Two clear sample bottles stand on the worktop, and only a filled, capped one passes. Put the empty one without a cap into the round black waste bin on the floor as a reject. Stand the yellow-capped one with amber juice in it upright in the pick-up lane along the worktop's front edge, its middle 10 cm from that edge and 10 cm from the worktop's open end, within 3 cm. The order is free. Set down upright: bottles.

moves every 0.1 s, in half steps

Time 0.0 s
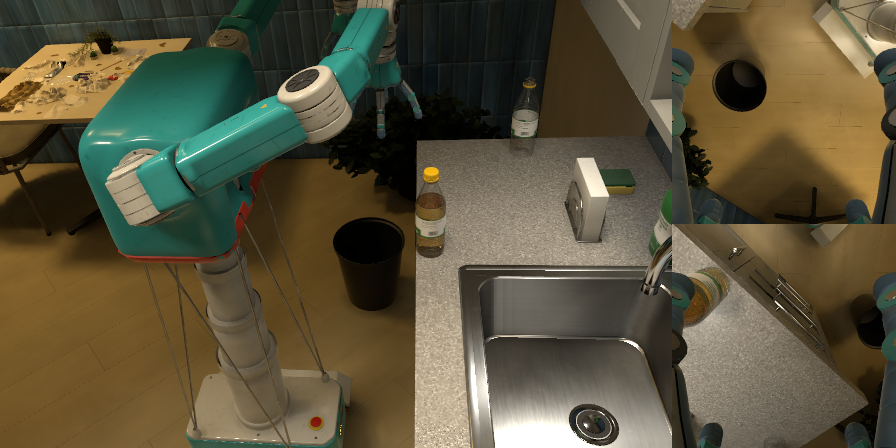C540 R510655519500600499511501599126t500427623i572500623m500572623r428500623e481611454 L495655591500600500489499401126t500573623i573500623m500427623r427500623e451614648

R498498501 L498498501t500499500i499500500m500501500r501500500
R491498491 L503498489t500491500i491500500m500509500r509500500
R481498476 L509500470t500488500i488500500m500512500r512500500
R469498460 L519502447t500489500i489500500m500511500r511500500
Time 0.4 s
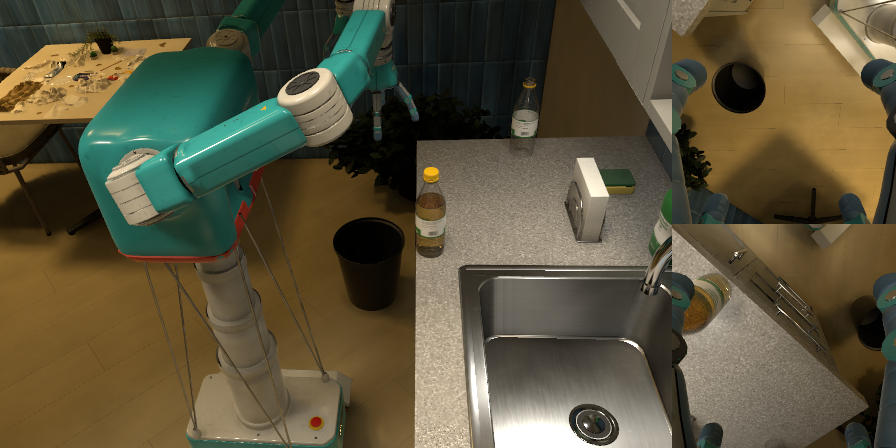C540 R507655516500600499511501599126t500427623i572500623m500572623r428500623e481610450 L497656587499600499489499401113t500563623i563500624m500437624r437500624e454615647

R457498446 L528504429t500491500i489500500m500511500r511500500
R448496437 L533504414t500494500i489500500m500511500r511500500
R444498430 L536504406t500495500i489500500m500511500r511500500
R441498427e487490416 L536506402t500495500i489500500m500511500r511500500
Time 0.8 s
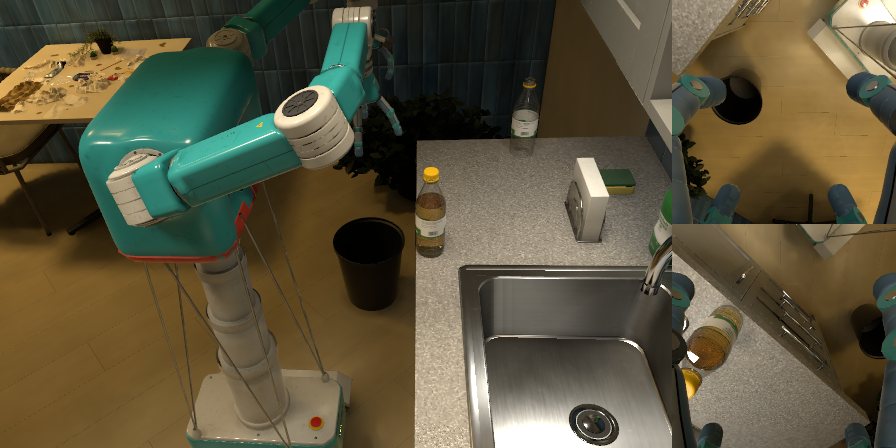C540 R497655502500600500511500599126t500427623i572500623m500572623r428500623e481610434 L504657569499600500489500401093t500555624i551500623m500449623r449500623e473617636

R440498426 L536506402t500494500i489500500m500511500r511500500
R440496426 L536506402t500493500i489500500m500511500r511500500e569500418
R439498428 L536506402t500492500i495500500m500505500r505500500e560498413
R444498433 L536506402t500491500i495500500m500505500r505500500
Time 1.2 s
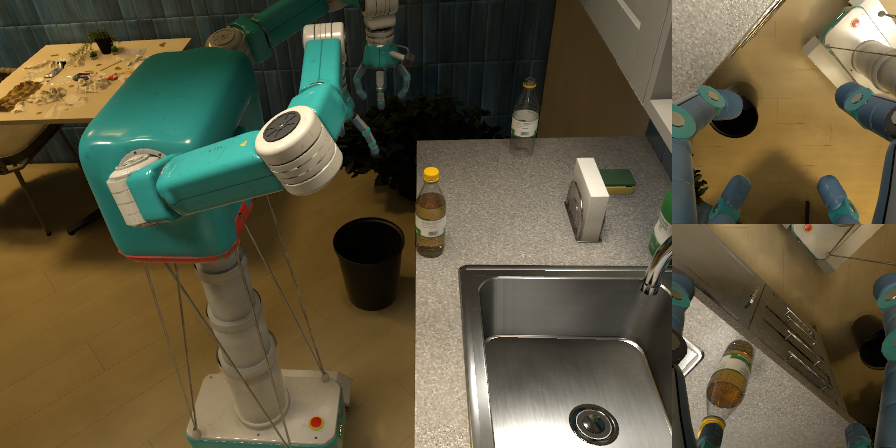C540 R486655489500600500511500599126t500427623i572500623m500572623r428500623e477608417 L511659550499600500489500401076t500548624i541500624m500459624r459500624e488617618

R451498442 L536506402t500491500i496500500m500504500r504500500
R463498456 L537506403t500501499i496500499m500504499r504500499
R474498468498500501500 L537506403t500493499i485500497m500515497r515500497
R483498482 L537506403t500496500i499500500m500501500r501500500
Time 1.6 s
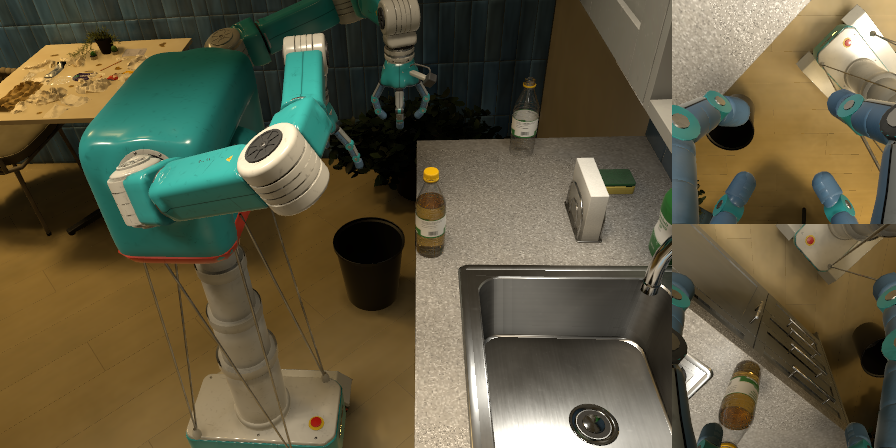C540 R478655478500600500511500599126t500427623i572500623m500572623r428500623e472608406 L520661529499600500489500401065t500543623i536500623m500464623r464500623e497618597

L536506402t500490499i490500498m500510498r510500498
L536506402t500499500i506500501m500494501r494500501
L537506403
L532504411
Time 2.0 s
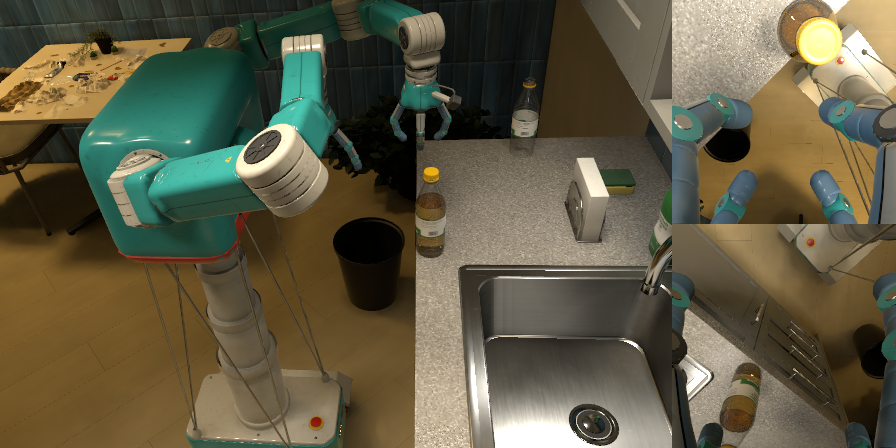C540 R477655477500600499511501599126t500427623i572500623m500572623r428500623e472608406 L529663505499600500489500401059t500537623i535500623m500465623r465500623e500619574

L527504422
L521502441
L514500458
L508498477
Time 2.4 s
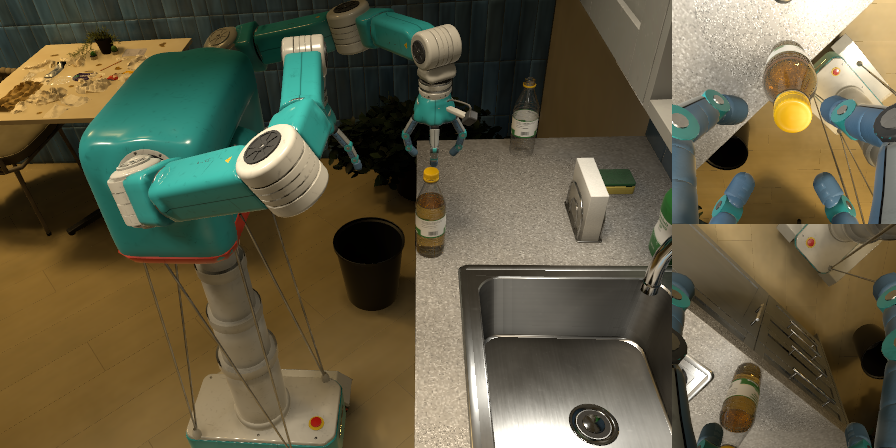C540 R477655477500600499511501599126t500427623i572500623m500572623r428500623e472608406 L533664494499600500489500401061t500538623i537500623m500463623r463500623e497620557

L502498492
hold
hold
hold
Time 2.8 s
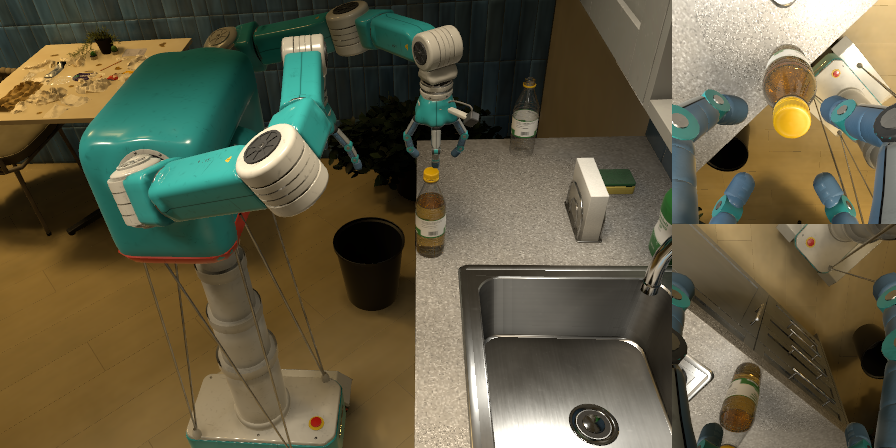C540 R477655477500600499511501599126t500427623i572500623m500572623r428500623e472608406 L534664493500600500489500401061t500538623i537500623m500463623r463500623e497620555

hold
R497496499
R496494500 L497494499
hold
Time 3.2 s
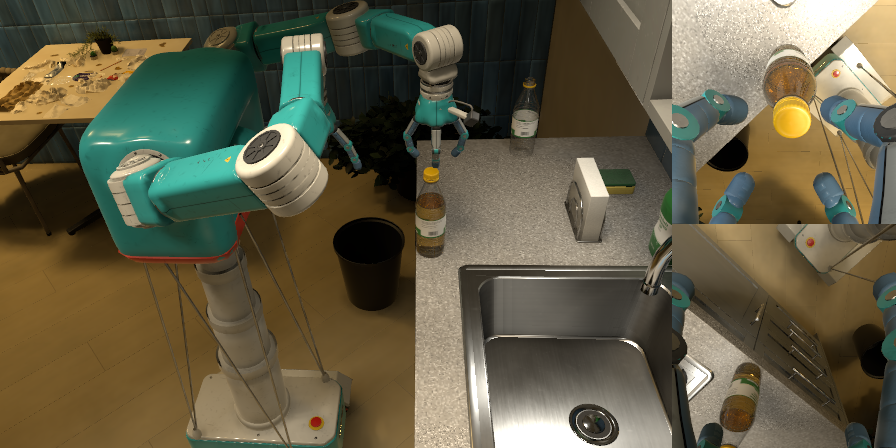C540 R477655477500600499511501599126t500427623i572500623m500572623r428500623e472608405 L534664493500600500489500401061t500538623i537500623m500463623r463500623e497620555

hold
hold
L491524500
L486552499t500496500i496500500m500504500r504500500
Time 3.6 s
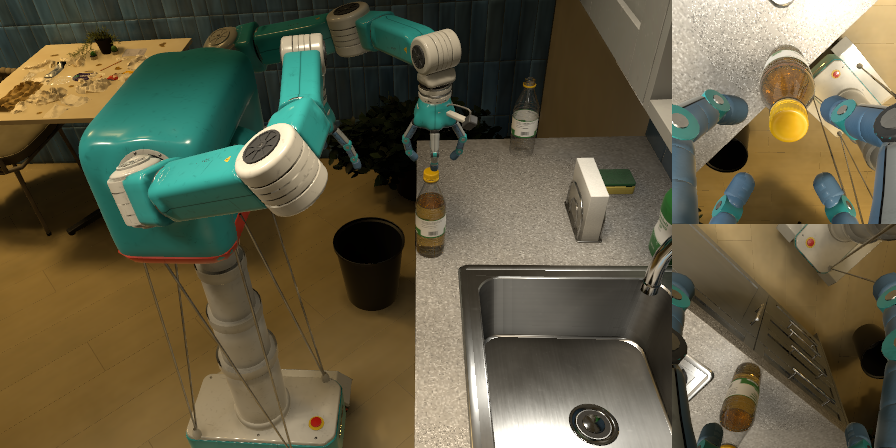C540 R477654477500600499511501599126t500427623i572500623m500572623r428500623e472608406 L533667493500600500489500401061t500538623i537500623m500463623r463500623e497621556

L488562499i495500500m500505500r505500500
L493556499t500492500i491500500m500509500r509500500
L496542500t500495500i495500500m500505500r505500500
L496528500t500496500i495500500m500505500r505500500
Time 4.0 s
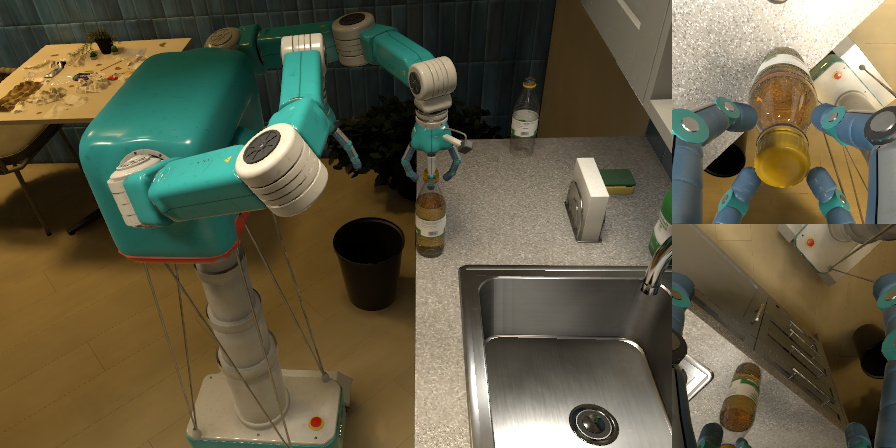C540 R477655477500600499511501599126t500427623i572500623m500572623r428500623e472608406 L531679493500600500489500401047t500531623i530500623m500470623r470500623e499627558

L498512501t500496500i496500500m500504500r504500500
Lt500494498i490500497m500510497r510500497
Lt500498500i498500500m500502500r502500500
Lt500495499i492500498m500508498r508500498
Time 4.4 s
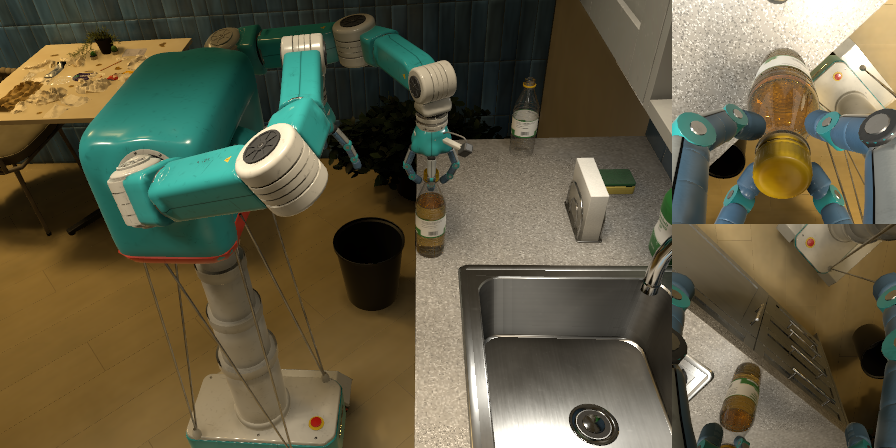C540 R477654477500600499511501599126t500427623i572500623m500572623r428500623e472608406 L531680493500600500489500401037t500526622i524500622m500476622r476500622e499628558

Lt500488496i483500493m500517493r517500493
Lt500497501i498500501m500503501r502500501
Lt500499501i500500502m500500502r500500502
Lt500501501i498500500m500501500r501500500
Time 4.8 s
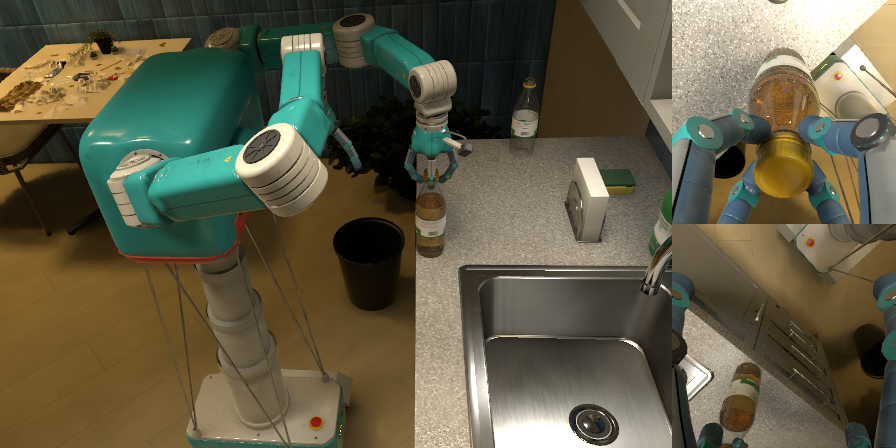C540 R477654477500600499511501599126t500427623i572500623m500572623r428500623e472608406 L532680493500600500489500401027t500521622i520500622m500481622r481500622e499628558

L497498499t500487494i481500491m500518491r519500491
Lt500478488i469500480m500531480r531500480
Lt500478487i468500478m500531478r531500478
Lt500483490i473500482m500526483r526500483
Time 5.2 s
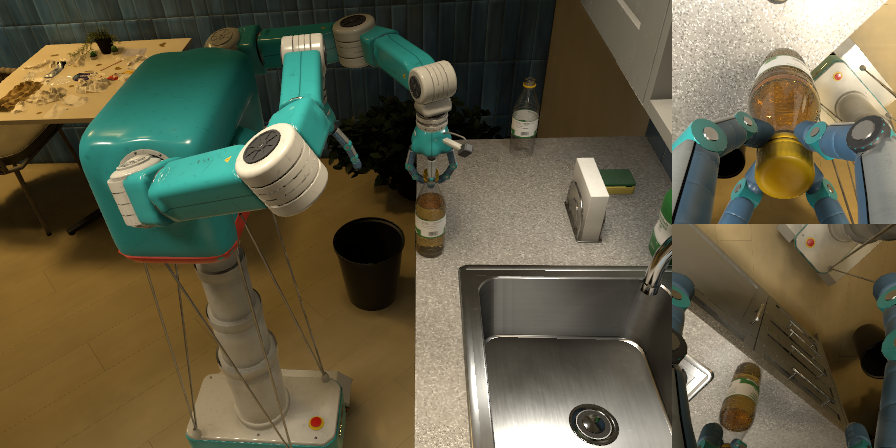C540 R477655477500600499511501599126t500427623i572500623m500572623r428500623e472608406 L532680493500600500489500401019t500517621i517500621m500484620r484500621e499629558

Lr526500483
Lt500483490i473500482m500526483r527500482
Lt500482490i472500481m500527482
Lt500482489i471500480m500528481r528500481
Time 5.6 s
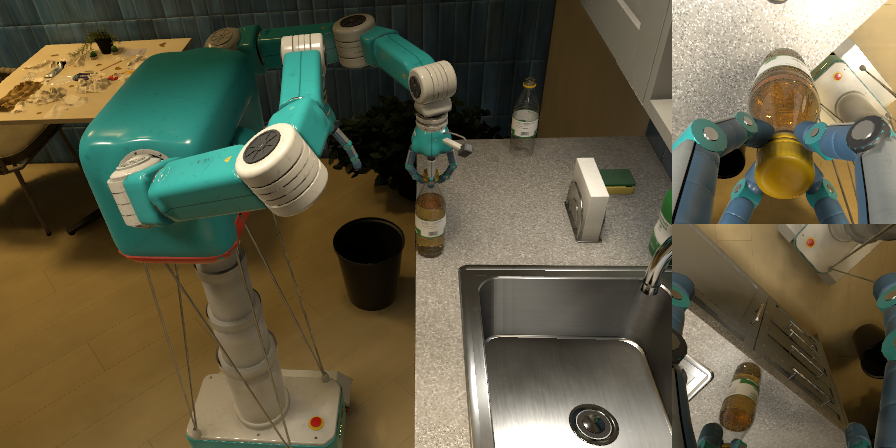C540 R477654477500600499511501599126t500427623i572500623m500572623r428500623e472608406 L531680493500600500489500401019t500517621i517500621m500484620r484500621e499629558

L497494499t500481488r529500480
L497486499i470500479m500529480r530500479
L497476499m500529479
L498460501
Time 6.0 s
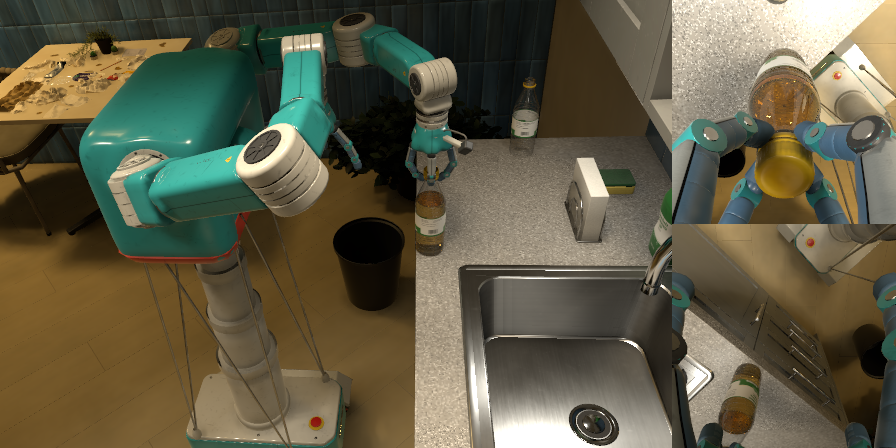C540 R477655477500600499511501599126t500427623i572500623m500572623r428500623e472608406 L532678493500600500489500401019t500517621i516500621m500484620r484500621e499628558

L498452501
L496452500
L496464500
L498478501
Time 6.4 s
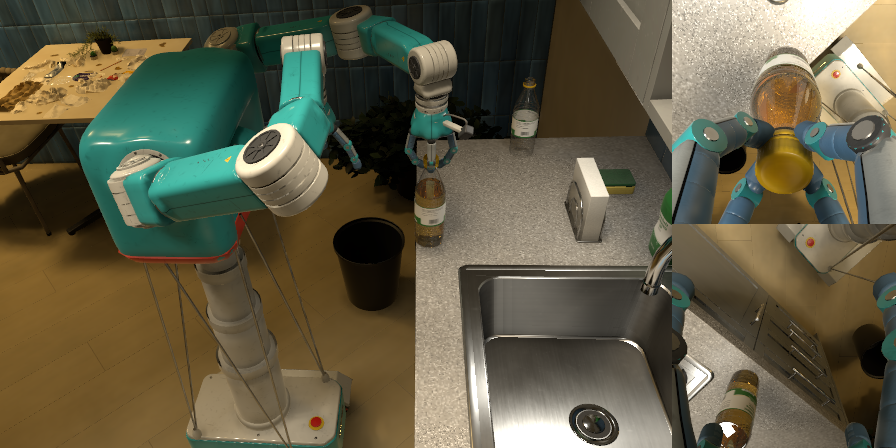C540 R477654477500600499511501599126t500427623i572500623m500572623r428500623e472608406 L531670493500600500489500401019t500517621i516500621m500485620r484500621e498623557

hold
hold
L503494519
L510494540
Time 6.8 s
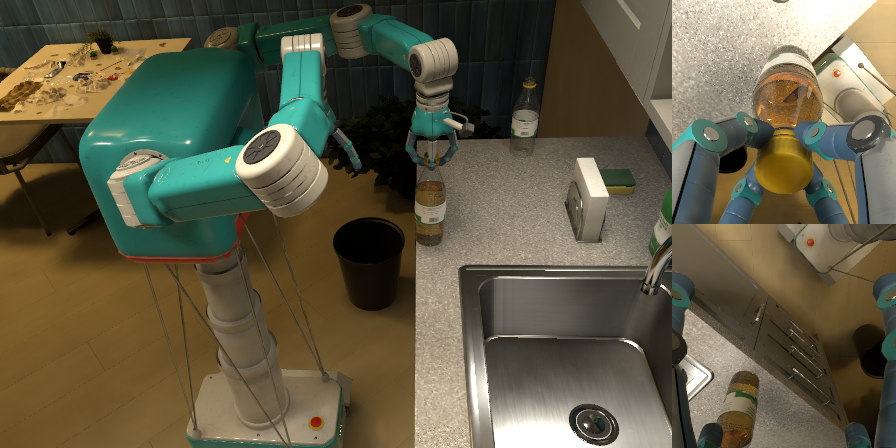C540 R477655477500600499511501599126t500427623i572500623m500572623r428500623e472608406 L532670495500600500489500401019t500517621i516500621m500485620r484500620e498623558

L516496564
L521496577
L525496589
L527496597
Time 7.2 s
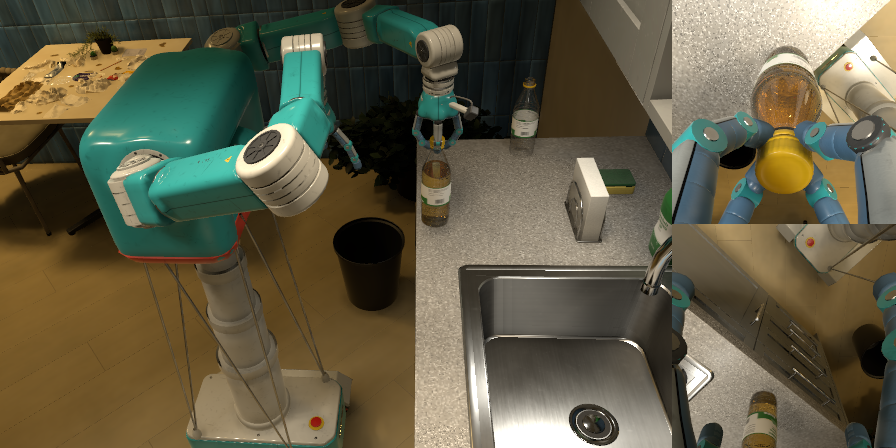C540 R477655477500600499511501599126t500427623i572500623m500572623r428500623e472608406 L538670512500600500489500401019t500517621i516500621m500485620r484500621e501624573

L528496599
L528496599
L527496597
L528496599
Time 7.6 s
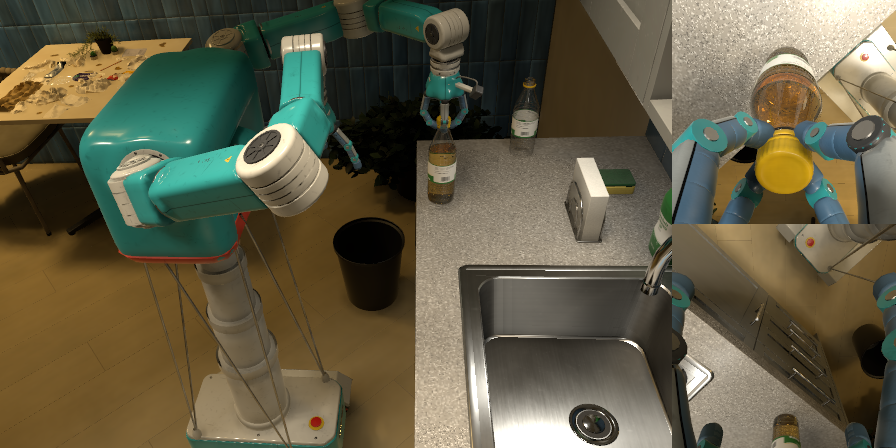C540 R477655477500600499511501599126t500427623i572500623m500572623r428500623e472608406 L544671533500600500489500401019t500517621i516500621m500485620r484500620e500624589

L528496599
L528496599
L527498597
L527498597
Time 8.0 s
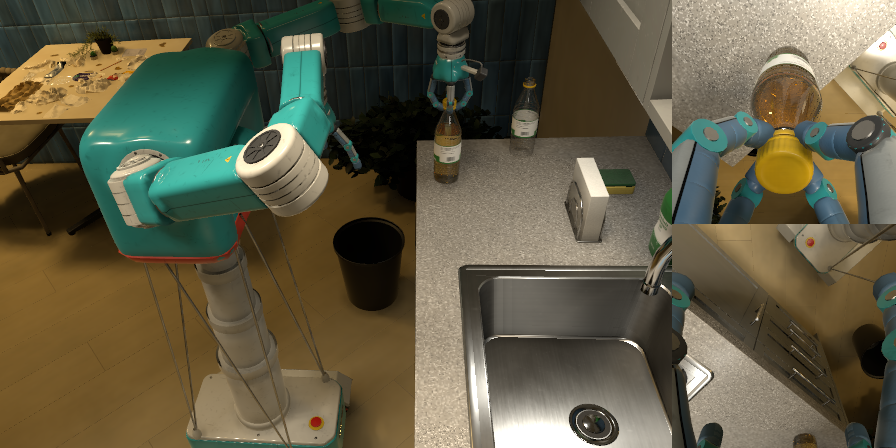C540 R477655477500600499511501599126t500427623i572500623m500572623r428500623e472608406 L550672552500600500489500401019t500517621i516500621m500485620r484500621e497625602

L527496597
L528496599
L527498597
L526504591
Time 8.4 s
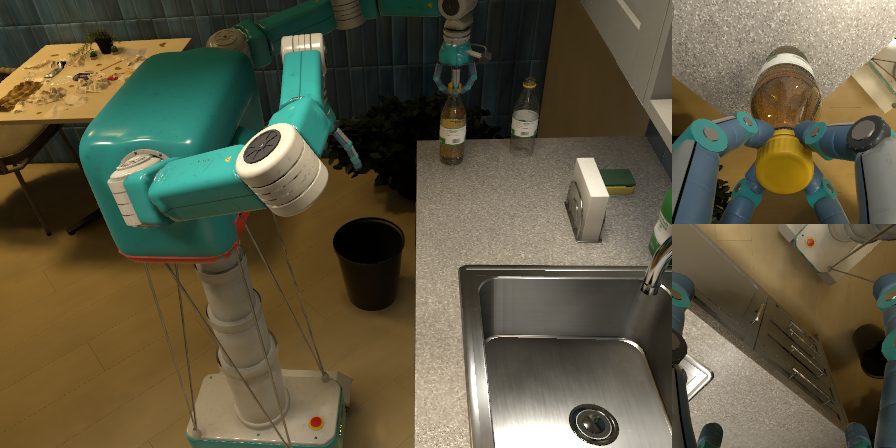C540 R477655477500600499511501599126t500427623i572500623m500572623r428500623e472608406 L557673575500600500489500401019t500517621i516500621m500485620r484500621e494626610

L519518569
L510528544
L503526519
L500520504t500485491i476500485m500523486r523500485
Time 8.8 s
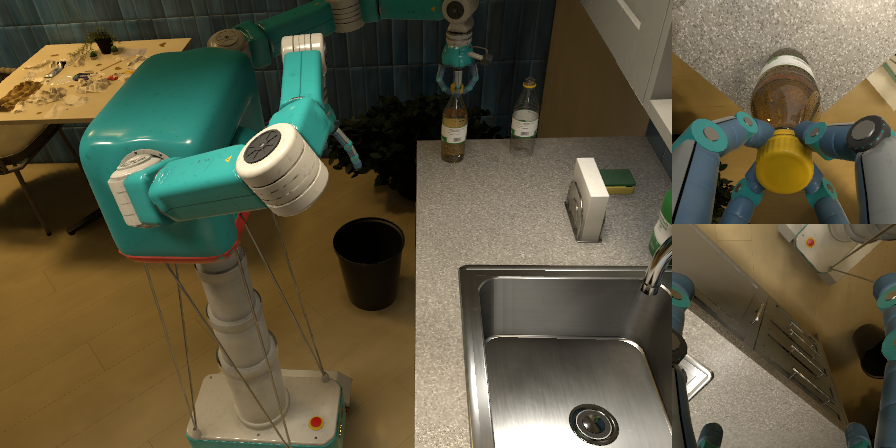C540 R477655477500600499511501599126t500427623i572500623m500572623r428500623e472608406 L560678584500600500489500401019t500517621i516500621m500485620r484500620e493629613

L497508499t500495497i491500496m500508496r509500496
Lt500501500i501500500m500499500r499500500
Lt500502500i502500500m500498500r498500500
Lt500503500i503500500m500497500r497500500
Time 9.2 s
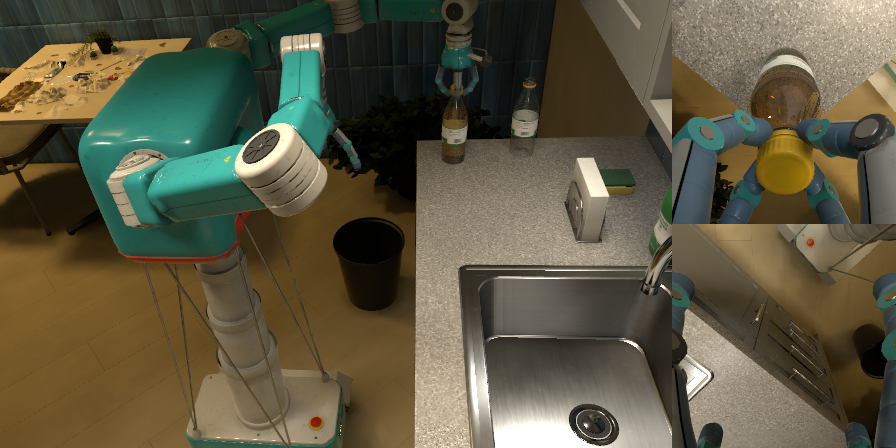C540 R477654477500600499511501599126t500427623i572500623m500572623r428500623e472608406 L560679584500600500489500401024t500520621i519500621m500482621r482500621e493630613

Lt500504500i504500500m500496500r497500500
Lt500515501i515500501m500484501r484500501
L497498499t500522502i523500502m500476502r472500501
Lt500524502i526500502m500473502r466500500
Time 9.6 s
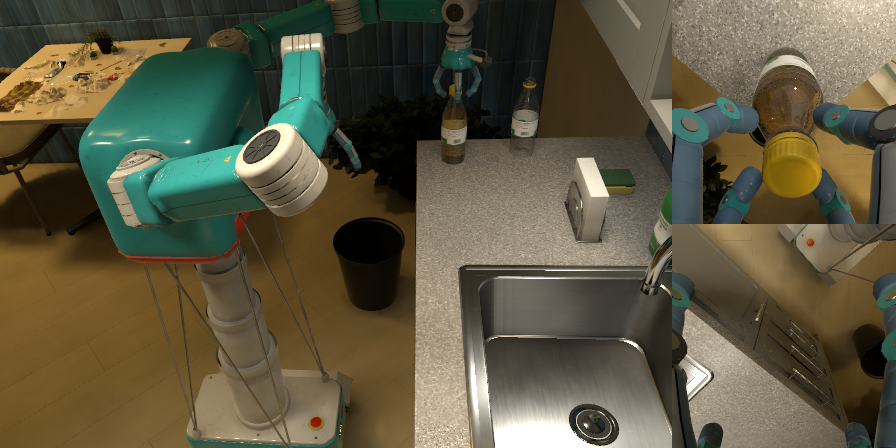C540 R477655477500600499511501599126t500427623i572500623m500572623r428500623e472608406 L560680584500600500489500401056t500536623i534500623m500467622r464500622e493630614

Lr480500501
Lt500509500i511500500r492500500
Lm500495500r500500501
hold
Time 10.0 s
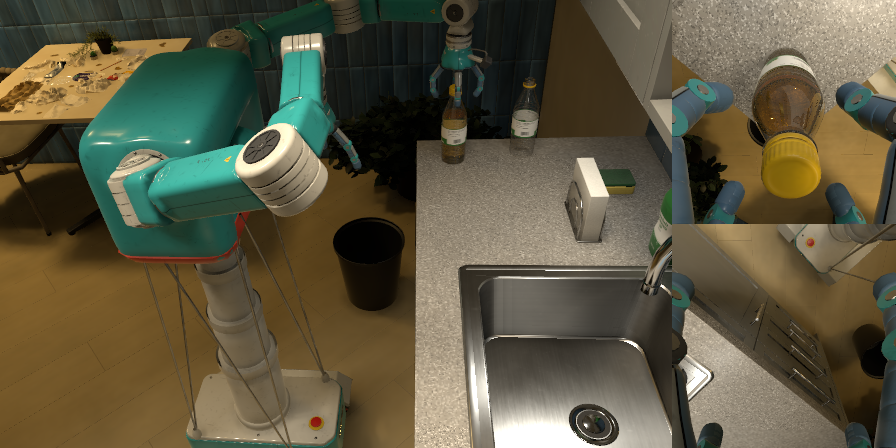C540 R477655477500600499511501599126t500427623i572500623m500572623r428500623e472608406 L560680584500600500489500401083t500549623i548500623m500452623r450500623e493630614

hold
Li501500500
hold
hold
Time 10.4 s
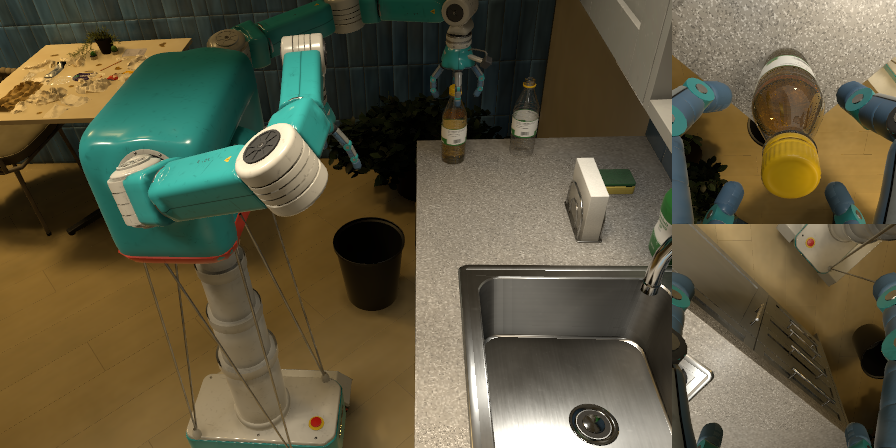C540 R477654477500600499511501599126t500427623i572500623m500572623r428500623e472608406 L560680584500600500489500401084t500549623i549500623m500451623r451500623e493630614

L498476501
L500454500
L504432500
L512422501501502497500t500496500i496500500m500504500r504500500
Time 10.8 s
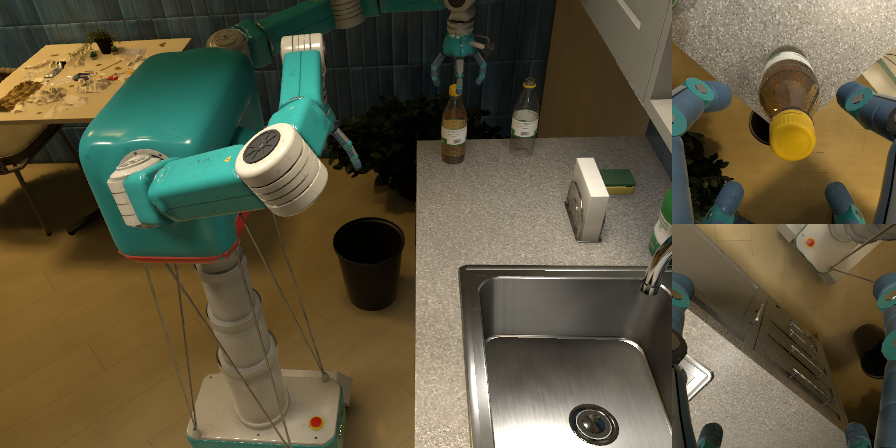C540 R477654477500600499511501599126t500427623i572500623m500572623r428500623e472608406 L561670584500600500489500401084t500549623i549500623m500451623r451500623e494626612

L519434501503510489500t500489500i489500500m500511500r512500500
L524456503508518480500t500493499i490500499r510500499
L530472505511522474500t500498500i498500500m500502500r502500500
L536478504510522472500t500498500i498500500m500502500r502500500
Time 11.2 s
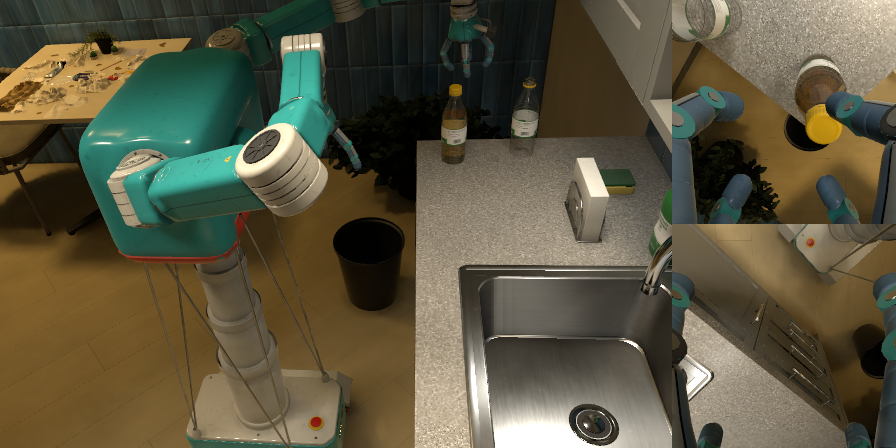C540 R477655477500600499511501599126t500427623i572500623m500572623r428500623e472608406 L566662584513599504479507403068t500541623i540500623m500460623r460500623e494622610

L540486503510524472500t500488499i484500497m500516497r516500497
L540494503511524474500t500497500i497500500m500503500r504500500
L540500503511524474500t500493499i489500498m500511498r511500498
L540504503510522472500t500503501i505500501m500494501r495500501
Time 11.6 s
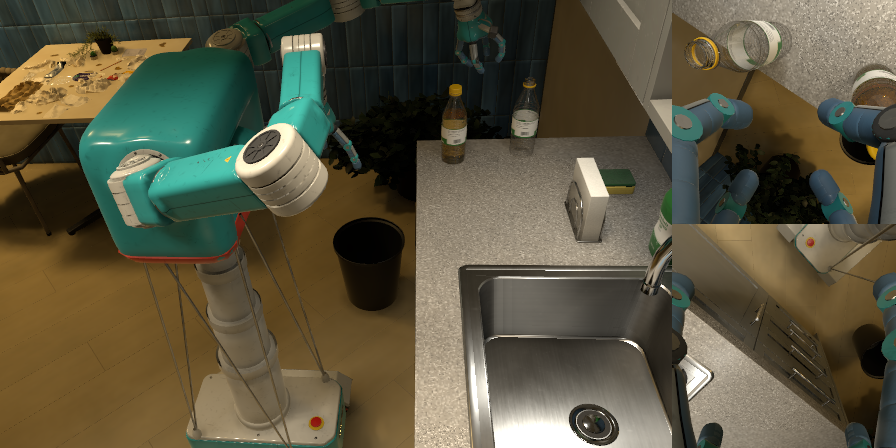C540 R477655477500600499511501599126t500427623i572500623m500572623r428500623e472608406 L576660585533594507464520409055t500536623i534500622m500467622r467500622e493622611

L539508504510522472500
L537512505510524472500m500494501
L540516506510524472500
L539516504508522473500
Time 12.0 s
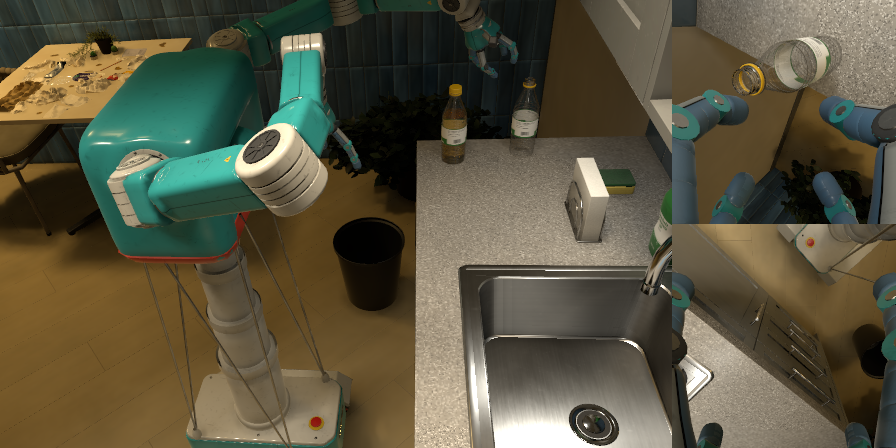C540 R477654477500600499511501599126t500427623i572500623m500572623r428500623e472608406 L586664586555583506454536419061t500537623i537500623m500463623r463500623e492625614

L533516503508520477500
L527512504508518480500
L520510503505514484500
L513506502503508489500
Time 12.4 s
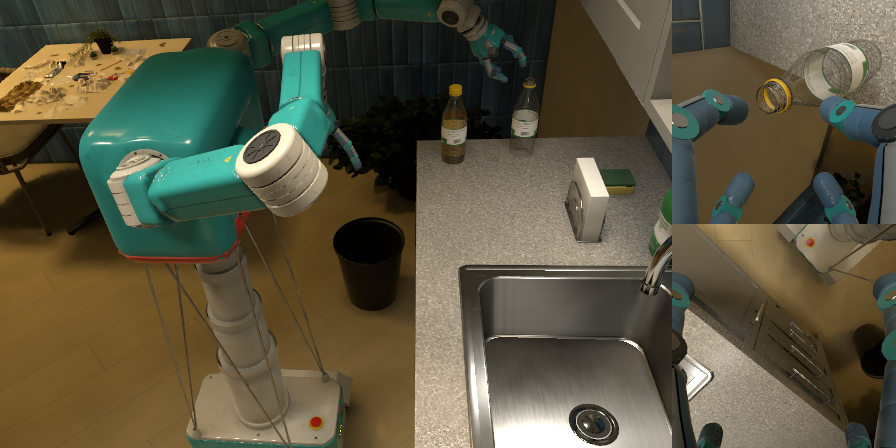C540 R477654477500600499511501599126t500427623i572500623m500572623r428500623e472608406 L592667586566575502450546427061t500537623i537500623m500463623r463500623e492629616

L505502502502504495500
hold
hold
hold
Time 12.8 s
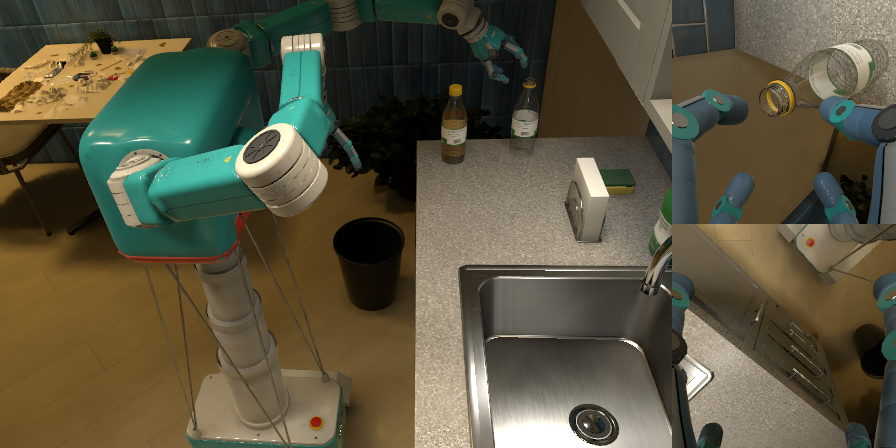C540 R477654477500600499511501599126t500427623i572500623m500572623r428500623e472608406 L593667586567574502450547427061t500537623i537500623m500463623r463500623e492630617

L510510497
L525526491
L536538490
L537538494t500495500i496500500m500504500r504500500
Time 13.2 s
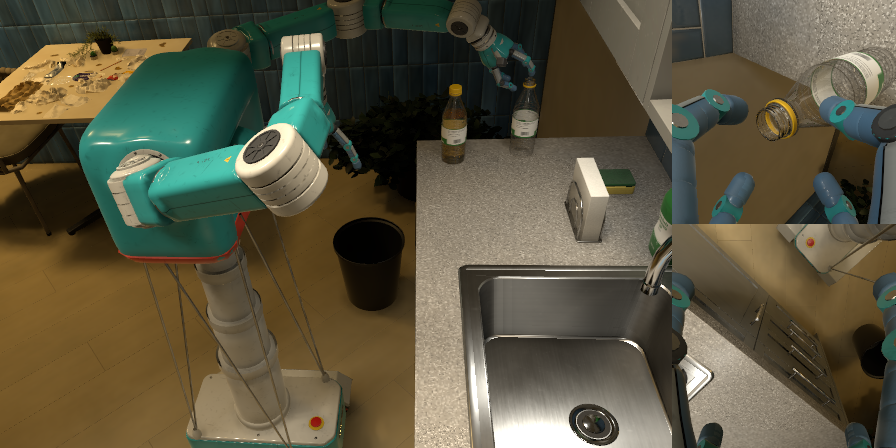C540 R477655477500600499511501599126t500427623i572500623m500572623r428500623e472608406 L599673585567574502450547427061t500537623i537500623m500463623r463500623e495633611

L533536498m500505500r505500500
L525528500t500494500i495500500
L519520501t500494500i495500500m500505500r505500500
L512512501t500494500i496500500m500505500r505500500
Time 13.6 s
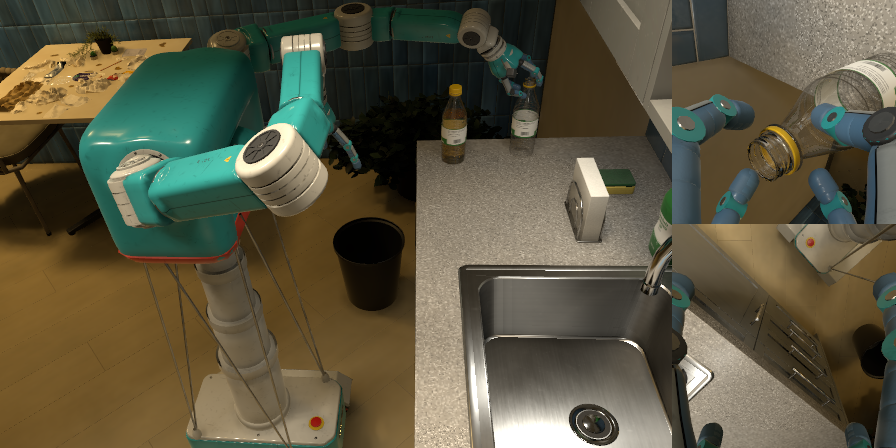C540 R477654477500600499511501599126t500427623i572500623m500572623r428500623e472608406 L605679585567574502450547427048t500530623i532500623m500468623r468500623e498637603

L504504500t500494500i496500500m500505500r505500500
Lt500494500i496500500m500505500r505500500
Lt500494500i496500500m500505500r505500500
Lt500494500i496500500m500505500r505500500
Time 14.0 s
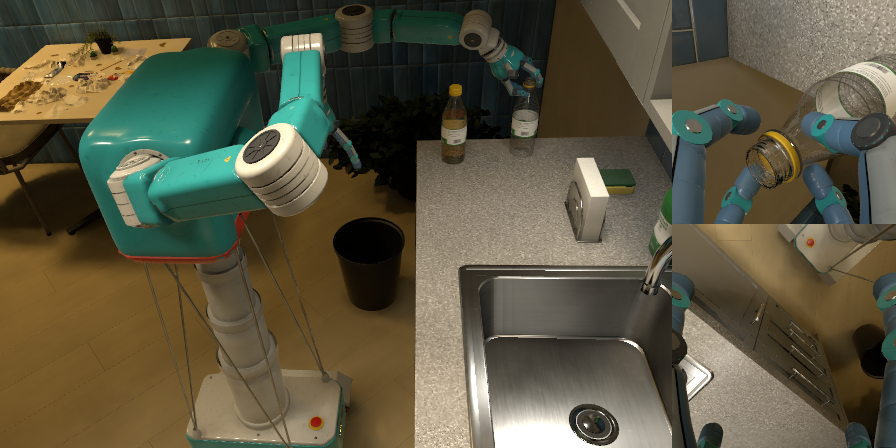C540 R477654477500600499511501599126t500427623i572500623m500572623r428500623e472608406 L605680585567574502450547427035t500523623i528500623m500474623r474500623e499638602

Lt500494500i496500500m500505500r505500500
Lt500494500i496500500m500505500r505500500
Lt500499499i496500500m500505500r499500500
Lt500500499i496500500m500500499r499500500
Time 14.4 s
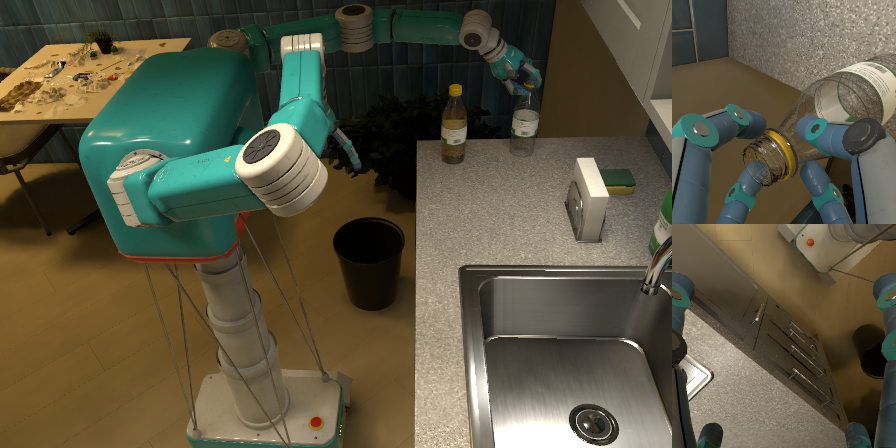C540 R477654477500600499511501599126t500427623i572500623m500572623r428500623e472608406 L605680585567574502450547427030t500520624i524500623m500476624r476500624e499638602

Li496500500m500500499
Li496500500
Li496500500
L498488501i495500500
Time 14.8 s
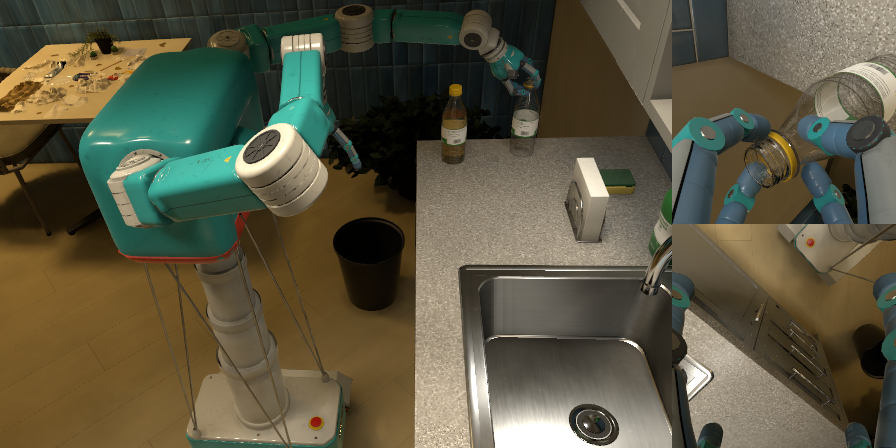C540 R477655477500600499511501599126t500427623i572500623m500572623r428500623e472608406 L605680585567574502450547427031t500521623i520500623m500476623r474500624e499638602

L500476500t500496498i495500498m500506498r507500498
L499462498t500488494i484500492m500517493r519500492
L496454497t500484492i480500488m500523489r524500488
L496458500i481500489
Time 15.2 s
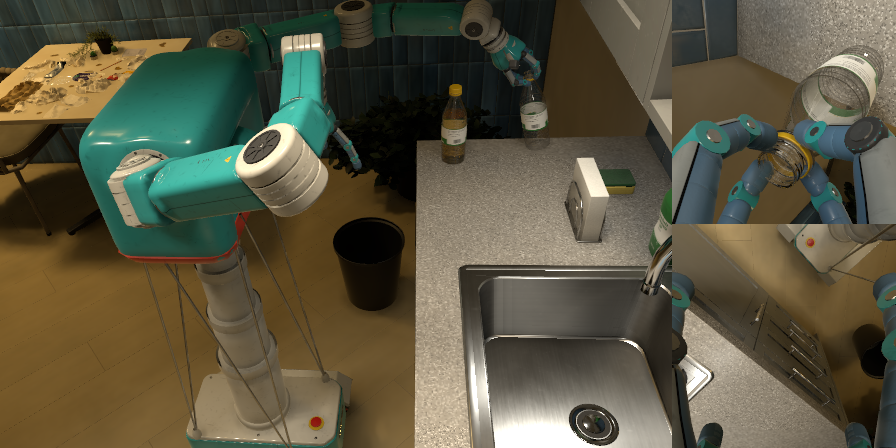C540 R477655477500600499511501599126t500427623i572500623m500572623r428500623e472608406 L605674585567574502450547427023t500517622i515500621m500481621r478500623e499635601

L498468501i484500491m500517492r522500489
L498482501t500486493i483500491m500518491r523500488
Lt500484491i481500488m500521489r526500485
Lt500482489i478500486m500523486r529500482
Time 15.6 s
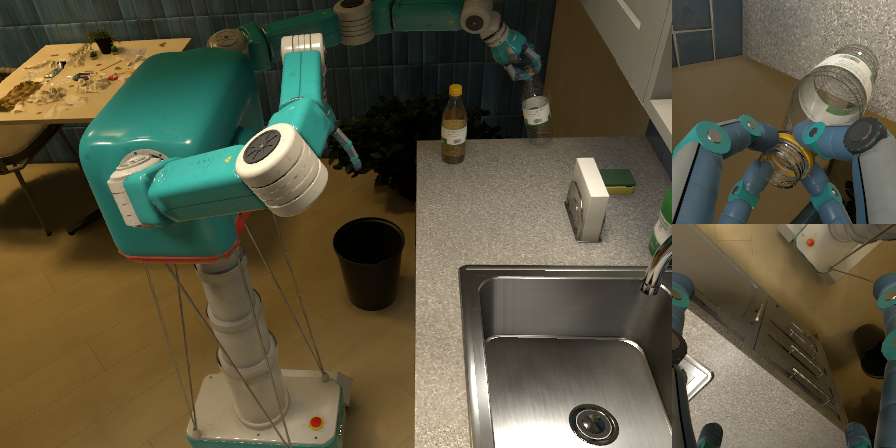C540 R477655477500600499511501599126t500427623i572500623m500572623r428500623e472608406 L605670585567574502450547427022t500517622i514500620m500482621r478500622e499633601

Lt500481489m500524486r530500482
L496496505
L483496516498496501500
L466496530499492503500
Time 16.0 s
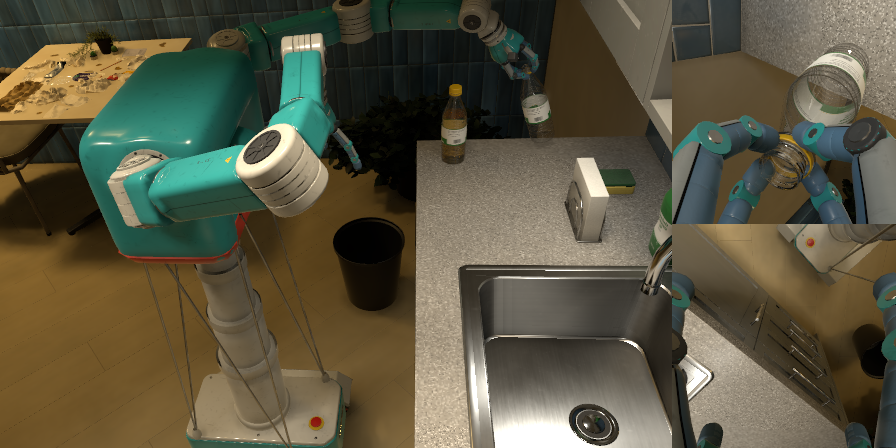C540 R477655477500600499511501599126t500427623i572500623m500572623r428500623e472608406 L603670587566575503451547426021t500516621i513500620m500482621r478500622e498633603

L446496547497490504500
L432496559497488506500
L420496567497486506500i479501487r530501481
L416500572497484506500
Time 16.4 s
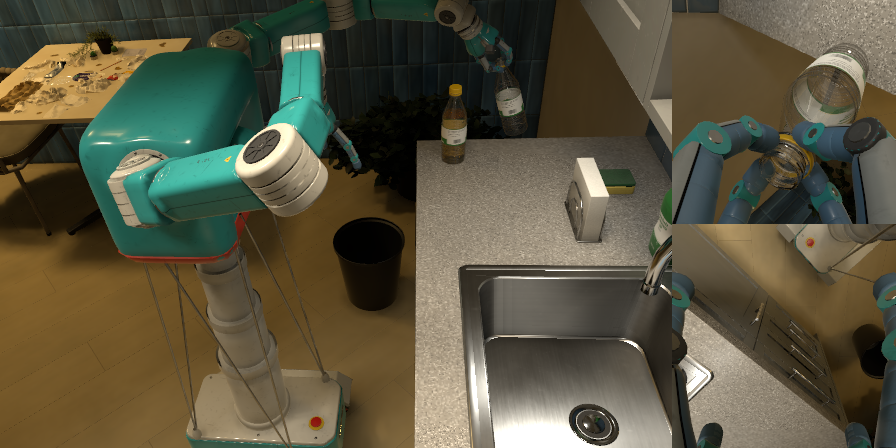C540 R477655477500600499511501599126t500427623i572500623m500572623r428500623e472608406 L588670600563577508457543421020t500516621i513500620m500482621r478500622e489630621

L415502575497482506500i480501488m499523487r530501481
L414504573497482506500i480501488m499523487r530501481
L414508573498484508500i480501488m499523487r530501481e434482563
L417514574498484508500i480501488m499523487r530501481e430480556
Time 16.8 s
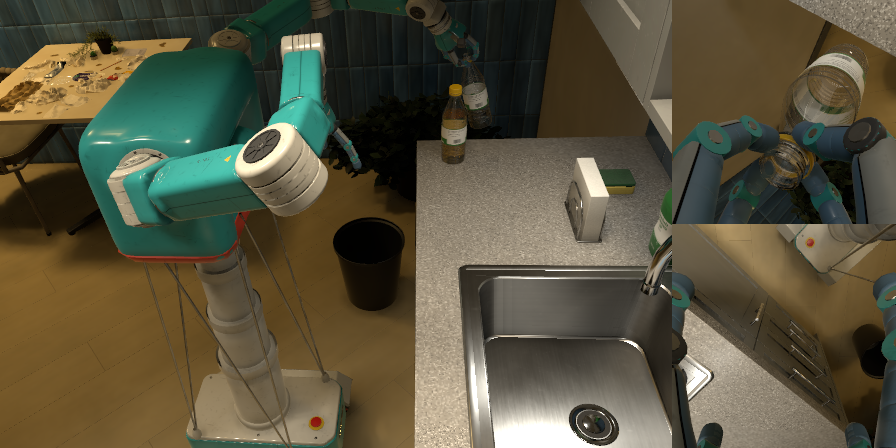C540 R477654477500600499511501599126t500427623i572500623m500572623r428500623e472608405 L570672616558581514465540415020t500516621i513500620m500482621r478500622e475627637

L417518574497484506500i480502488m499523487r530502481
L416522572495484507500i480502488m499523487r530502481
L418522571495484507500i480502489m499523487r530502481
L418526571496484509500i480502489m499523487r530502481
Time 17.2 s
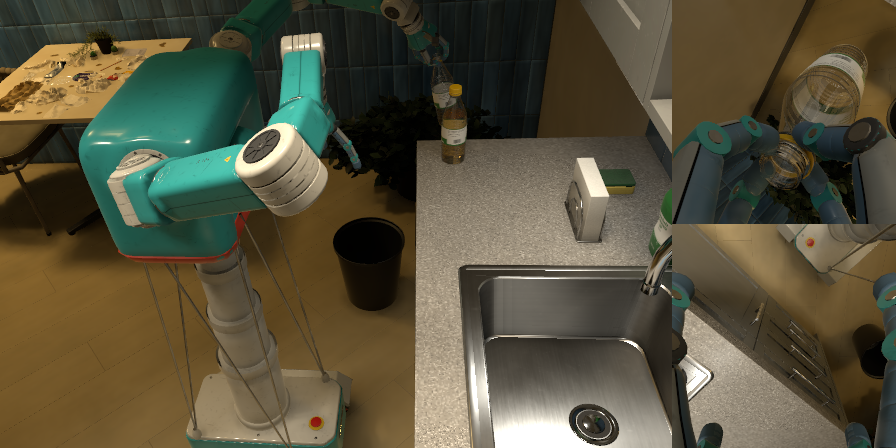C540 R477654477500600499511501599126t500427623i572500623m500572623r428500623e472608406 L553678631552584518474535410020t500516621i513500620m500482621r478500622e459624647

L420532570498482508500i480502489m499523487r530502481
L421536569498480508500i480502488m499523487r531502480
L423540568496480509500i480502488m499523487r531502480
L423542568495482507500i480502488m498523487r531502480
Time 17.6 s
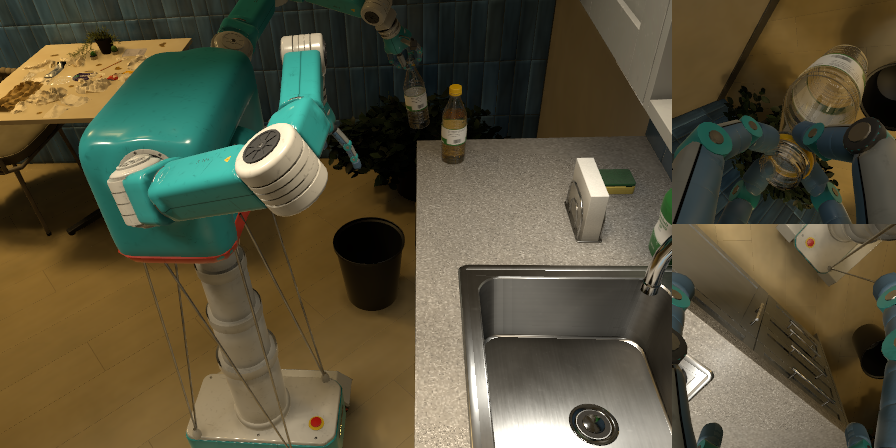C540 R477654477500600499511501599126t500427623i572500623m500572623r428500623e472608406 L536687646543587522485531406020t500516621i513500620m500482621r478500622e446621652

L425546567495482507500t500481489i480502488m498523487r531502480
L424548566498482508500i480502488m498523487r531502480
L426552565498482508500i480503488m498523487r531502480
L428552565497482506500i481503489m498523487r531502480
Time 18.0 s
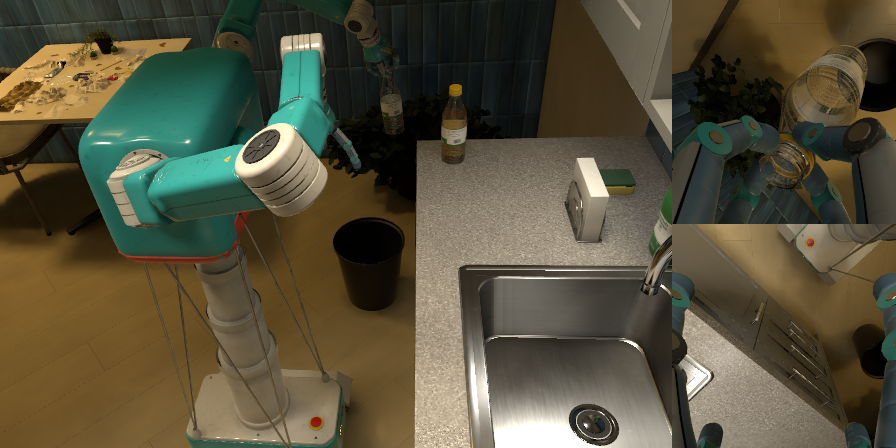C540 R477654477500600499511501599126t500427623i572500623m500572623r428500623e472608406 L520698661535590525496528404020t500516621i513500620m500482621r478500622e436619653

L428554565497482506500i481503489m498523487r531503480
L427554564497484506500i481503489m498523487r531503480
L427554564496484509500i481503488m498523487r531503479
L429554563498484508500t500481488i481503488m498523487r531503479
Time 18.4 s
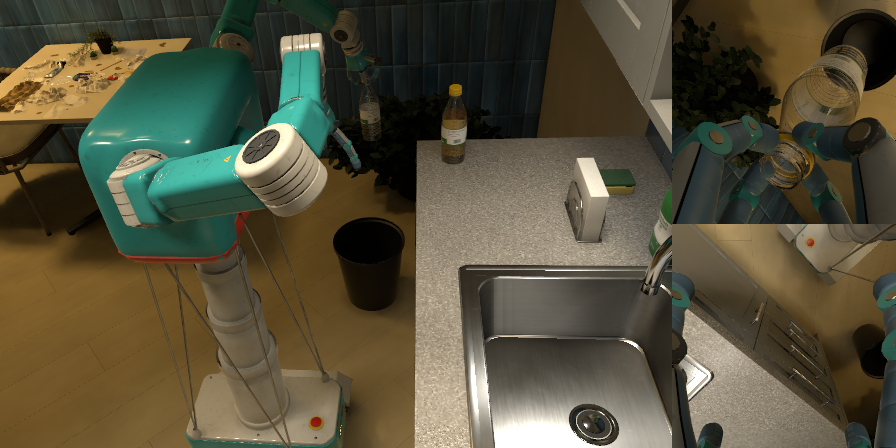C540 R477654477500600499511501599126t500427623i572500623m500572623r428500623e472608406 L506709673528592526505526404020t500516621i513500620m500482621r478500622e431618653

L437548556497484506500i481503489m498523487r531503479
L446540547497486504500i481503489m498522487r531503479
L460528535497490504500i481503489m498522487r531503479
L474518523499494503500i481503489m498522487r531503479
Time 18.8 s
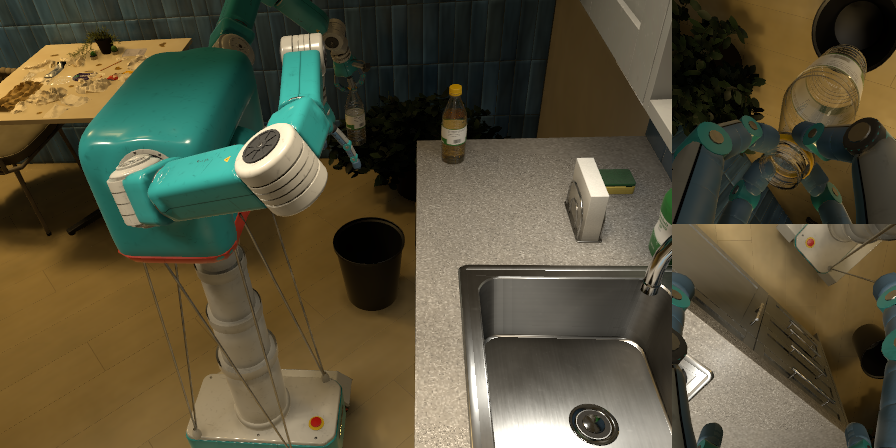C540 R477654477500600499511501599126t500427623i572500623m500572623r428500623e472608406 L494719684522594527515524404020t500516621i513500620m500482621r478500622e431619654

L488506511i482503489m498522487r531503479
L495500503i482503489m498522487r531503479
Li482503490m498522488r531503479
Li482503490m498522488r531503479
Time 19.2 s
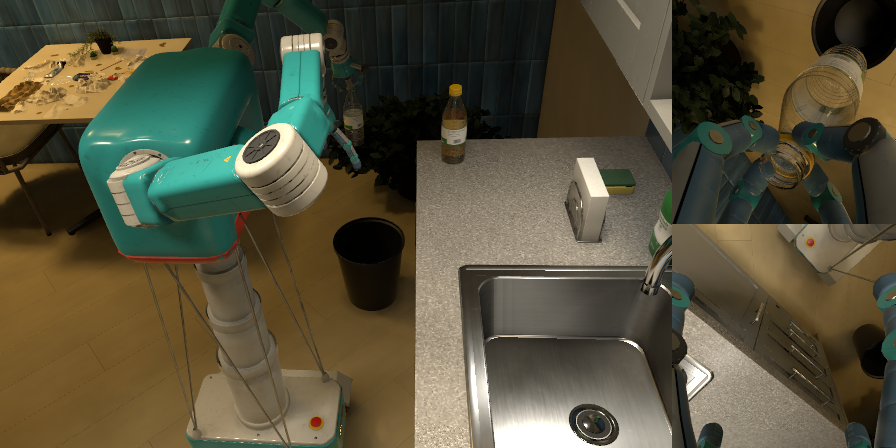C540 R477654477500600499511501599126t500427623i572500623m500572623r428500623e472608406 L493719685521594527515524404020t500516621i513500620m500482621r478500622e431619654

Li482503490m498522488r531503479
R498500501 L500500500i482504490m498522488r532503479
R498506501e503514501 L500506500i482504490m497522488r532503479e500510500
R500514500e504526500 L499514498i482504490m497522488r532503479e500518500
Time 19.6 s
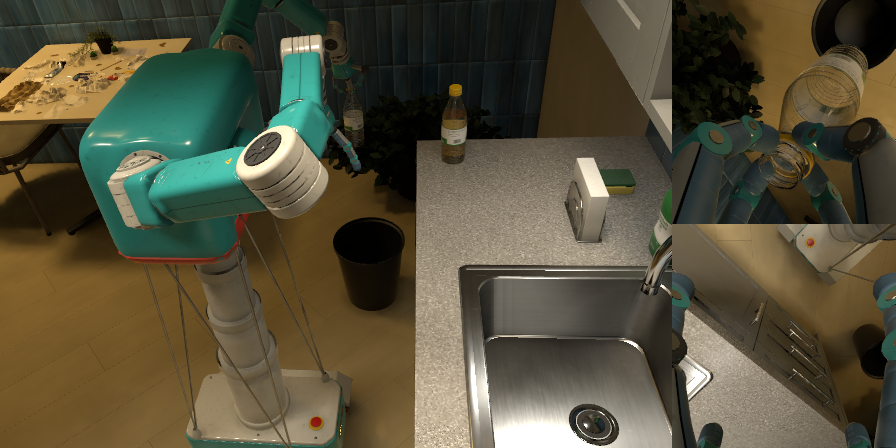C540 R477656478500600499511501599126t500427623i572500623m500572623r428500623e472609406 L493721685521594527515524404020t500516621i513500621m500482621r478500622e431620654

R500522500e504534500 L499520498i482504490m497522487r532503478e500522500
R499526498e504538500 L500524500i482504490m497522488r532503478e502528499
R497534499e504546500 L498532501i482504490m497522488r532503478e502534499
R498538501e507552501 L498538501i482504490m497522488r532503478e502540499
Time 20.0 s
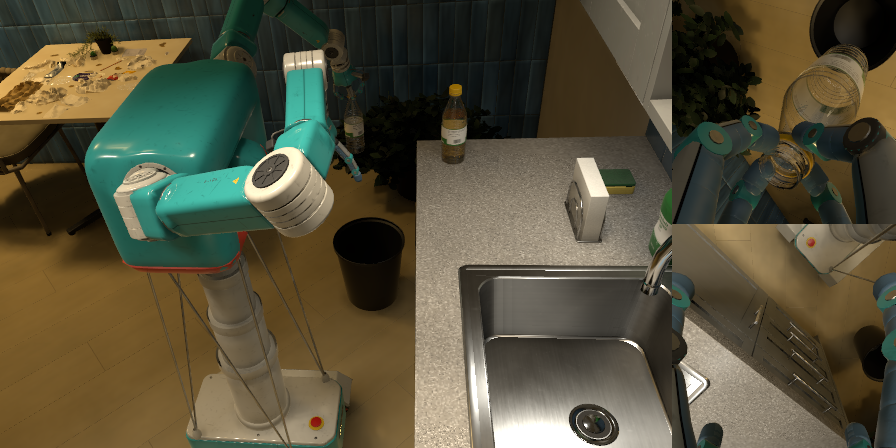C540 R477663477500600499511501599126t500427623i572500623m500572623r428500623e473617406 L493728685521594527515524404020t500516621i513500621m500482621r478500622e431626654

R498544501e507554501 L498544501i482504491m497522488r532503478e503544501
R500550500e506556499 L500548500i483504491m497522488r532503478e507546501
R499550498e506554499 L499548498t499480487i482504490m497522487r532503477e507546501
R497542499e504550500 L497544499i482504490m497522488r532503478e504542500
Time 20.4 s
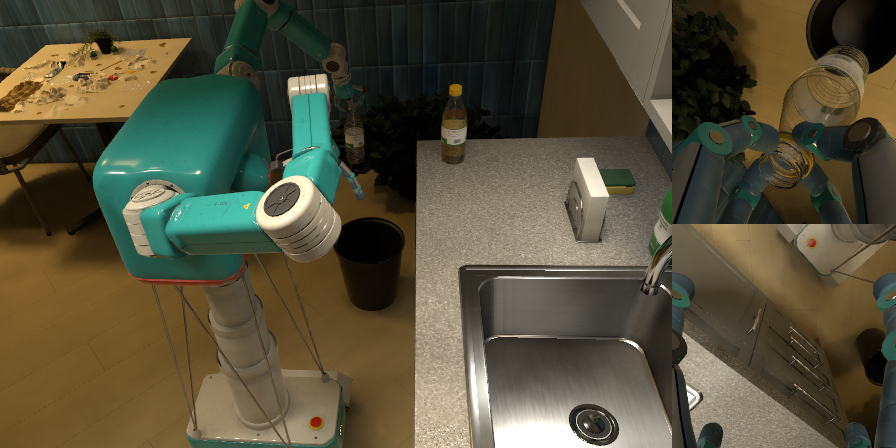C540 R477674477500600499511501599126t500427623i572500623m500572623r428500623e474629406 L493739685521594527515524404020t500516621i513500621m500482621r478500622e432635654

R498538501e504546500 L500538500i482504490m497522488r532503478e502540499
R498540501e505548502 L498540501i482504490m497522488r532503478e502542499
R500542500e504550500 L500540500i482504490m497522488r532503478e502542499
R499542498e504550500 L499540498i483504490m497522487r532504477e504542498
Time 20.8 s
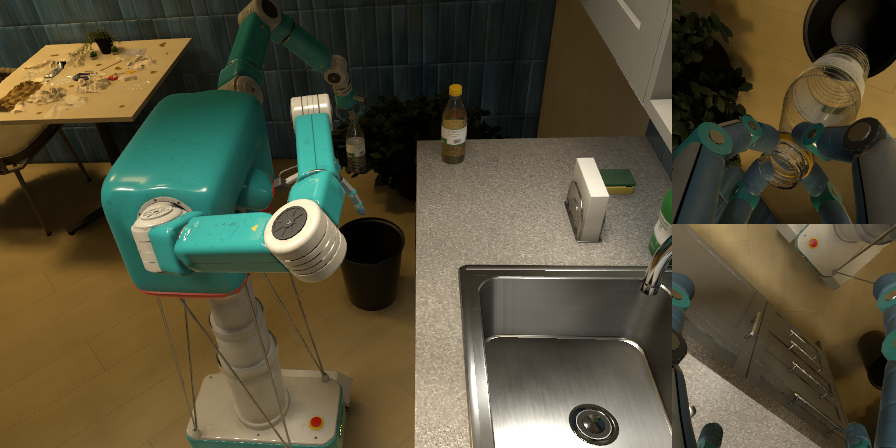C540 R477682477500600499511501599126t500427623i572500623m500572623r428500623e475639406 L493747685521594527515524404020t500516621i513500621m500482621r478500622e433644654

R499544498e506552499 L499542498i483504490m497522487r532504477e504544500
R498542501e507550501 L497542499i483504490m497522488r532504477e504542500
R498538501e505546502 L500538500i483504490m497522488r532504477e504540500
R498538501e505546502 L498540501i483504491m497522488r532504477e506540499
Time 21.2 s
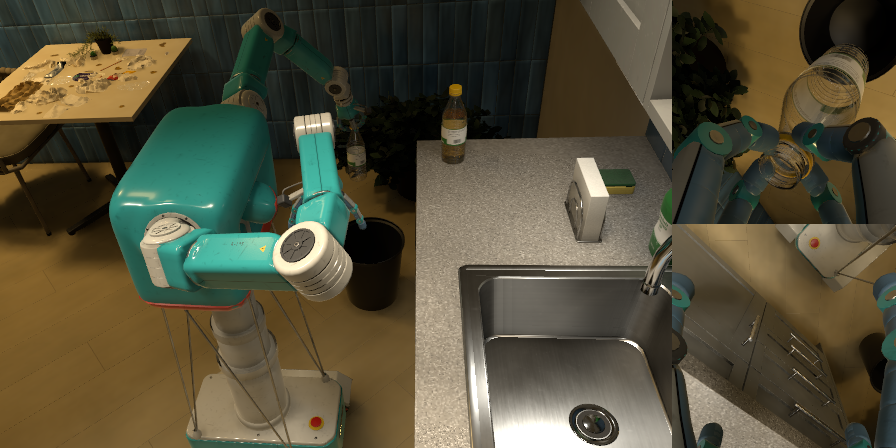C540 R477692477500600499511501599126t500427623i572500623m500572623r428500623e477650406 L493757685521594527515524404020t500516621i513500621m500482621r478500622e434653653

R497540499e507546501 L500538500i483504491m497522488r532504477e505540497
R500542500e507548501 L498542501i483504491m497522488r532504477e506542499
R500540500e507548501 L500540500i483504491m497522488r532504477e506540499
R498540501e507546501 L497538499t499480487i483504491m497522488r532504477e506538499
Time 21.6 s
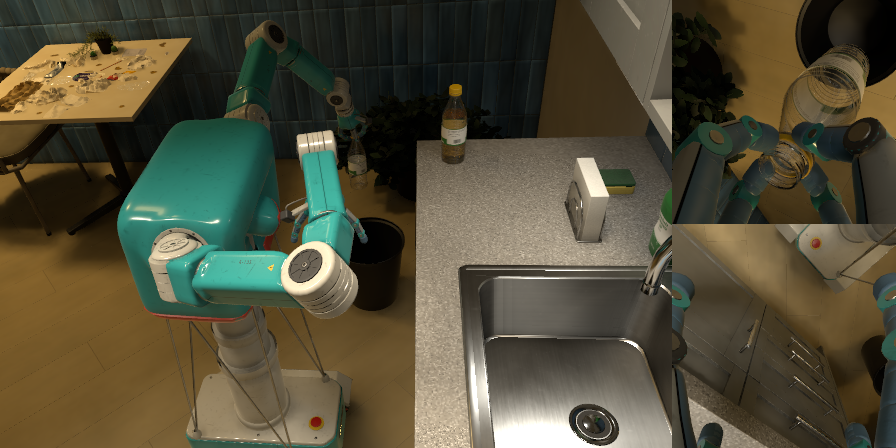C540 R477701477500600499511501599126t500427623i572500623m500572623r428500623e478660406 L493766685521594527515524404020t500516621i513500621m500482621r478500622e435662653

R497538499501500502500e507544501 L497538499t499480487i483505491m497521488r532504477e505538497
R498538501e507546501 L500538500t499480487i483505491m497521488r532504477e505538497
R500542500e510548502 L500540500501500502500t499480487i483505491m497521488r533504477e508540498
R500538500e508544502 L500536500t499480487i483505491m497521488r533504477e505536497
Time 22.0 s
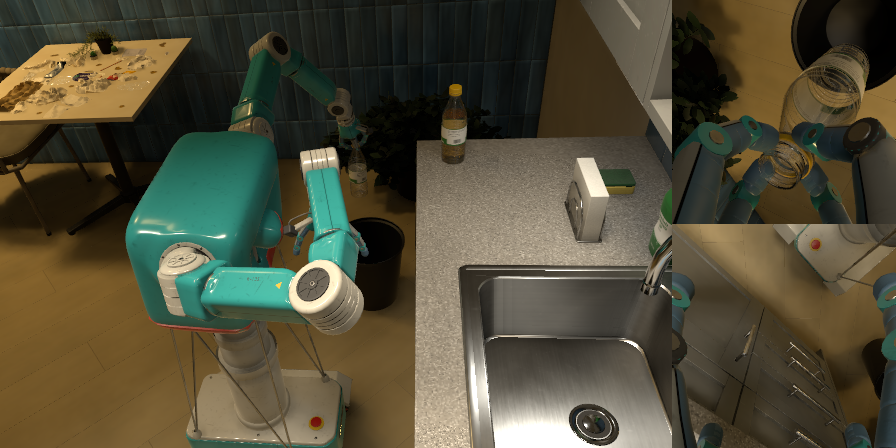C540 R477711477499600500511500599126t500427623i572500623m500572623r428500623e480670406 L493775685521594527515525404020t500516621i513500621m500482621r479500622e436670653

R499538498e510546502 L497538499t499480487i483505491m497521488r533504476e507538496
R499542498e510548502 L498542501t499480487i483505491m497521488r533504476e507540496
R498546501e511550503 L498544501t499480487i483505491m497521488r533504476e510542497
R498540501e511548503 L500540500t499480487i484505491m497521488r533504476e509538495
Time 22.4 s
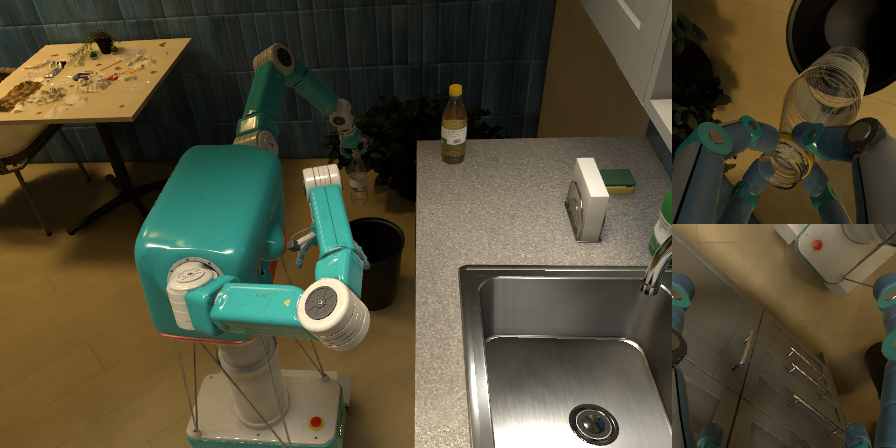C540 R477720478499600500511500599126t500427623i572500623m500572623r428500623e482680406 L493785685520594528515525404020t500516621i513500621m500482621r479500622e438678652

R498542501e513550502 L497542499t499480487i484505491m497521488r533504476e510540497
R499540498e511548503 L499540498t499480487i484505491m497521488r533504476e510538497
R499540498e511546503 L500540500t499480487i484505491m497521488r533504476e512536496
R500540500e511546503 L500538500i484505491m497521488r533504476e512536496
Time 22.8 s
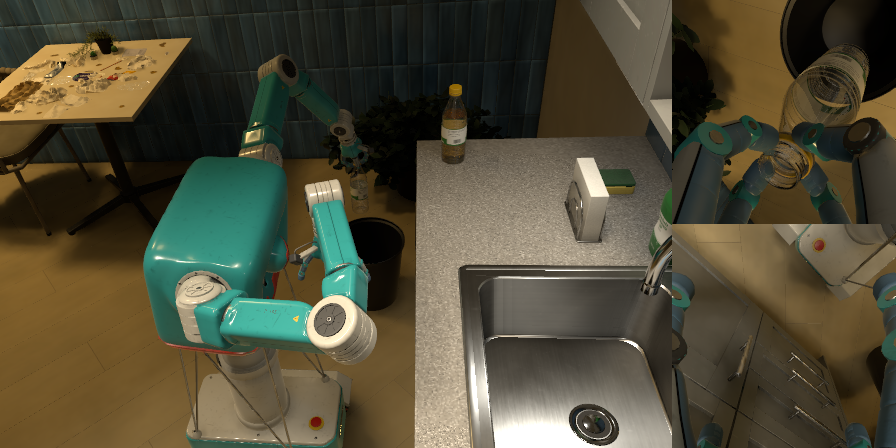C540 R477729477499600500511500599126t500427623i572500623m500572623r428500623e484690407 L493794685520594528515525404020t500516621i513500621m500482621r479500622e440686651

R498540501e513544502 L498538501i484505491m497521488r533504476e512536496
R498538501e511544503 L500536500t499480487i484505491m497521488r533504476e512534496
R497536499e511542503 L500536500i484505492m497521489r533504476e512532496
R497532499e511540503 L500532500i484505492m497521489r533504476e511530494
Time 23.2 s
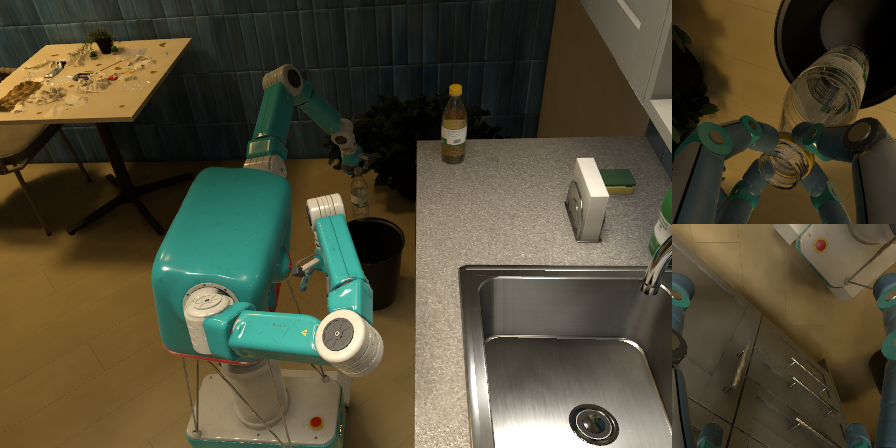C540 R477737477499600500511500599126t500427623i572500623m500572623r428500623e487700407 L493802685520594528515525404020t500516621i513500621m500482621r479500622e442693650

R498536501e514542504 L497536499i484505492m497521489r533504476e512532493
R500538500e514546504 L499538498t499480487i484505491m497521488r533504475e514534492
R500542500e515550503 L500542500t499480487i484505491m497521488r533504475e517538493
R497542499e516548505 L500540500t499481488i484505491m496521488r533504476e517536493
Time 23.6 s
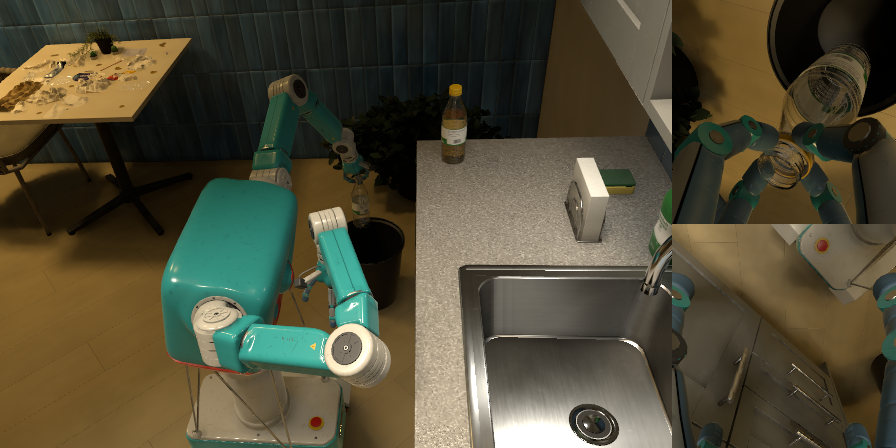C540 R477747477499600500511500599126t500427623i572500623m500572623r428500623e489709408 L493812685520594528515525404021t500516621i514500621m500482621r479500622e445701649

R497538499e514544506 L498536501t499481488i484505492m496521489r532504477e517532493
R497530499e514538506 L500530500t499481488i484505492m496521489r532504477e516528492
R498524501e513534507 L500526500t499480487i484505491m496521488r533504476e515524490
R498518501499500498500e510526506 L499518498499502498500t499480487i484505491m496521488r533504475e511518492
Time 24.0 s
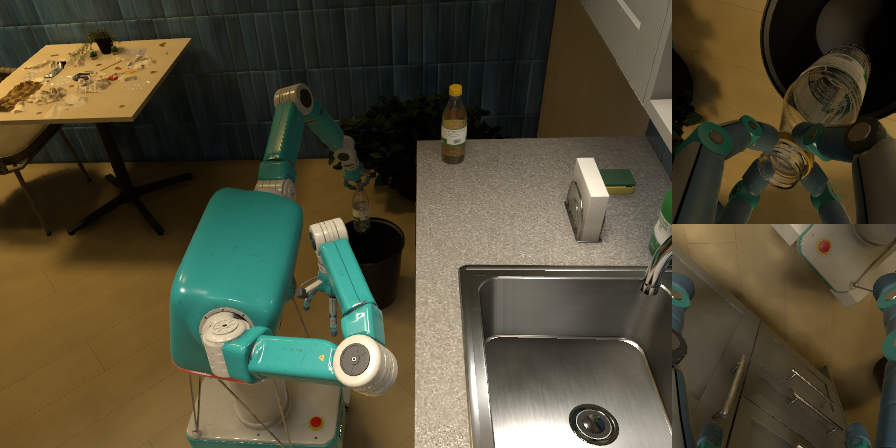C540 R477753478499600500511500599126t500427623i572500623m500572623r428500623e492718409 L493818685521594528515525404021t500516621i514500621m500482621r479500622e449707647

R498510501e506516503 L499510498i484505492m496521489r533504476e509512495
R497504499e503508501 Lt499481488i484505492m496521489r532504477
Lt499481488i484505492m496521489r532504477
Li484505492m496521489r533504476
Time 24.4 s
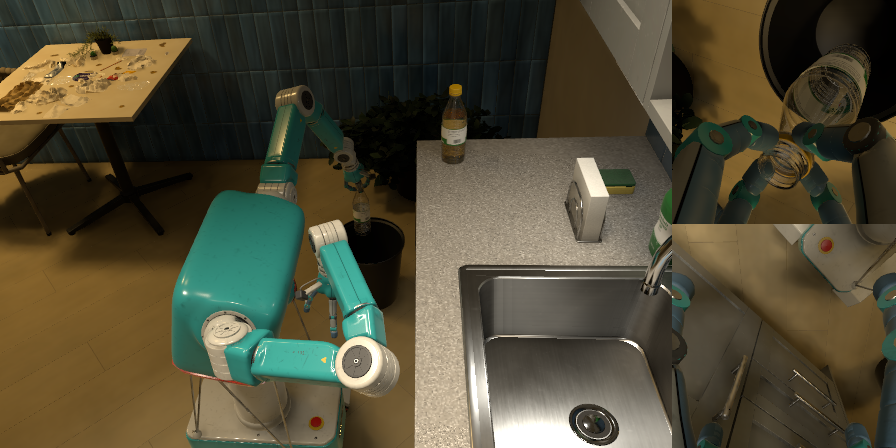C540 R477754477500600499511501599126t500427623i572500623m500572623r428500623e493720410 L493819684522594527515524404021t500516621i514500621m500482621r479500622e450708646

Lt499480487i484506491m496521488r533504475
Lt499480487i484506491m496521488r533504475
L498498501t499480488i484506492m496521489r533504476
R498504501e503510501 L498504501t499481488i484506492m496521489r532504477e506506499
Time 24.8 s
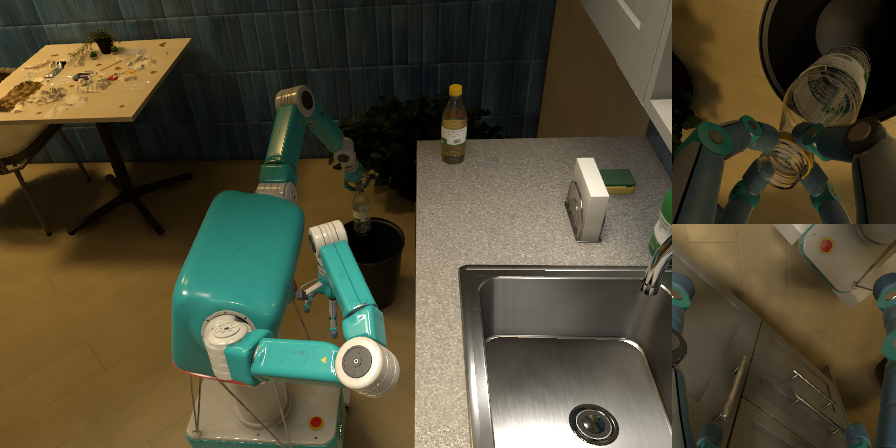C540 R477754477500600499511501599126t500427623i572500623m500572623r428500623e493720410 L493819685521594527515524404021t500516621i514500621m500482621r479500622e450708646

R500518500e509528504 L498518501t499481488i485506492m496521489r532505477e518516495
R500530500e514540504 L500530500499500503500t499481488i484506492m496521489r533504476e523526492
R500530500e514538504 L500530500t499480487i484506492m496521488r533504475e522526490
R497516499e509522504 L500516500499500498500t499480487i484506491m496521488r533504475e514516492
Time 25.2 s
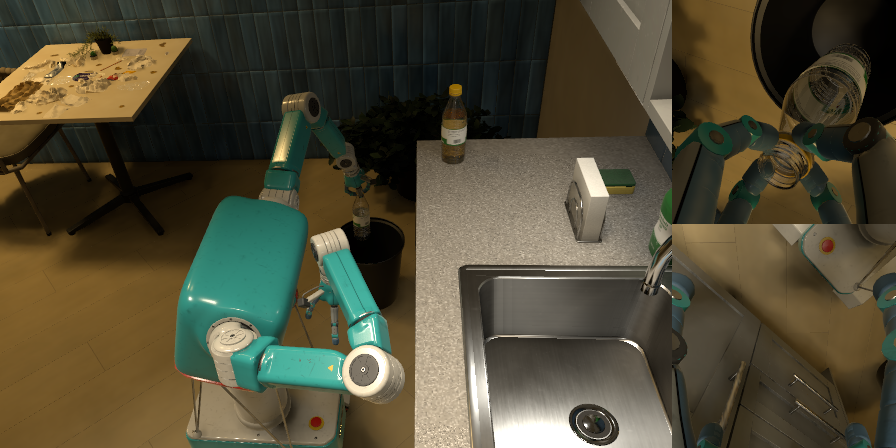C540 R477760477500600500511500599126t500427623i572500623m500572623r428500623e495727410 L493825685520594527515524404021t500516621i514500621m500482621r479500622e454712645

R496502500 L499502498t499481488i484506492m496521489r533505476e504504495
Lt499481488i484506492m496521489r532505476
Lt499481488i485506492m496521489r532505476
Li485506492m496521489r533505476
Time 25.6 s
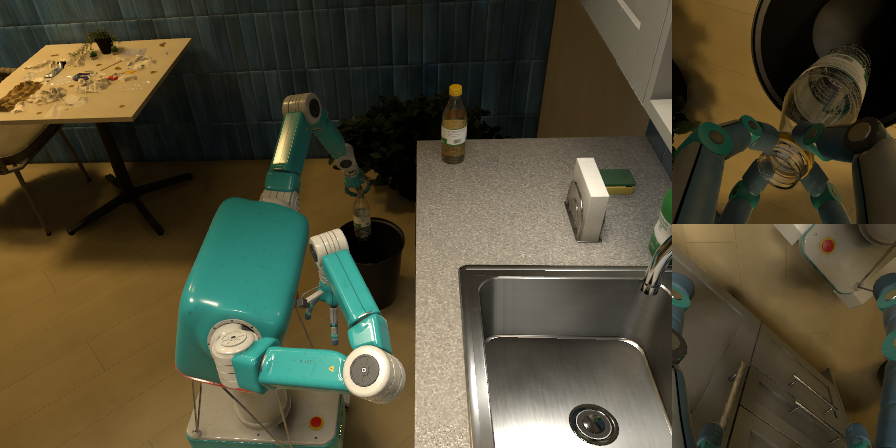C540 R477761477500600499511501599126t500427623i572500623m500572623r428500623e496727411 L493826685521594527515524404021t500516621i514500621m500482621r479500622e454713644

Li484506492m496521489r533505476
L501504502503500501500t499480488i484506492m496521489r533505476
L501516502504500500500t499480488i485506492m496521489r533505476e519512501
L501526502504500500500t499481488i485506492m496521489r533505476e519520506
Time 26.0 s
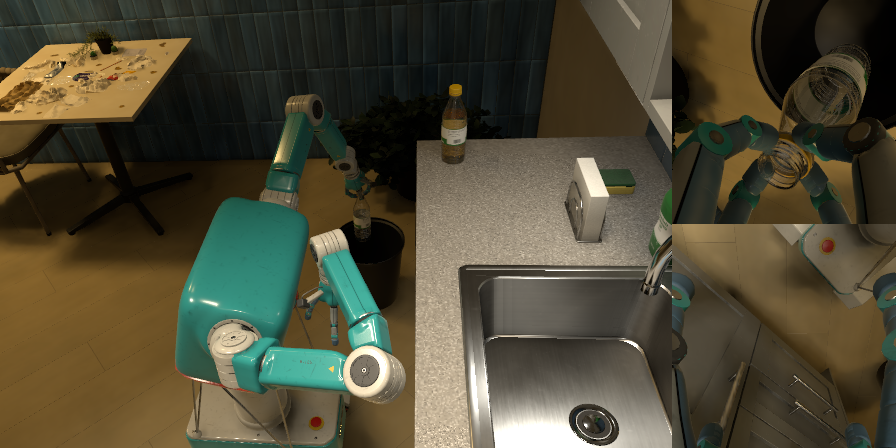C540 R477761477500600499511501599126t500427623i572500623m500572623r428500623e496727411 L493828685521594529515526405021t500516621i514500621m500481621r479500622e456714644

L501534502506500499500t499481488i485506492m496521489r533505476
L499544503507500501500t499481488i485506492m496521489r533505476
L502552504509500500500i485506492m496521489r533505476
L504562503508498498500i485506492m496521489r533505476
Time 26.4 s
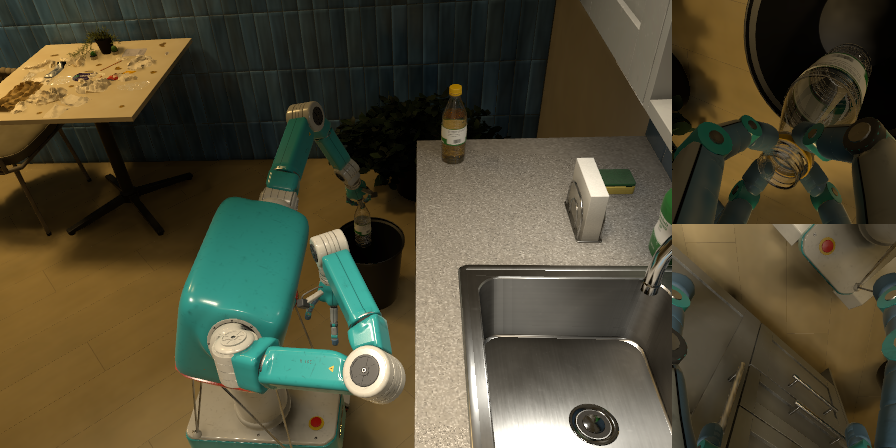C540 R477761477500600500511500599126t500427623i572500623m500572623r428500623e496727411 L493839685520592533515530406021t500516621i514500621m500481621r479500622e456722649

L504578503508500498500i485506492m496521489r533505476
L502594504506500499500t499480487i485506492m496521488r533505475
L502600504t499480487i485506492m496521488r533505475
L501600502t499481488i485506492m496521489r533505476
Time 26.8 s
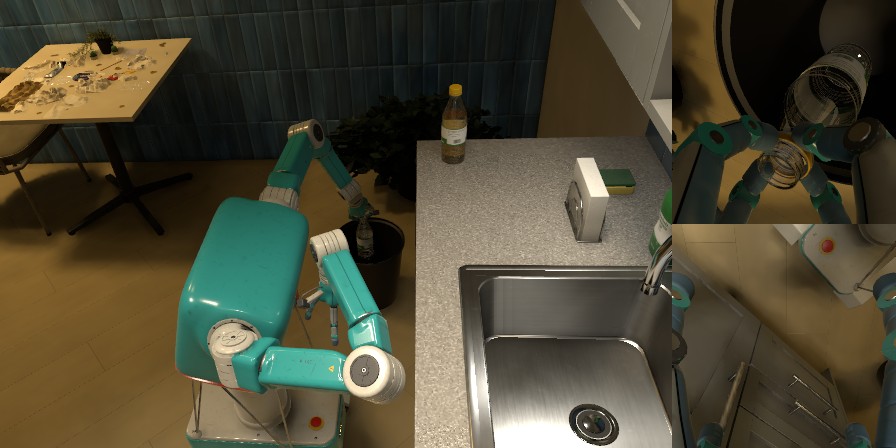C540 R477761477500600500511500599126t500427623i572500623m500572623r428500623e496727411 L494857686521591536515533407021t500516621i514500621m500481621r479500622e453742654

L500602500t499481488i485506492m496521489r532505476
L498602501t499481488i485506492m496521489r533505476
L498602501i485506492m496520488r533505475
L498600501500500500500t499481488i485506492m496521489r533505476
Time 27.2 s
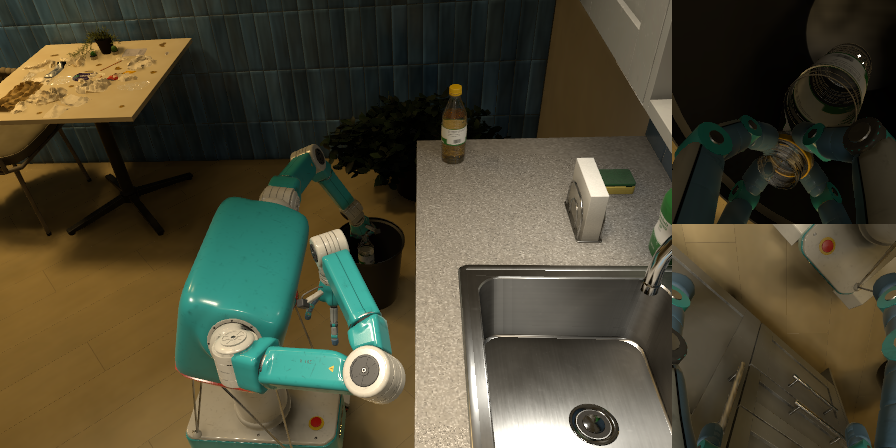C540 R477761477500600500511500599126t500427623i572500623m500572623r428500623e496727411 L494882686521591536515533407021t500516621i514500621m500481621r479500622e452765654

L498602501t499481488i485506492m496520489r533505476
L498596501t499481488i485506492m496520489r533505476
L497586499t499480488i485506492m496520489r533505476
L498566501501498502500t499480488i485506492m496520489r533505476
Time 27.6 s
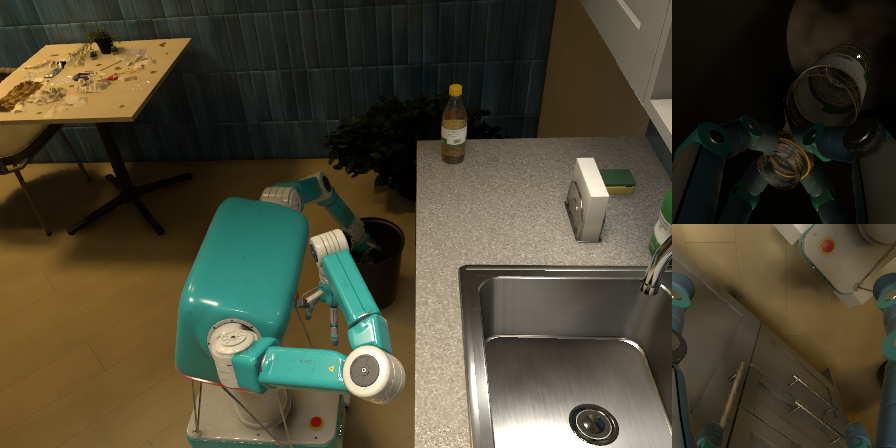C540 R477761477500600500511500599126t500427623i572500623m500572623r428500623e496727411 L493902685521591536515533407021t500516621i514500621m500481621r479500622e456787645

L498542501t499481488i485506492m496520489r533505475
L504520503t500488494i491503496m497513494r522502488
Lt500498499i498501499m500502499r504501498
Lt500501500i501500500m500499500r499500500
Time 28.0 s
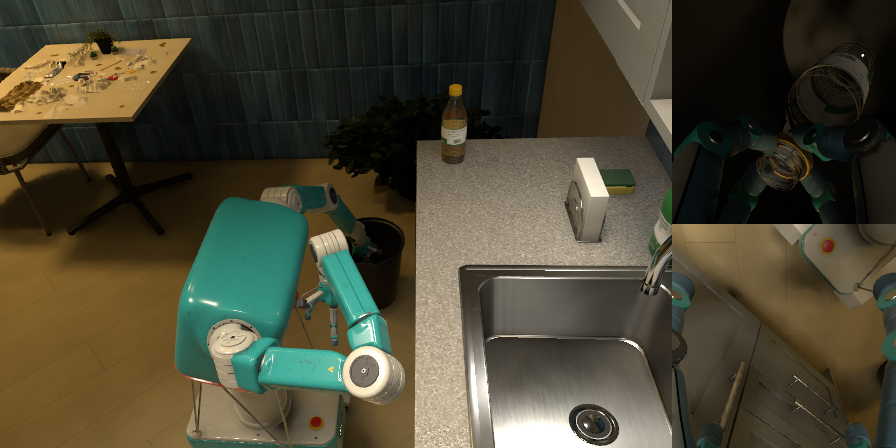C540 R477761477500600500511500599126t500427623i572500623m500572623r428500623e496727411 L494906686520591536515534407023t500516621i514500621m500480622r478500622e460794639

Lt500503500i502500500m500498500r498500500
L498504496499500498500t500504500i504500500m500497500r497500500
Lt500508500i510500500m500494500r494500500
L497498499t500519501i519500501m500484501r483500501
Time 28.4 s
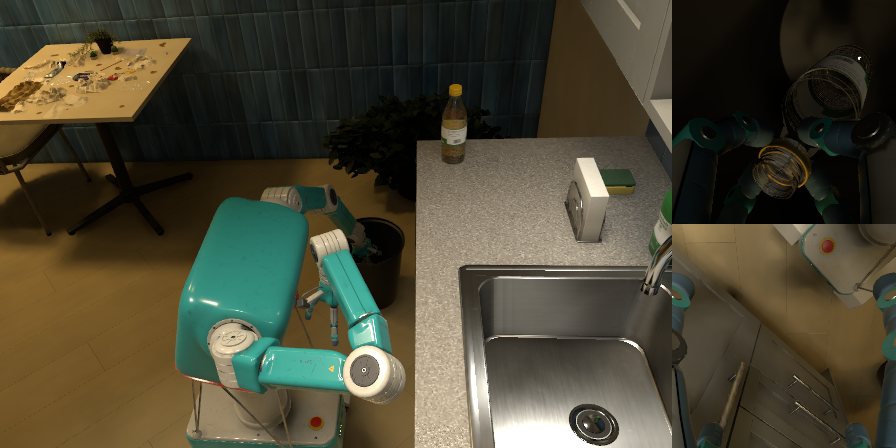C540 R477761477500600499511501599126t500427623i572500623m500572623r428500623e496727411 L494907686521591536515533407033t500522621i520500621m500476622r473500622e460795639

Lt500524502i526500502m500477501r477500501
Lt500526502i528500502m500474501r475500501
Li521500501m500482501r484500501
Lm500490500r493500500
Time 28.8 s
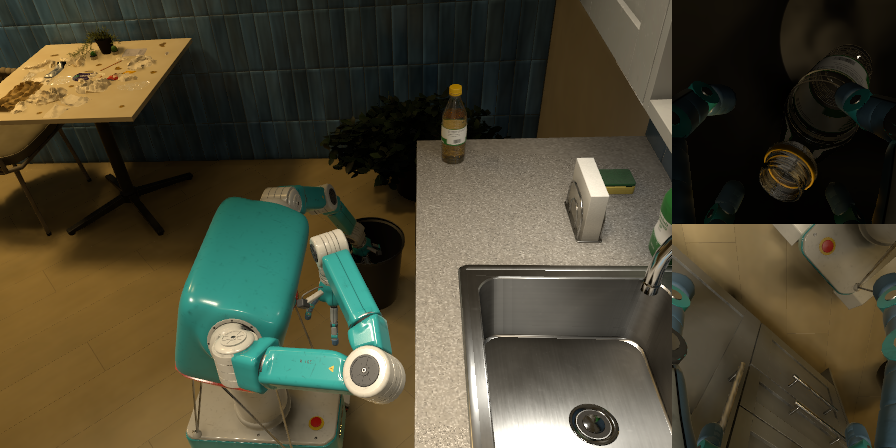C540 R477761477500600499511501599126t500427623i572500623m500572623r428500623e496727411 L494907686521591536515533407085t500550624i548500624m500451623r449500624e460795639

Lm500496500
hold
hold
L498482501r499500500
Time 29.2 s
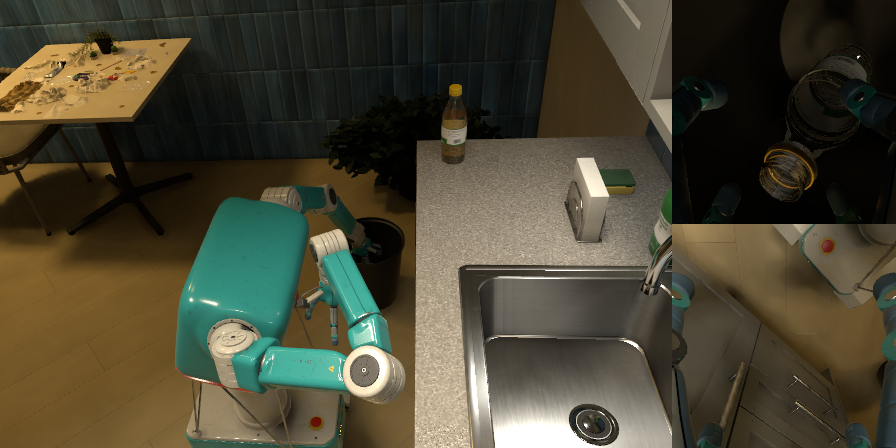C540 R477761477500600499511501599126t500427623i572500623m500572623r428500623e496727411 L494906686521591536515533407089t500551624i551500624m500449623r449500623e460795639

L498464501
L498440501
L501424497
L502410499
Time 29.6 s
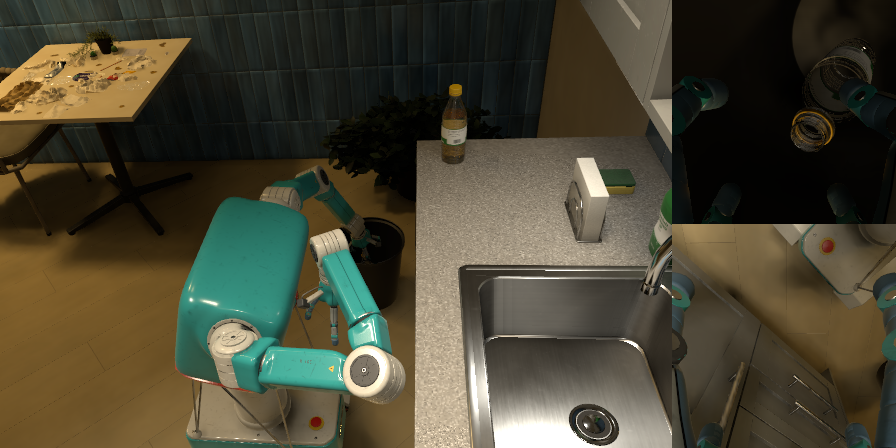C540 R477761477500600499511501599126t500427623i572500623m500572623r428500623e496727411 L494896686521591536516533407089t500551624i551500624m500449623r448500624e454783648

L500404500500502500500
L500402500
L499404498e501400520
L499404498
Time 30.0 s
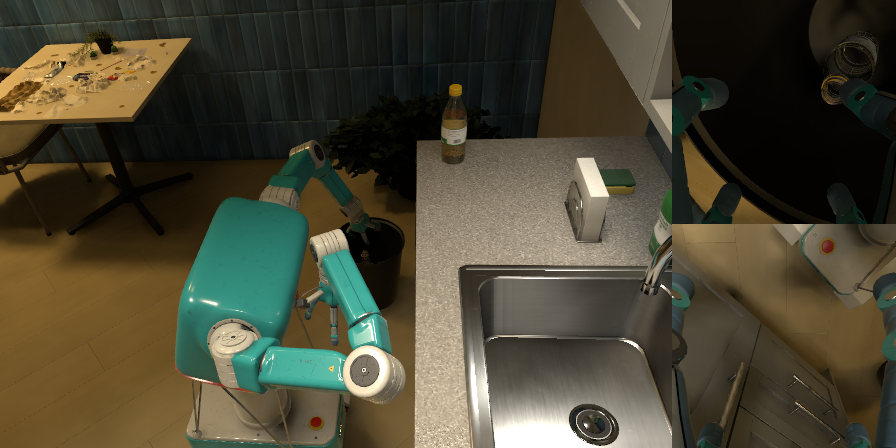C540 R477761477500600499511501599126t500427623i572500623m500572623r428500623e496727411 L494873686521591536515534407089t500551624i551500624m500449623r448500624e452762654

L499406498
L499424498
L499446498
L500470500
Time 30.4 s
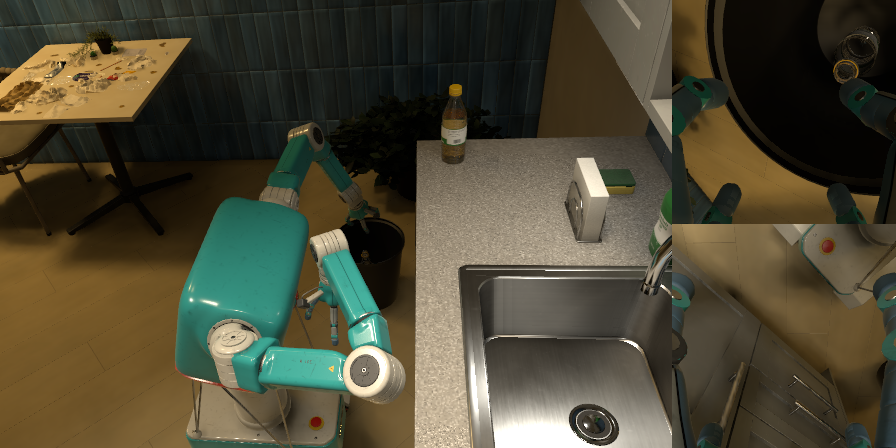C540 R477761477500600499511501599126t500427623i572500623m500572623r428500623e496727411 L494859685521591536515534407089t500551624i551500624m500449623r448500624e453745655

hold
hold
hold
hold
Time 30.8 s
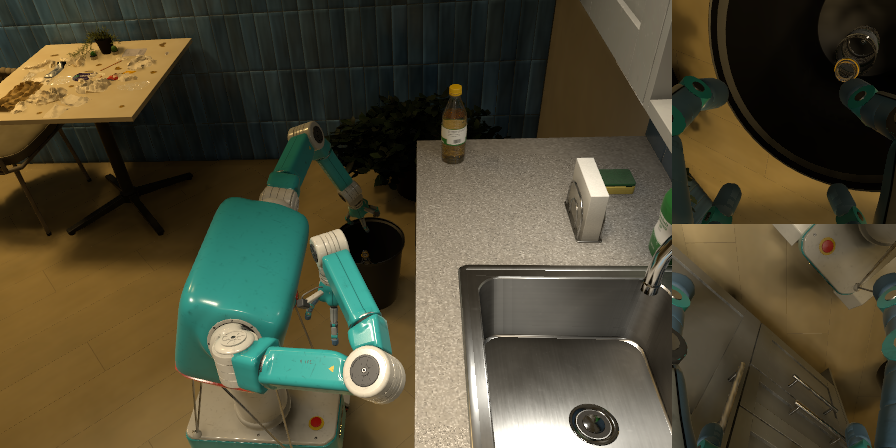C540 R477761477500600499511501599126t500427623i572500623m500572623r428500623e496727411 L494858686520591536515533407089t500551624i551500624m500449623r448500624e453744654

hold
L500498500
hold
L500498500
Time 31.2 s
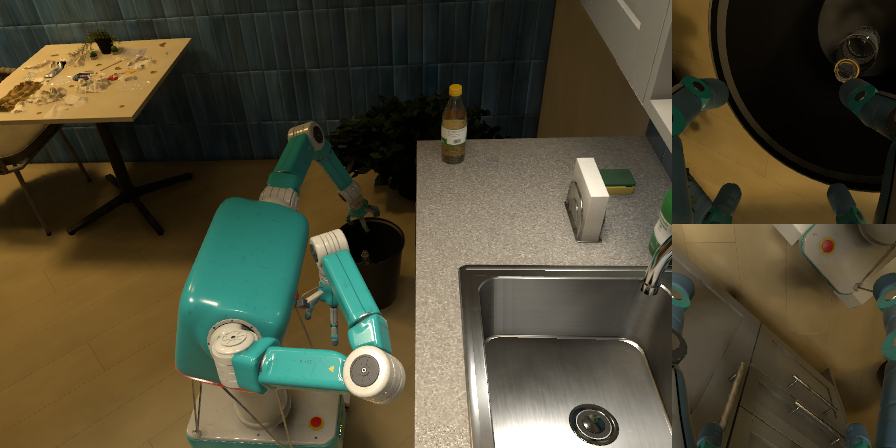C540 R477761477500600499511501599126t500427623i572500623m500572623r428500623e496727411 L494858686520591536515533407089t500551624i551500624m500449623r448500624e453744654

hold
L500498500
hold
hold
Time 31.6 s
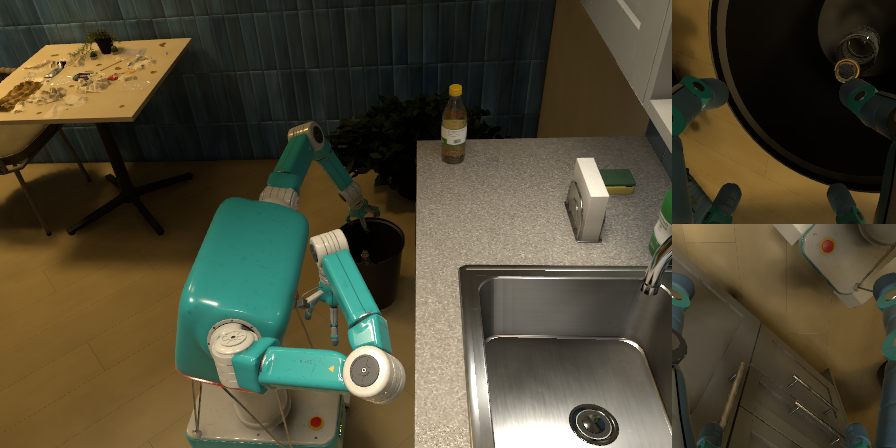C540 R477761477500600499511501599126t500427623i572500623m500572623r428500623e496727411 L494859686520591536515533407089t500551624i551500624m500449623r448500624e453744654

hold
hold
hold
hold
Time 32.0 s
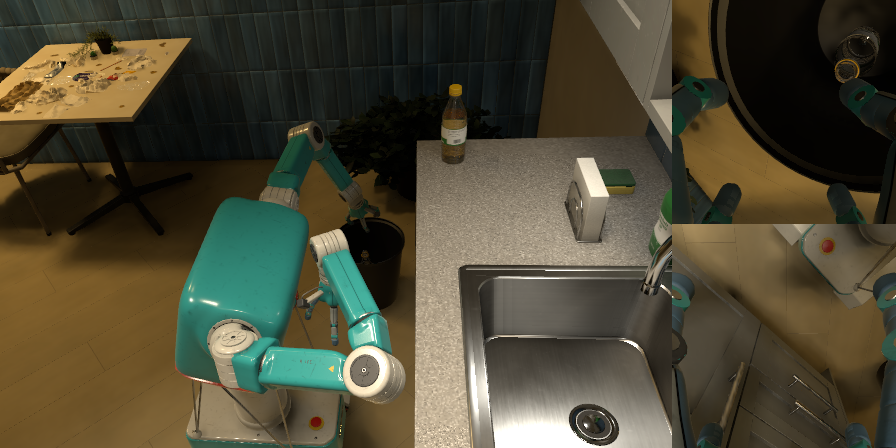C540 R477761477500600499511501599126t500427623i572500623m500572623r428500623e496727411 L494859686520591536515533407089t500551624i551500624m500449623r448500624e453744654

hold
hold
hold
hold
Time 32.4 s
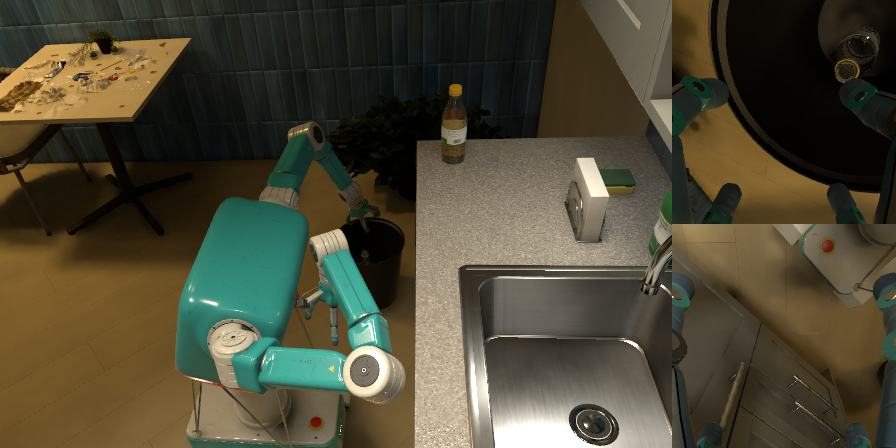C540 R477761477500600499511501599126t500427623i572500623m500572623r428500623e496727411 L494859686520591536515533407089t500551624i551500624m500449623r448500624e453744654

hold
hold
hold
hold
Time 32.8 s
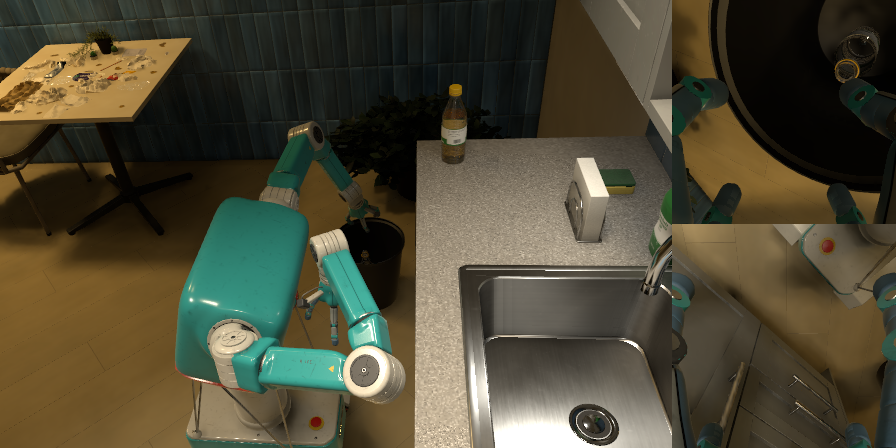C540 R477761477500600499511501599126t500427623i572500623m500572623r428500623e496727411 L494859686520591536515533407089t500551624i551500624m500449623r448500624e453744654

done
